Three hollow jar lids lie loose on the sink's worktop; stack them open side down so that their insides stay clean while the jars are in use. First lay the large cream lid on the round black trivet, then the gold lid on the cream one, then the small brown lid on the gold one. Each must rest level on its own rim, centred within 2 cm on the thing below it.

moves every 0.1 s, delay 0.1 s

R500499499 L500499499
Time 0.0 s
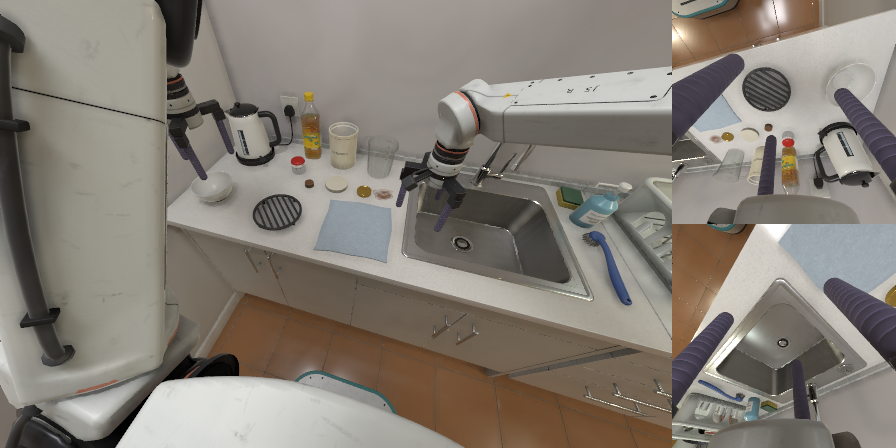C550 R557611352500600500404500529116e606518271 L416589374500600500404500529116e467498295

L504501501
L511505506
L518508511
L524511515
L531514520
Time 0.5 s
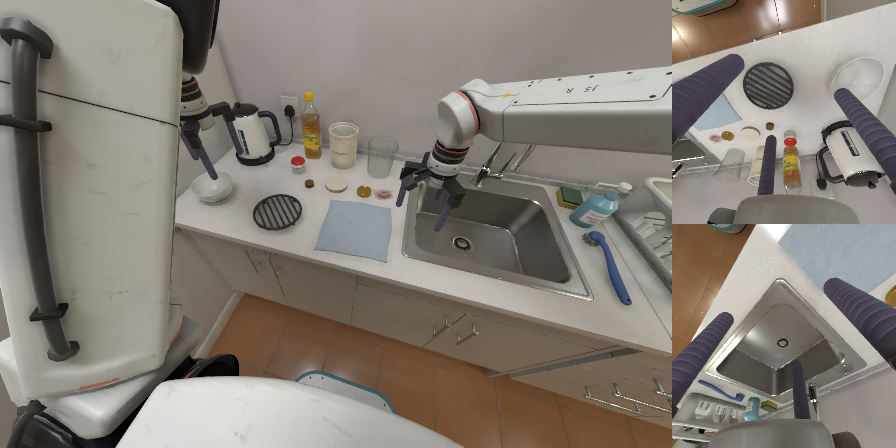C550 R557611352500600500404500529116e606518271 L421592378500600500404500529116e469499296

L536518524e514517517
R500499498 L539520526e513518518
L541520527e503513517
L540519526
L540519526
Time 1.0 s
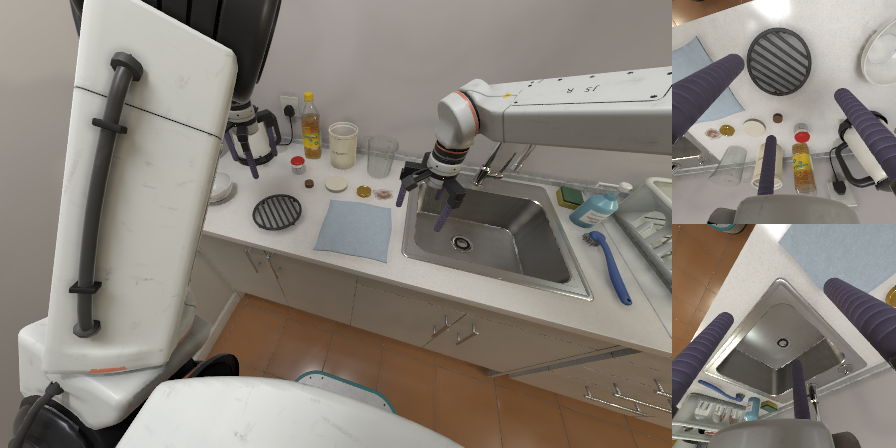C550 R557611352500600500404500529116e605518271 L442603392500600499404500529116e474506304

L540520527
L540520527
L540520527
L540519527e509530522
L540519526e509533522
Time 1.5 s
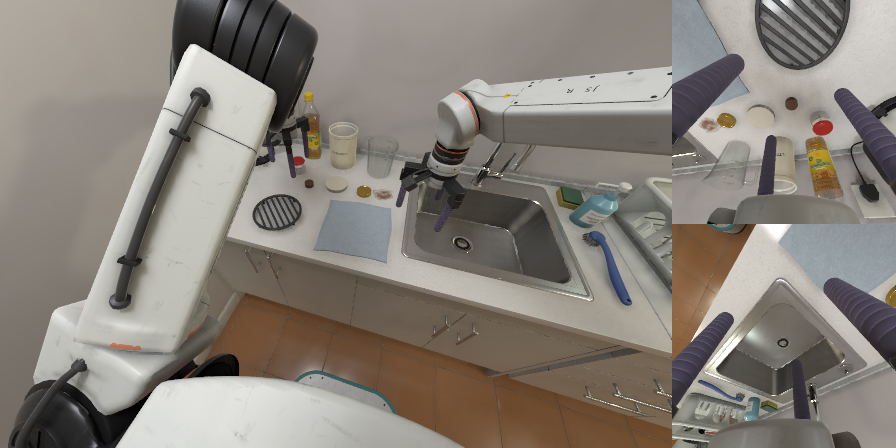C550 R557611351500600500404500529116e605518271 L464614408500600499404500529116e478518314

L540520526
L539522526
L538524527
L535527524
L530529520
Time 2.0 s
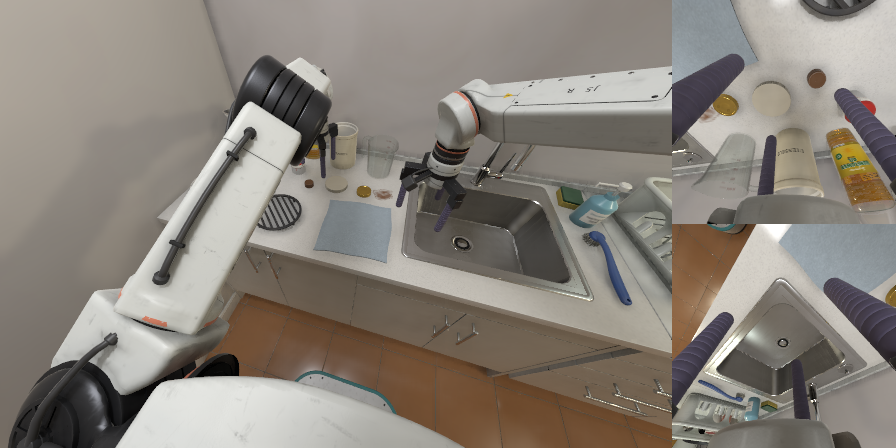C550 R557611351500600500404500529116e605518270 L486627423500600499404500529116e480536326

L524529517
L519528513
L514524510
L510518507
L506512503
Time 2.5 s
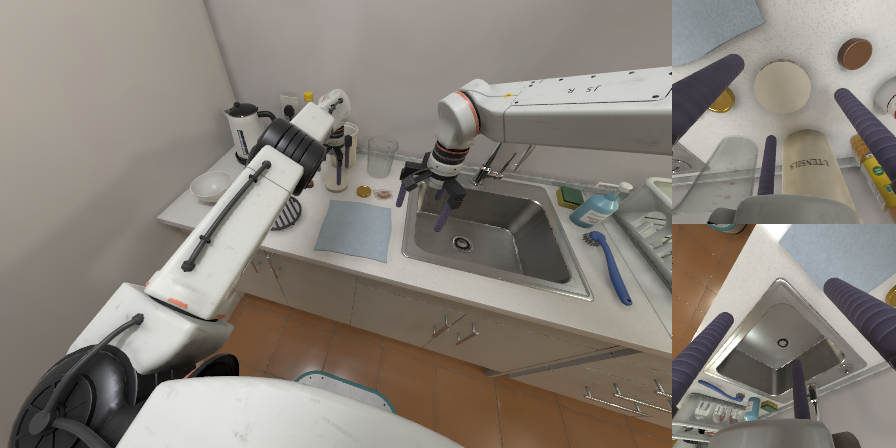C550 R557611351500600500404500529116e605518270 L498642431500600499404500529116e477560335

L501505500
hold
L499498497
hold
hold
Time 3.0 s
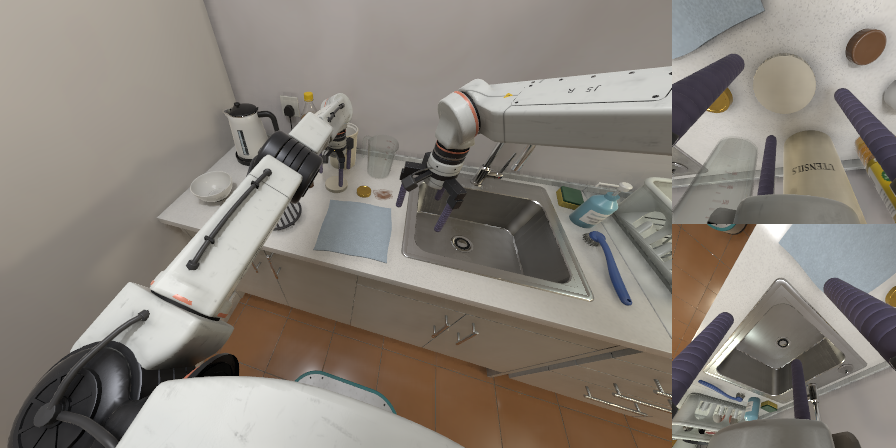C550 R557611351500600500404500529116e605518270 L499644432500600500404500529116e476566337

hold
L499510496
L498520496
L498523496
L499519497
L499513497
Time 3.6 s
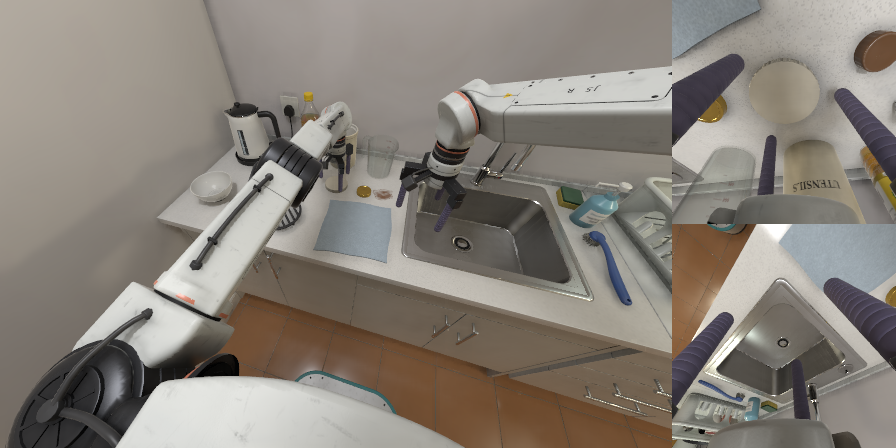C550 R557611351500600500404500529116e605518270 L499652432500600500404500529116e475570338

L498509496
L499504496
hold
hold
L498498496500500500470
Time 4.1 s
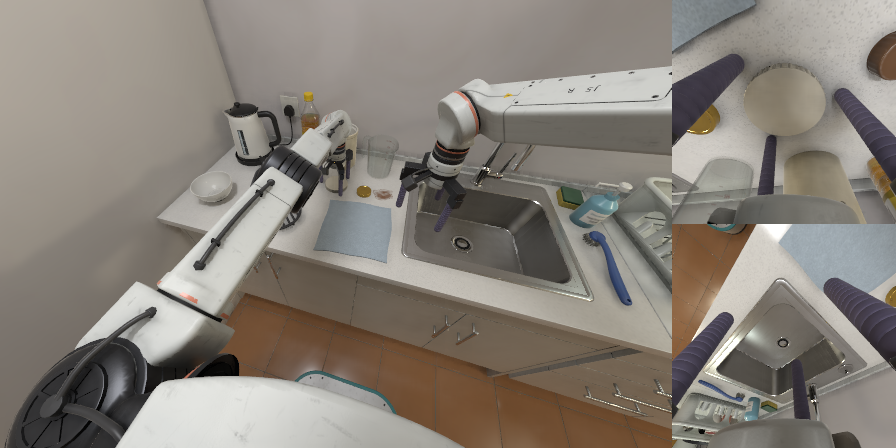C550 R557611351500600500404500529116e605518270 L499657432500600500404500529116e475574338

hold
hold
hold
L499498496
L499493496
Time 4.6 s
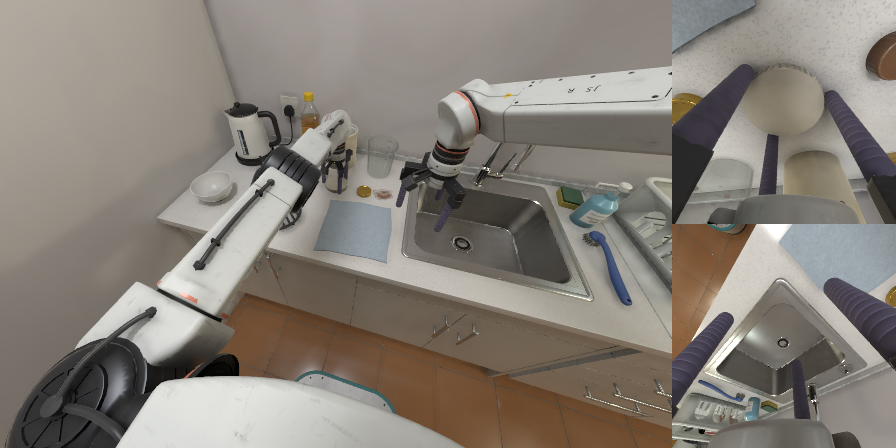C550 R557611351500600500404500529116e605518270 L499657432500600500404500529092e475574338

L499487496
L499480496
L499476496
L499476496
L499480496
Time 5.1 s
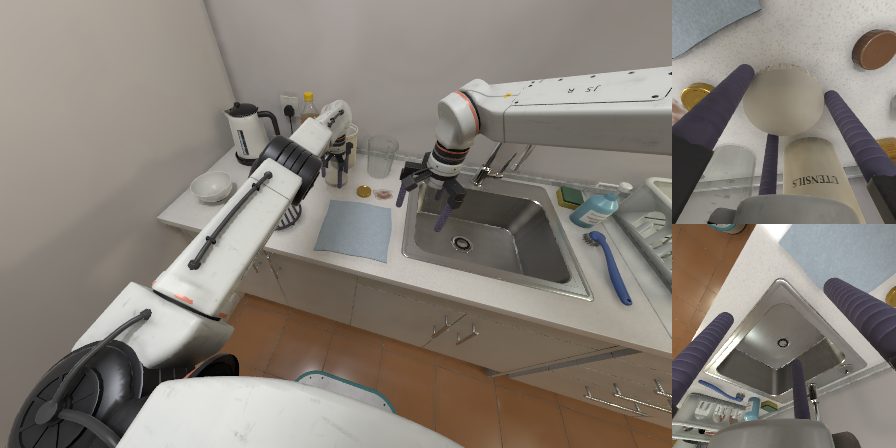C550 R557611351500600500404500529116e605518270 L499648432500600500404500529092e475568337

L499489496
hold
hold
hold
L499498496
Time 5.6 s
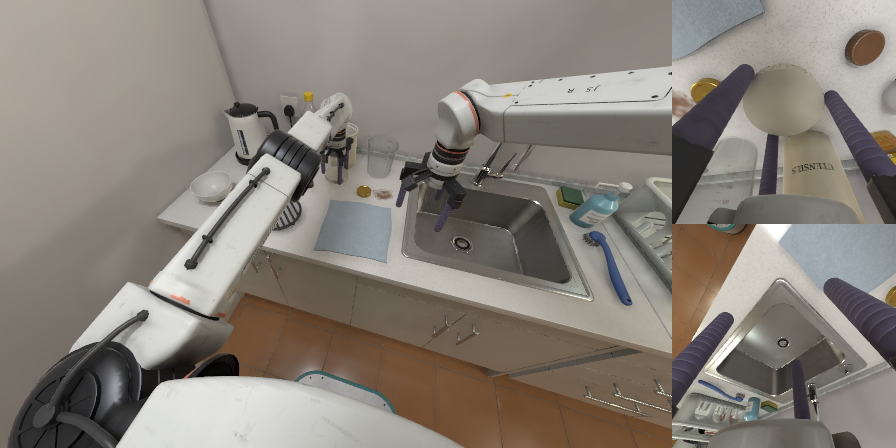C550 R557611351500600500404500529116e605518270 L499644432500600500404500529092e475565337

hold
L496498494
L489499490e509486494
L485497487
L480496483
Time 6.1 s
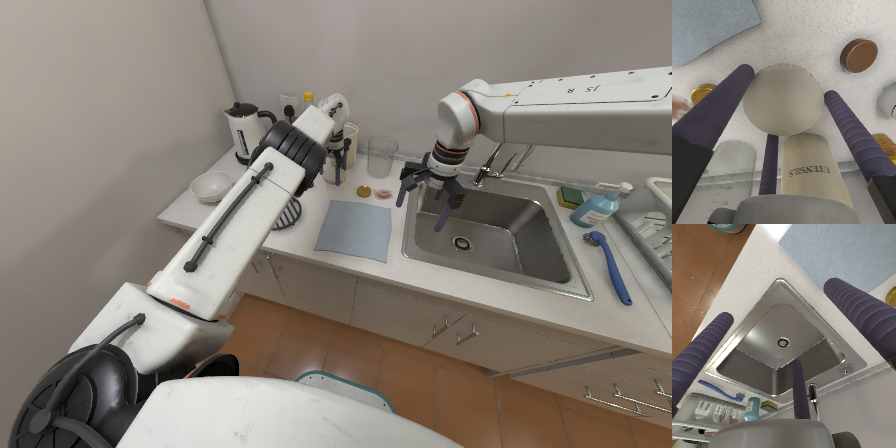C550 R557611351500600500404500529116e605518270 L496644430500600500404500529092e478560335

L476497480
L473497478
L469497476
L466496474
L462496471
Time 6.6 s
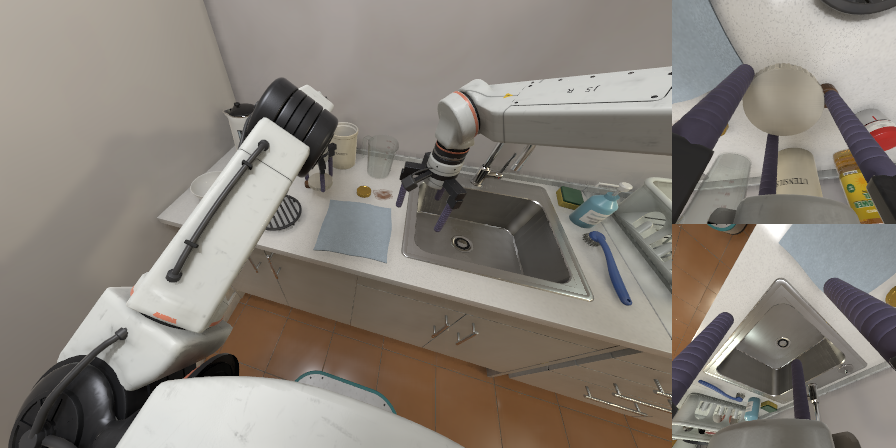C550 R557611351500600500404500529116e605518270 L482643419500600500404500529092e483543328

L458496469e490473490
L457496468e487474491
L457496467
L457497467
L457499468
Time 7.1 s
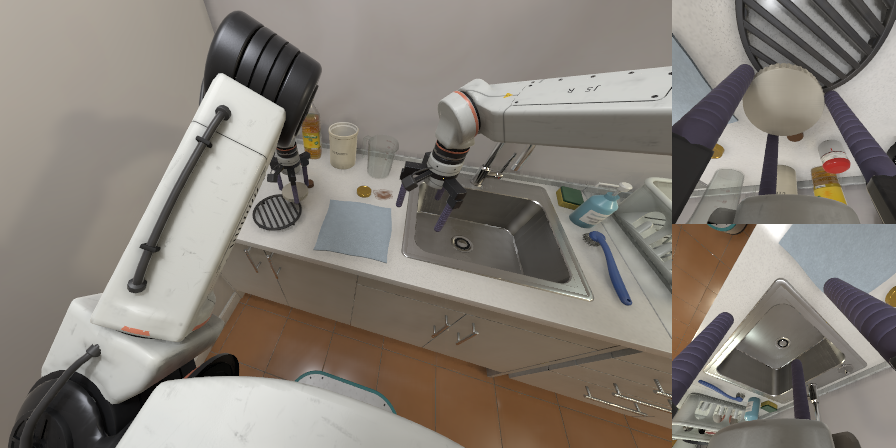C550 R557611351500600500404500529116e606518270 L459642402501600500404500529092e478526321

L464505473
L473513479e494500503
L484517488500500501500
L494517495
L500513498
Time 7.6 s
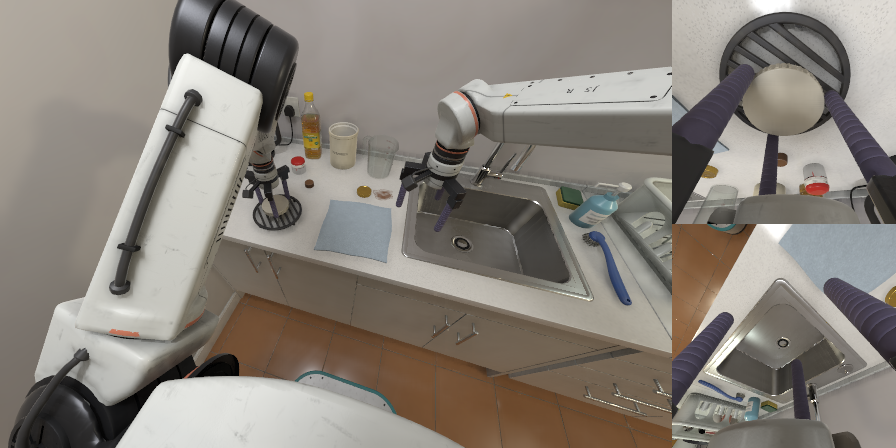C550 R557611352500600500404500529116e606518271 L444648392500600500404500529092e473521320

L500509498
L500505499
L500502499500500500516
L500500499
hold
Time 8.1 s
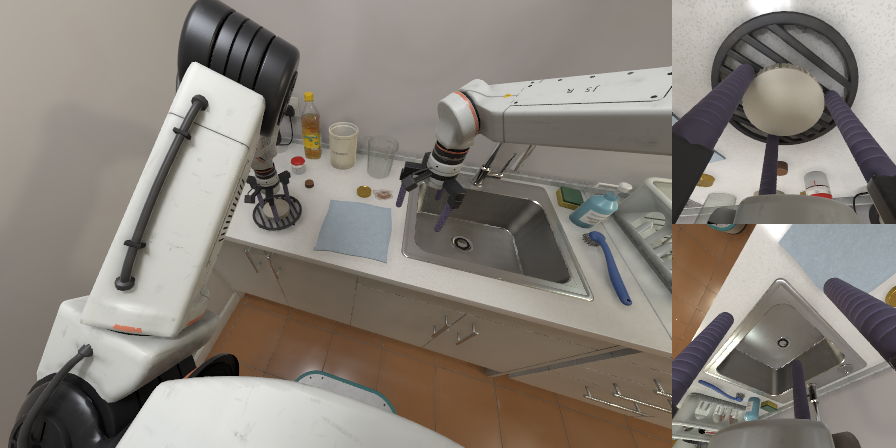C550 R557611351500600500404500529116e606518271 L444652392500600500404500529092e473524322

hold
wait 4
L500498498
hold
hold
hold
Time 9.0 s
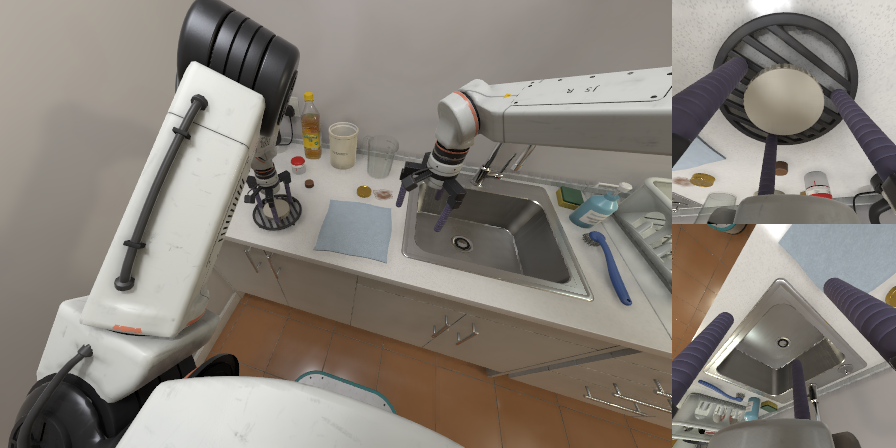C550 R557611351500600500404500529116e606518271 L444652391500600500404500529108e473523322

L500490499
L501481499
L508475502
L519476505500500500493
L534483511e517505495
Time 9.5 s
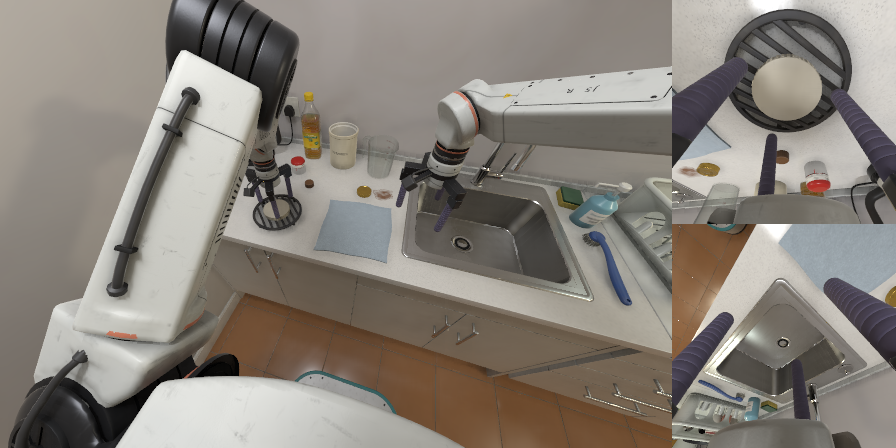C550 R557611351500600500404500529116e606518271 L447644392500600500404500529108e473520319

L545492515500500500486e517511500
L551499517e510512505
L551502518500500499492e506514508
L551502517e505516509
L550502517e505518510
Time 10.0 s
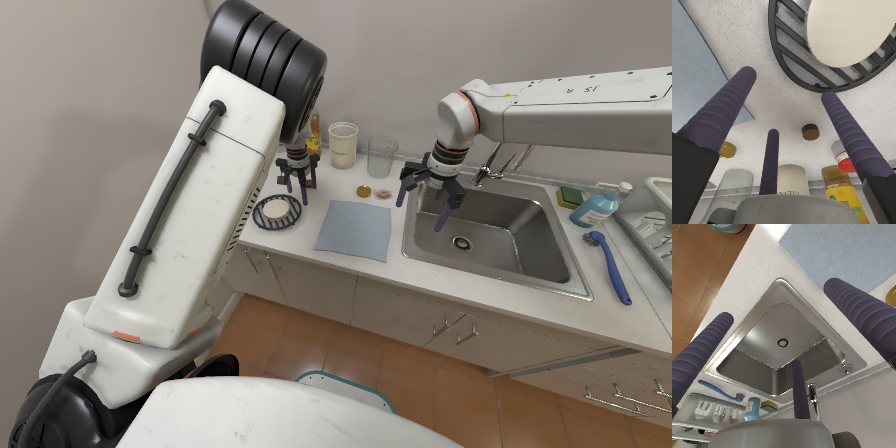C550 R557611352500600500404500529116e605518271 L472641401500600500404500529087e480523318

L550502517e504520512
L551502517e504524514
L551502518e507530514
L550502517
L546502515
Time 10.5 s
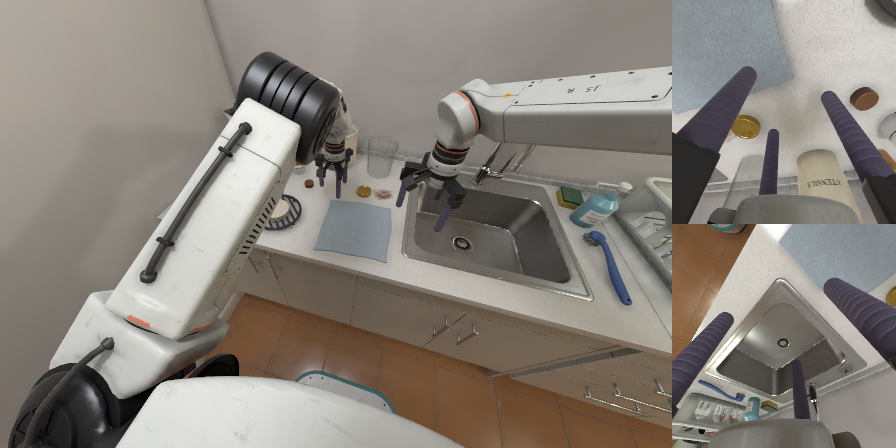C550 R557611351500600500404500529116e605517270 L501643411500600499404500529087e483534323

L542502514
L537502512
L531501510
L526500509
L520501506
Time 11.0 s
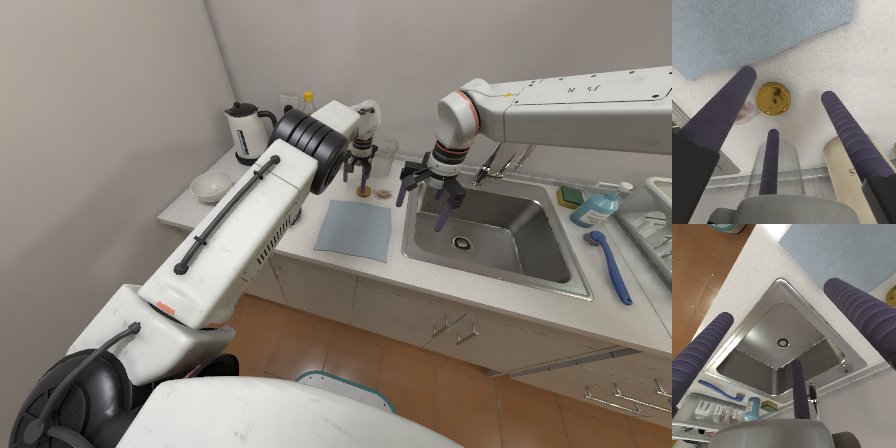C550 R557611351500600500404500529116e605517270 L522644419500600499404500529087e487553329

L514501504
L507499501
hold
hold
hold
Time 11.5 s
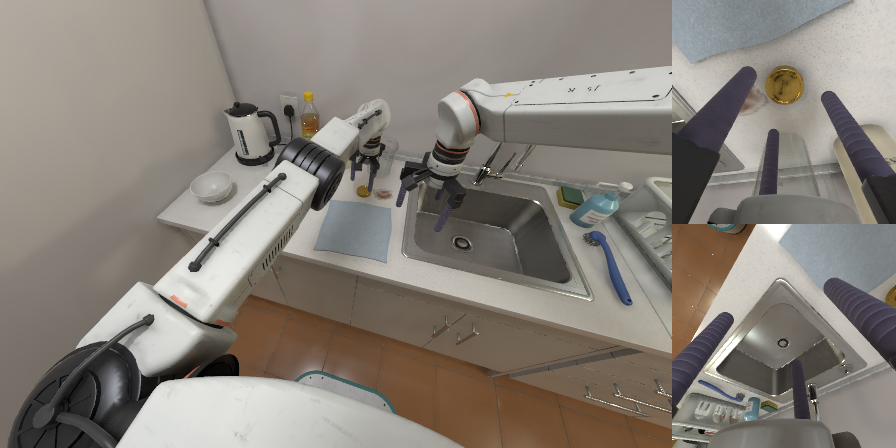C550 R557611351500600500404500529116e605517270 L527644421500600500404500529087e486566332

hold
L498501497
L498511497
L497520496
L497522496
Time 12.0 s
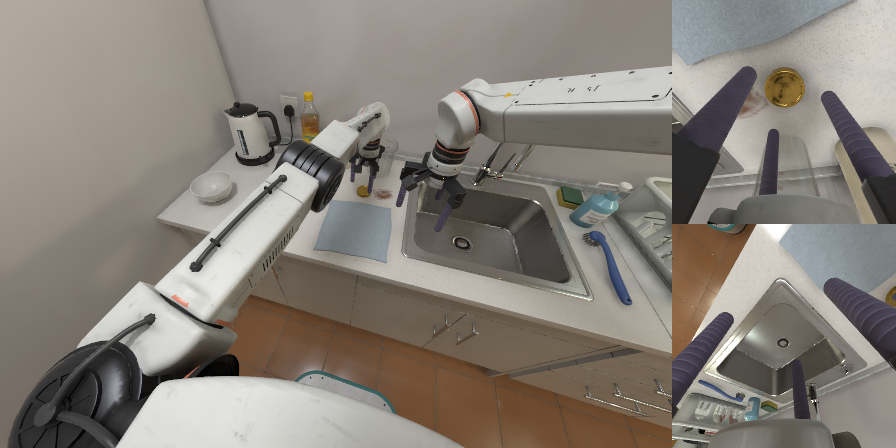C550 R557611351500600500404500529116e605518270 L527648421500600500404500529087e486567332

L498518496
L498514497
L498509497
hold
L498500496
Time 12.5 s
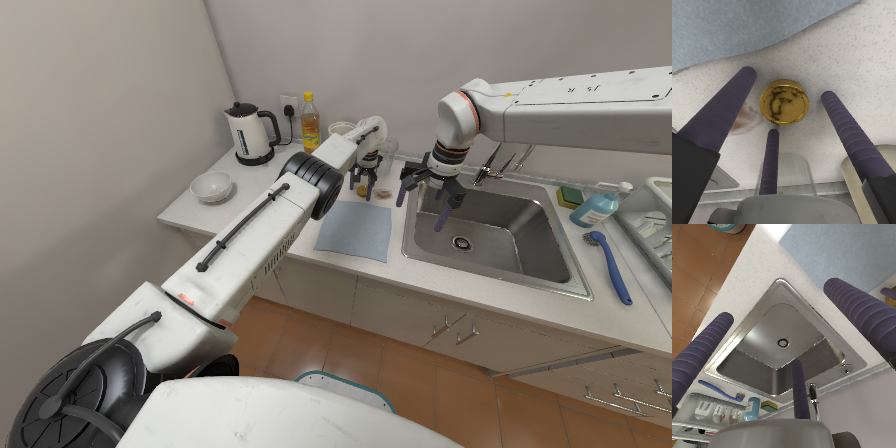C550 R557611351500600500404500529116e605517270 L527656421500600500404500529087e486574333

hold
L498498497500500500466
L498498497
hold
hold
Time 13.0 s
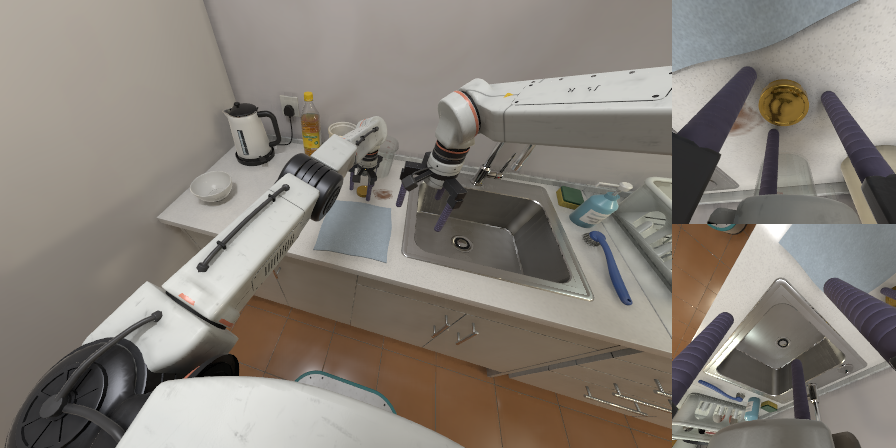C550 R557611351500600500404500529116e605518270 L527657421500600500404500529079e485575333

hold
hold
L498497496
L498492496
L498485496
L498477496
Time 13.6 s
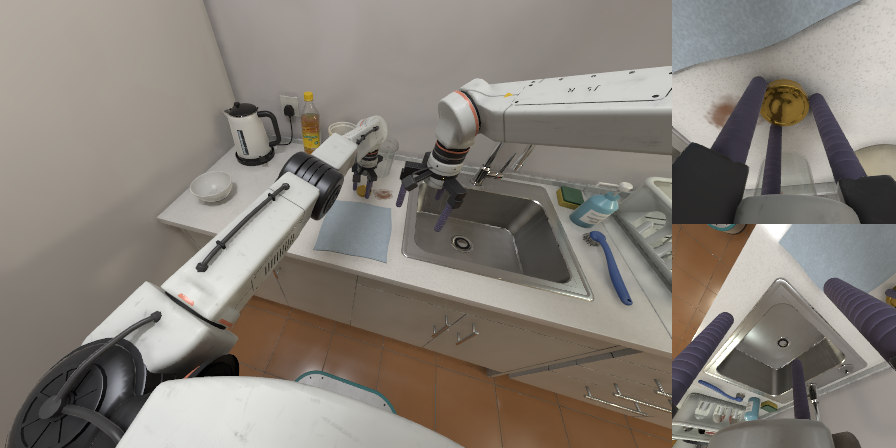C550 R557611351500600500404500529116e605517270 L527655421500600500404500529060e486573333

L498472496
L498473496500500500504
L498477497
L498486497
hold
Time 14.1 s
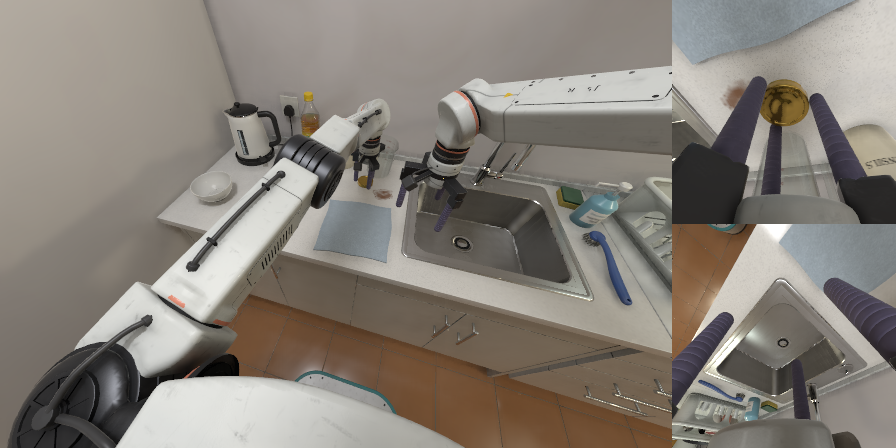C550 R557611351500600500404500529116e605518270 L527643421500600500404500529060e486564332

hold
hold
hold
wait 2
L490499494
L482498491
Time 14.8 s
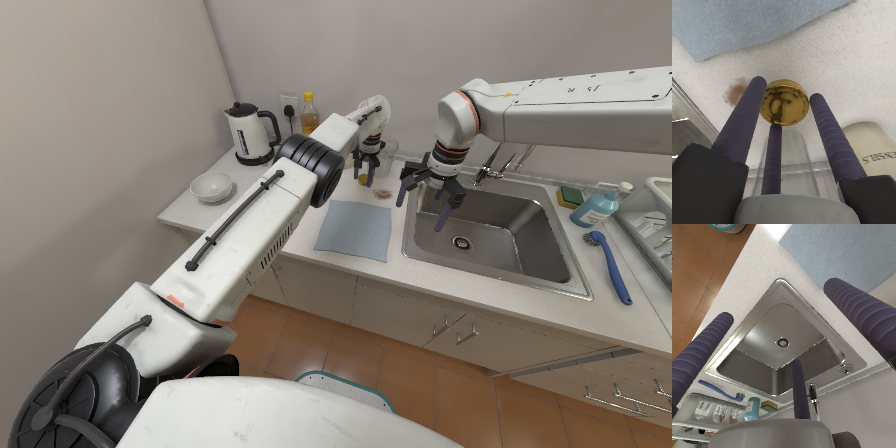C550 R557611351500600500404500529116e605518270 L527642421500600500404500529060e486564332

L476496489
L471496487e501472491
L466496486
L461497485
L456497484
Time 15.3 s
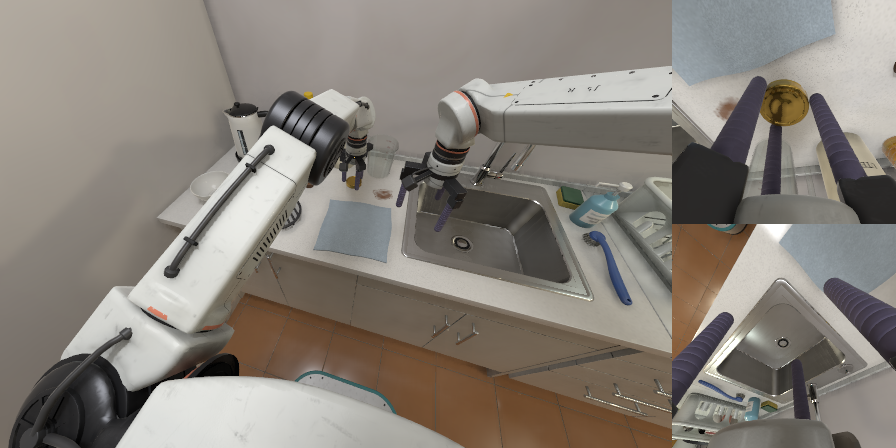C550 R557611351500600500404500529116e605518270 L514641416500600500404500529060e487544326

L454496483
L453495482
L453495483
L454496483
L454497483
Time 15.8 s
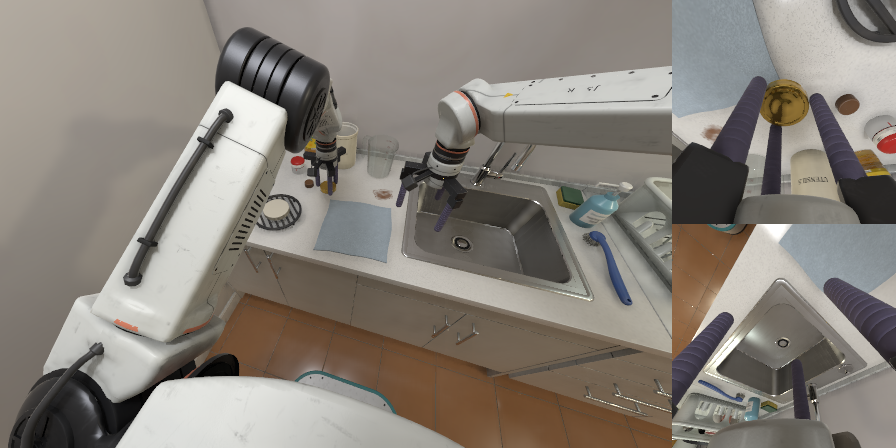C550 R557611351500600500404500529116e605518270 L489639407501600500404501529060e480527321

L454496483e486486496
L454496483
L454496483
L454496482
L457496483
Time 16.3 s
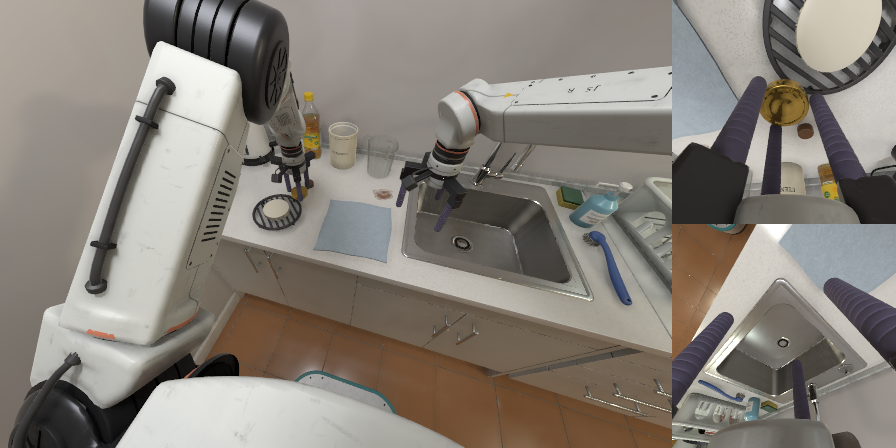C550 R557611351500600500404500529116e605518271 L464638399501600500404501529060e470517318

L464497486
L471497489500500501500
L480497492
L487498495
L494498497
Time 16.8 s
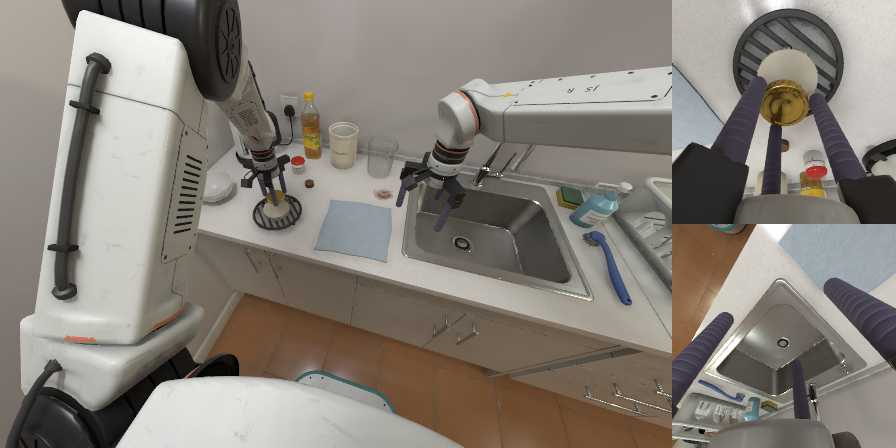C550 R557611352500600500404500529116e606518271 L446637392500600500404500529060e461512316

hold
hold
hold
L501509500
L502518501
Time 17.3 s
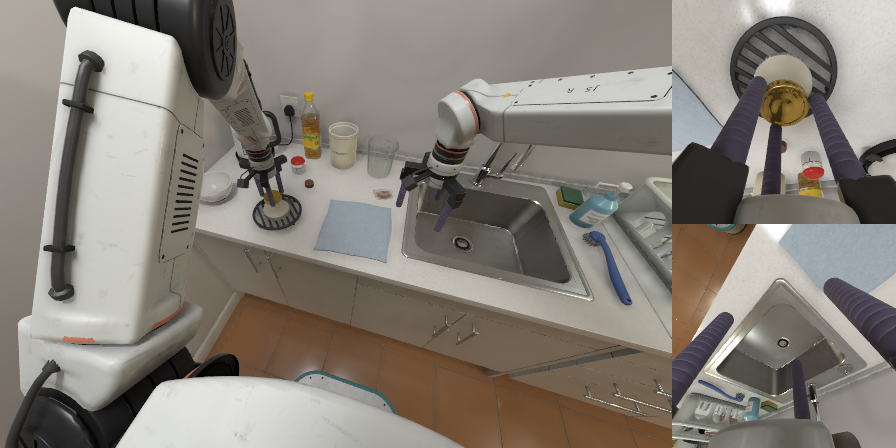C550 R557611352500600500404500529116e605518271 L444637392500600500404500529060e460511315

L502521501e504514512
L501517500e504512510
L500512499
L500508498
L500505498
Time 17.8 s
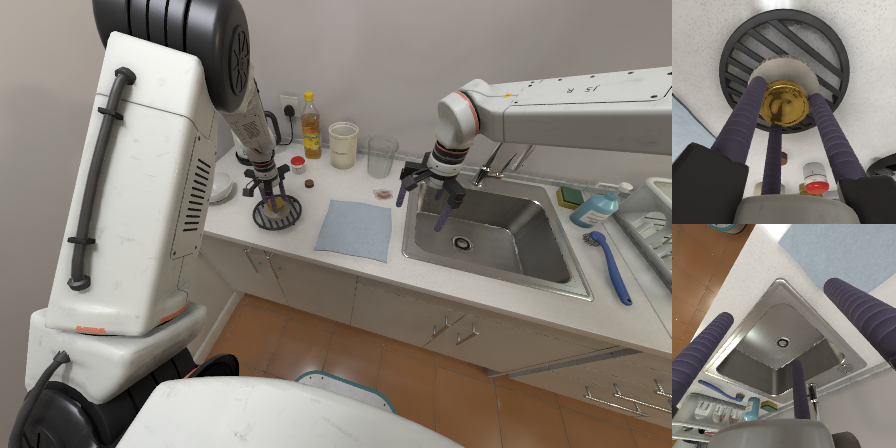C550 R557611351500600500404500529116e605518270 L445646392500600500404500529060e461517320

L500502499500500500515
hold
hold
hold
hold
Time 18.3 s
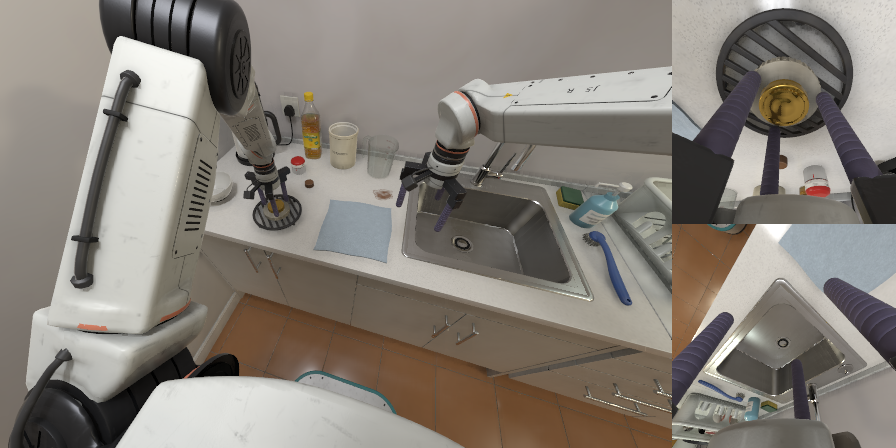C550 R557611351500600500404500529116e606518271 L445648392500600500404500529075e461517321

hold
L500491499
L501482500
L505477505
L510477513500500500497
L517486526
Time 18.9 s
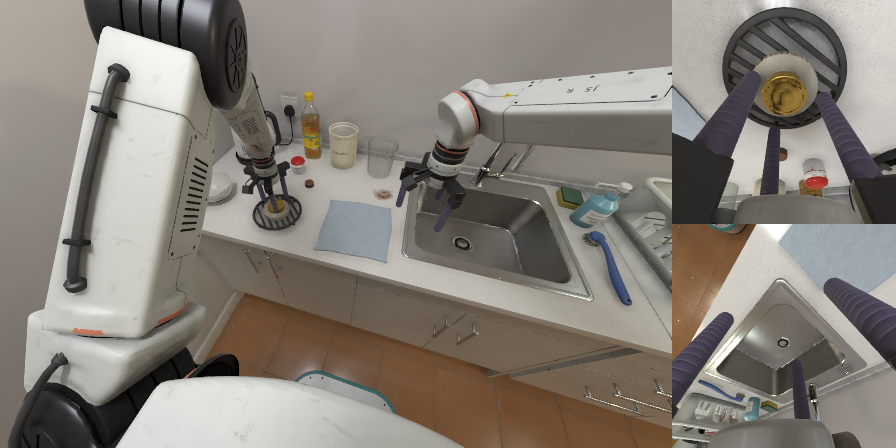C550 R557611351500600500404500529116e606518271 L446642393500600500404500529075e461515319

L524497537
L527505542500500500495e510535524
L528507542501500500493
L526507538
L524506534
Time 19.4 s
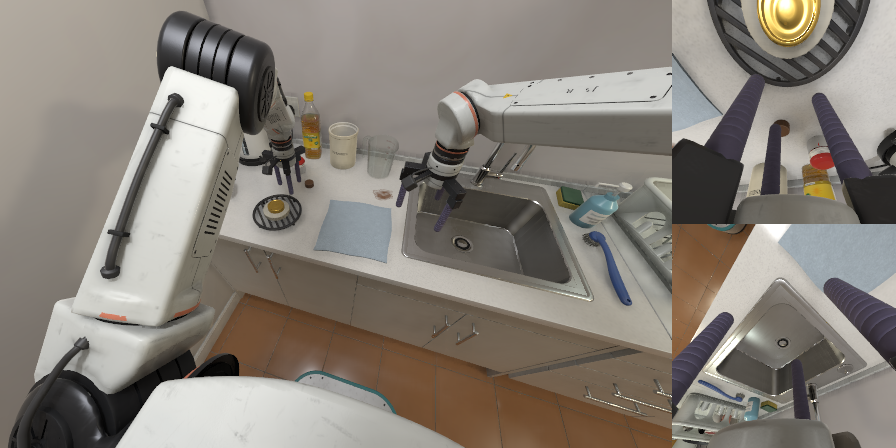C550 R557611352500600500404500529116e605518270 L458641413500600499404500529065e465528327

L521505531
R500499499 L518505528
L515504522
L511503516
L506501509
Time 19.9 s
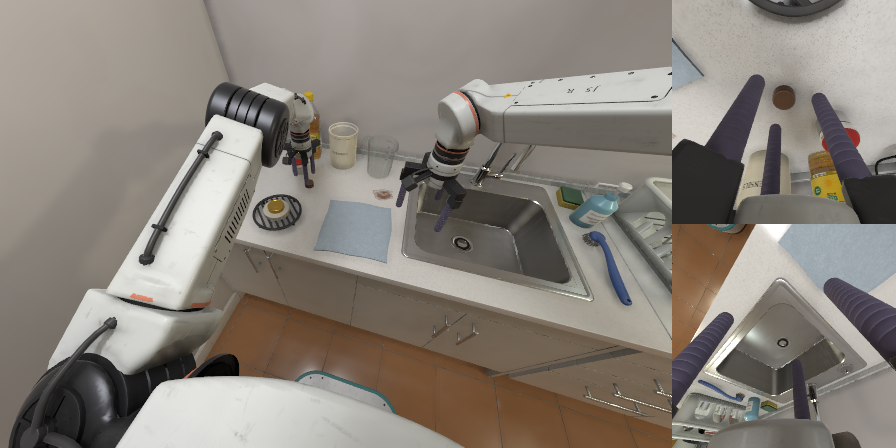C550 R557611351500600500404500529116e605518270 L469644430499600499404500529065e464547336

hold
hold
R500499498 L500499498
hold
L500506498
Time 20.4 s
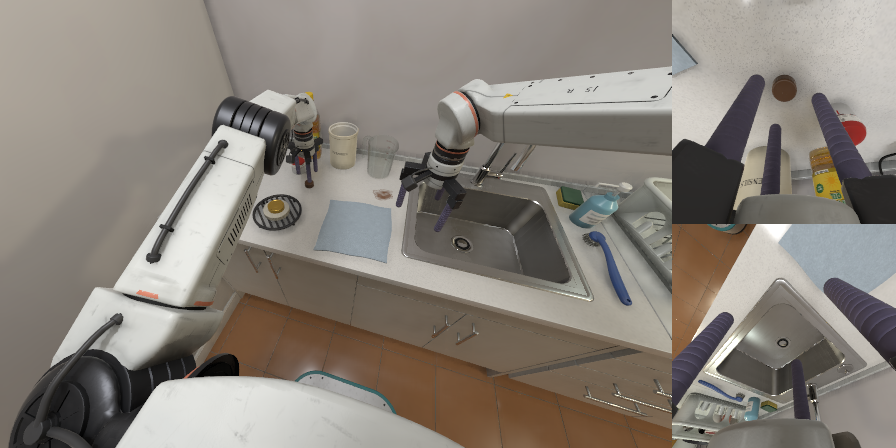C550 R557611351500600500404500529116e606518270 L471645433500600500404500529065e464551338

L499516499
L499522499
L500520499
L500515498
L500510497
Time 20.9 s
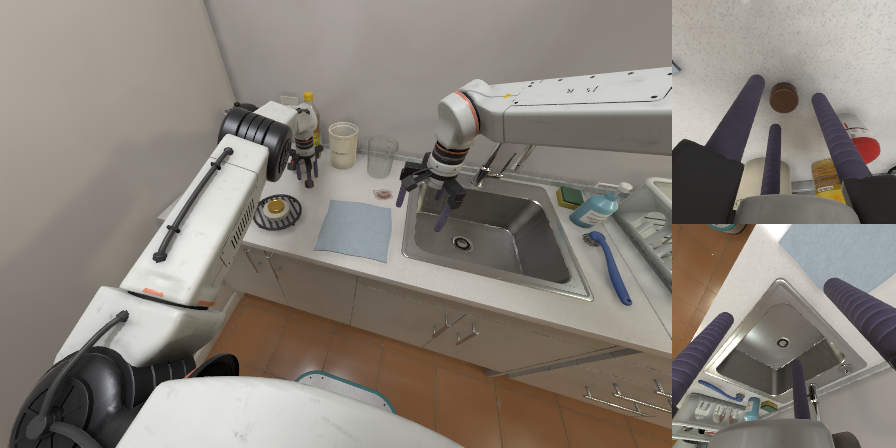C550 R557611351500600500404500529116e606518270 L471653433500600500404500529065e464557339

L500506497
L500502498
hold
L500498498500500500466
L500498498
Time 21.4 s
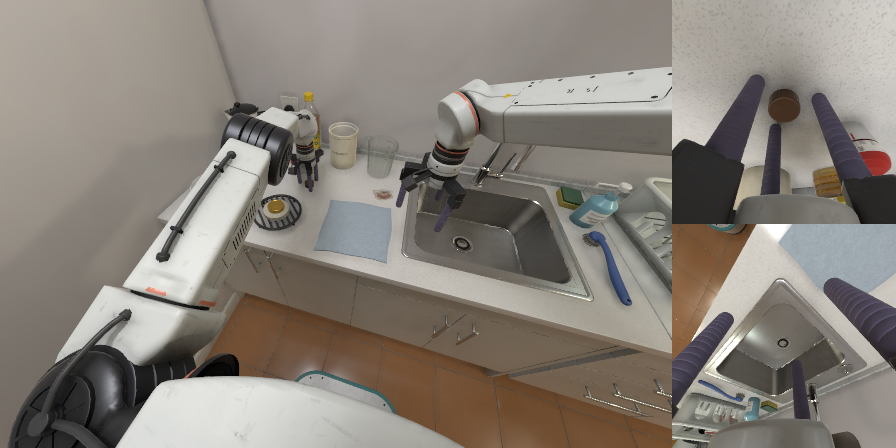C550 R557611351500600500404500529116e606518270 L471657433500600500404500529065e464558340

hold
hold
hold
L500494498
L500486498
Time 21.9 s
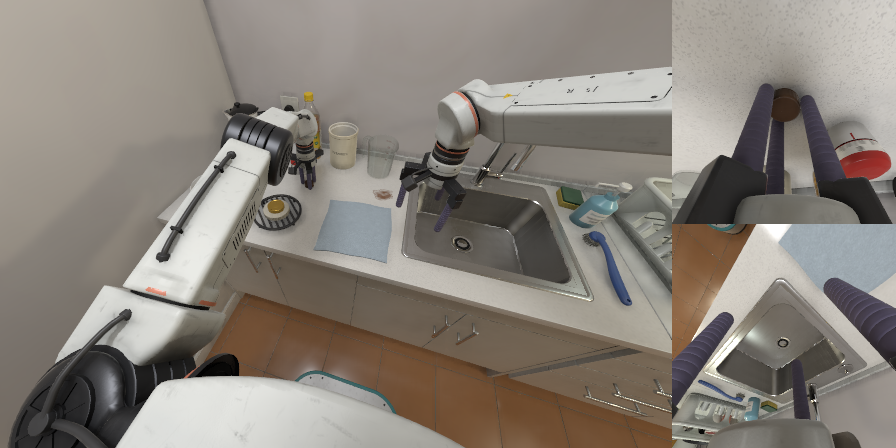C550 R557611351500600500404500529116e606518270 L471657433500600500404500529039e464558340

L500475498
L500468498
L500466498
L500469497
L499478498e501499498
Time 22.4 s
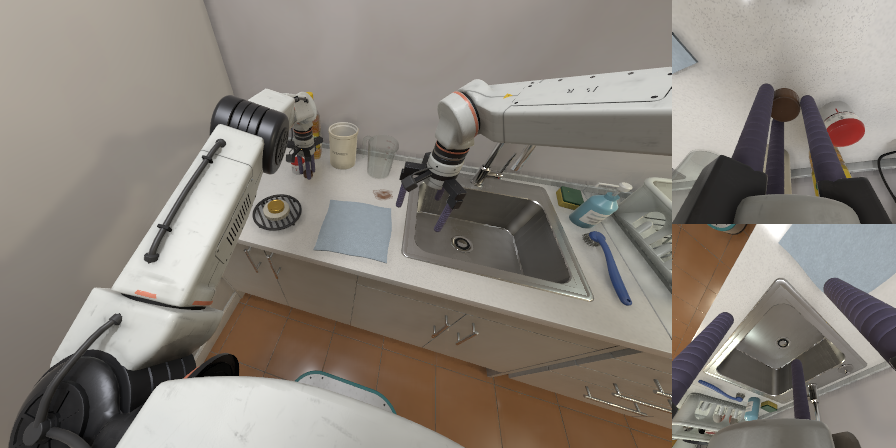C550 R557611351500600500404500529116e605518270 L471642433500600500404500529038e463551338

hold
L500499498
hold
hold
hold
hold
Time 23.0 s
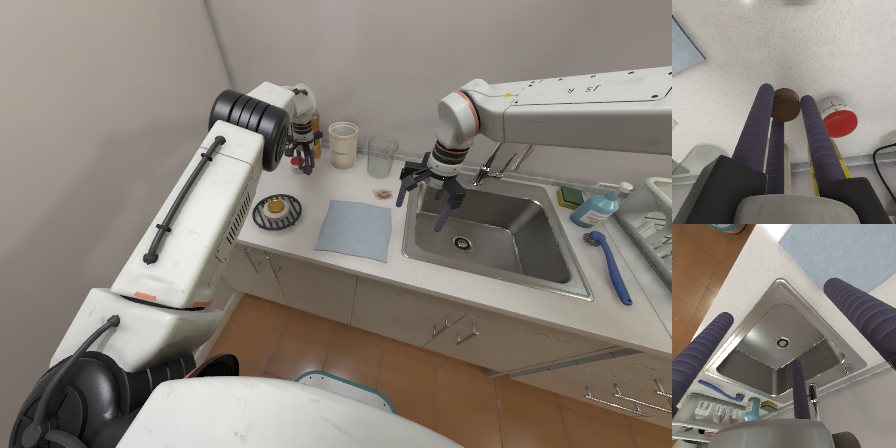C550 R557611351500600500404500529116e605518270 L471638433500600500404500529038e464548337

L500498497
hold
hold
L499499496
L495498490
L490497483
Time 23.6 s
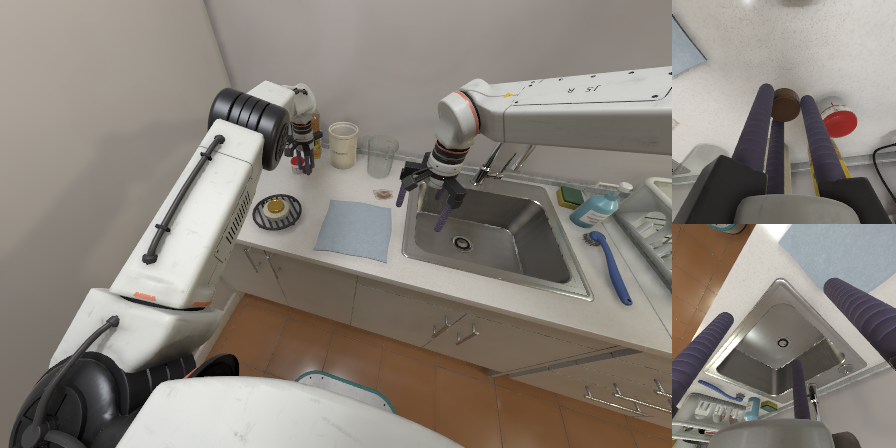C550 R557611351500600500404500529116e605518270 L470638432500600500404500529038e464547337

L485495476
L482494470
L478494464
L476494461
L475494460
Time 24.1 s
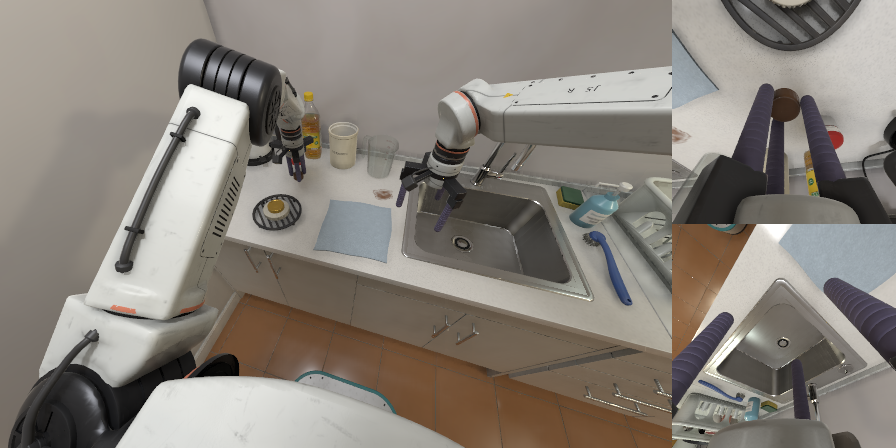C550 R557611351500600500404500529116e605518270 L462637419500600501404500529038e465530329

L475494460e497475483
L475496460e496478483
L476499461e494481485
L480507469e495490493
L486514478
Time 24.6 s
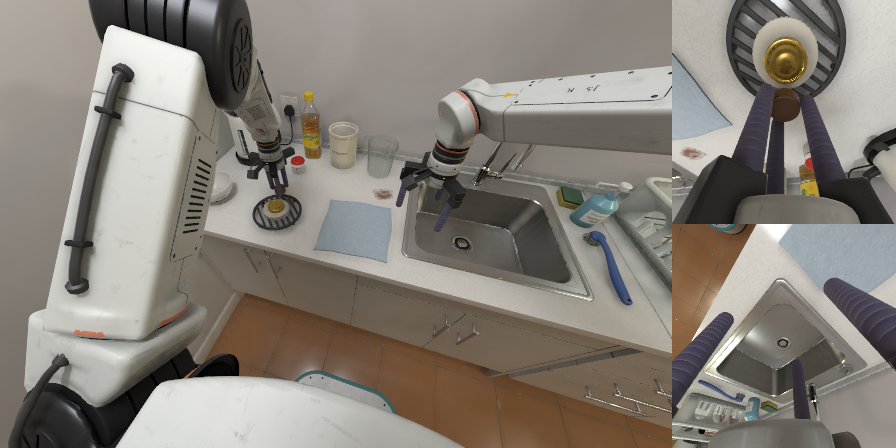C550 R557611352500600500404500529116e605518271 L448635398500600501404500529038e462514317

L493517489
L498515496
L500511499
L500507499
L500503498
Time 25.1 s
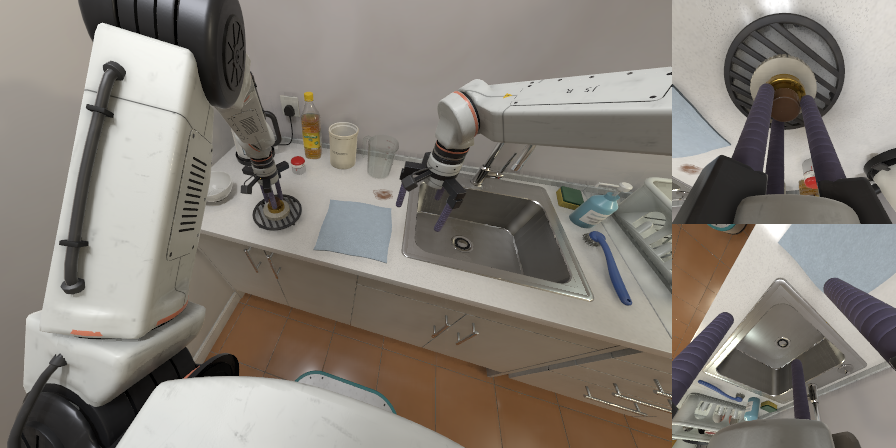C550 R557611352500600500404500529116e606518271 L444643392500600500404500529038e461515318

L500502498500500500515
hold
hold
hold
hold
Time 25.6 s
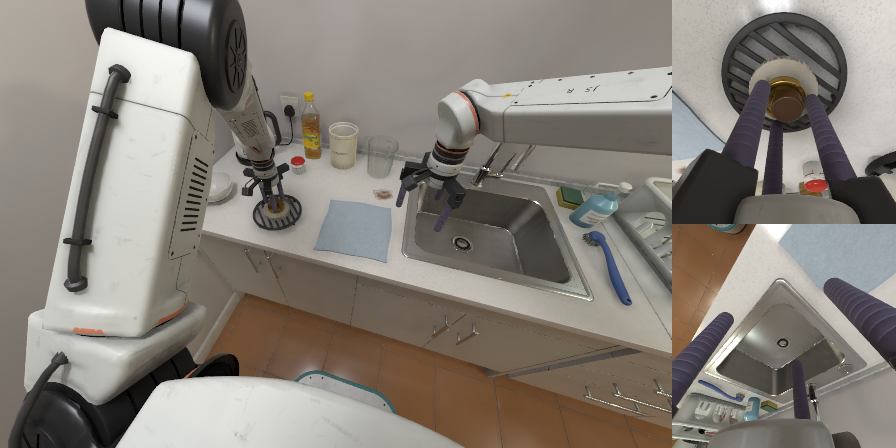C550 R557611352500600500404500529116e606518271 L444645392500600500404500529053e461515319

hold
hold
hold
L500499500
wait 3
L501490499
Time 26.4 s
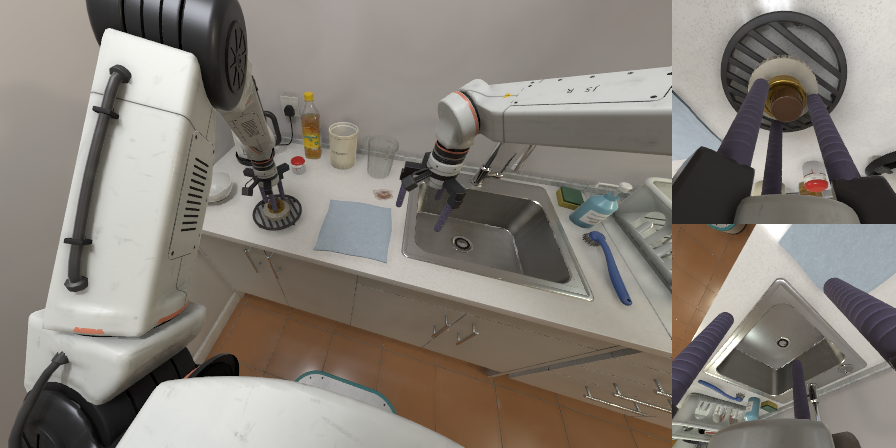C550 R557611352500600500404500529116e606518271 L444645392500600500404500529054e460516319

L501481499
L500471498
L500464497
L500458491e503482480
L500454482e504478473
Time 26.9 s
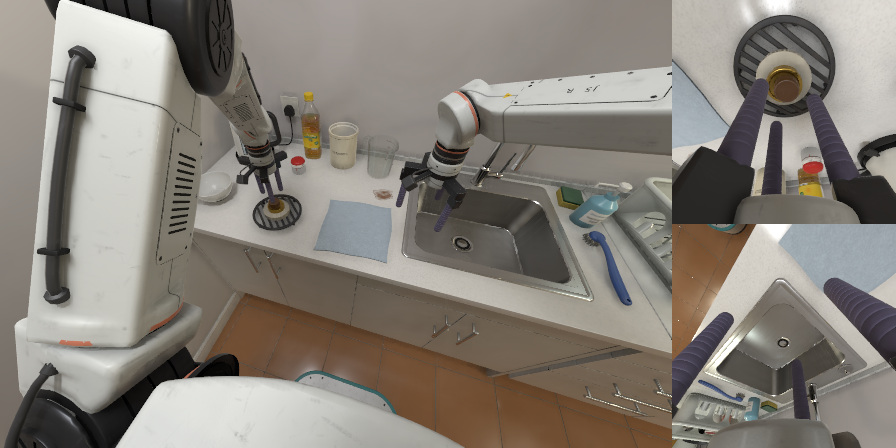C550 R557611351500600500404500529116e606518271 L445631392500600500404500529054e460510314

L500456471e504475467
L499462464e504476464
L499471468e503482470
L500479476e502489479
L500490487e501496491
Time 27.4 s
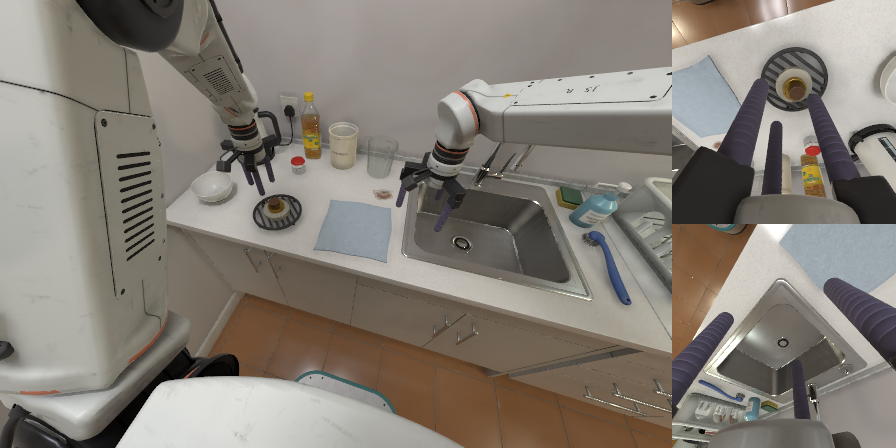C550 R557611352500600500404500529116e605518271 L444611377500600501404499529054e462496295

Le501501500
hold
L500499499
hold
hold
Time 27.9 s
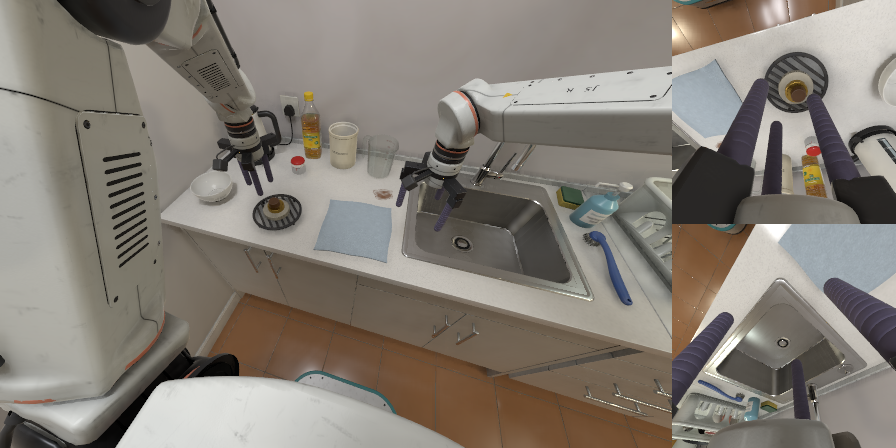C550 R557611352500600500404500529116e605518271 L444609375500600500404500529054e463495292

hold
hold
hold
hold
hold
hold
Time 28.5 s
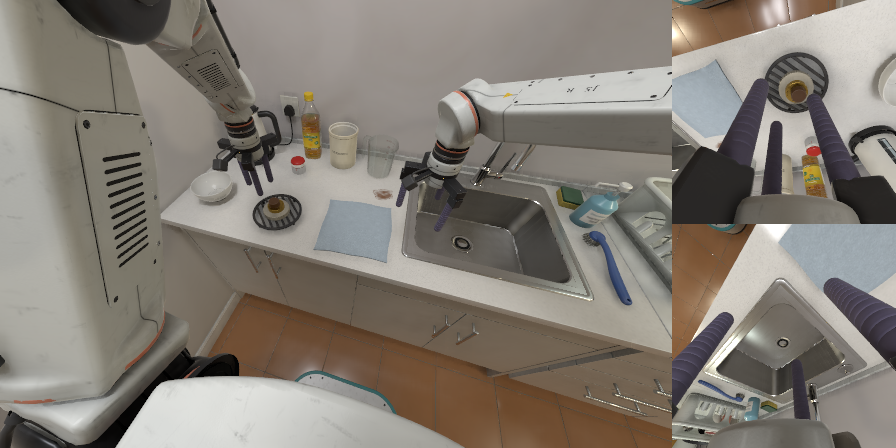C550 R557611352500600500404500529116e605518271 L444609375500600500404500529054e463495292

hold
hold
hold
hold
hold
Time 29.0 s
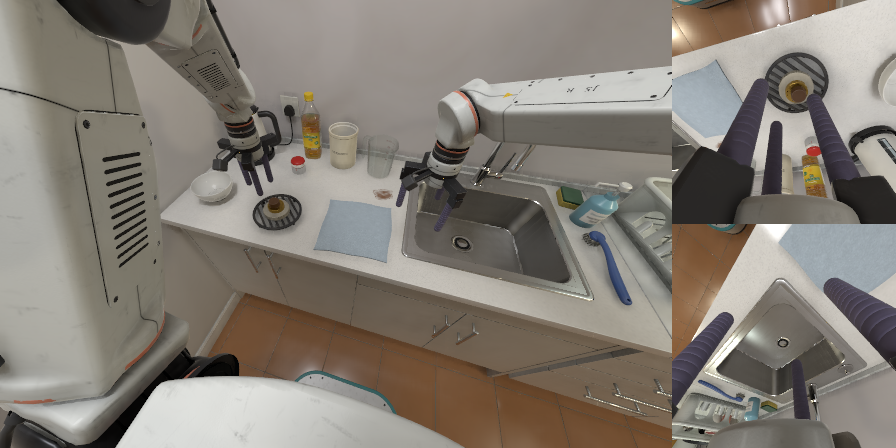C550 R557611352500600500404500529116e605518271 L444609375500600500404500529054e463495292

hold
hold
hold
hold
hold
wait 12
done
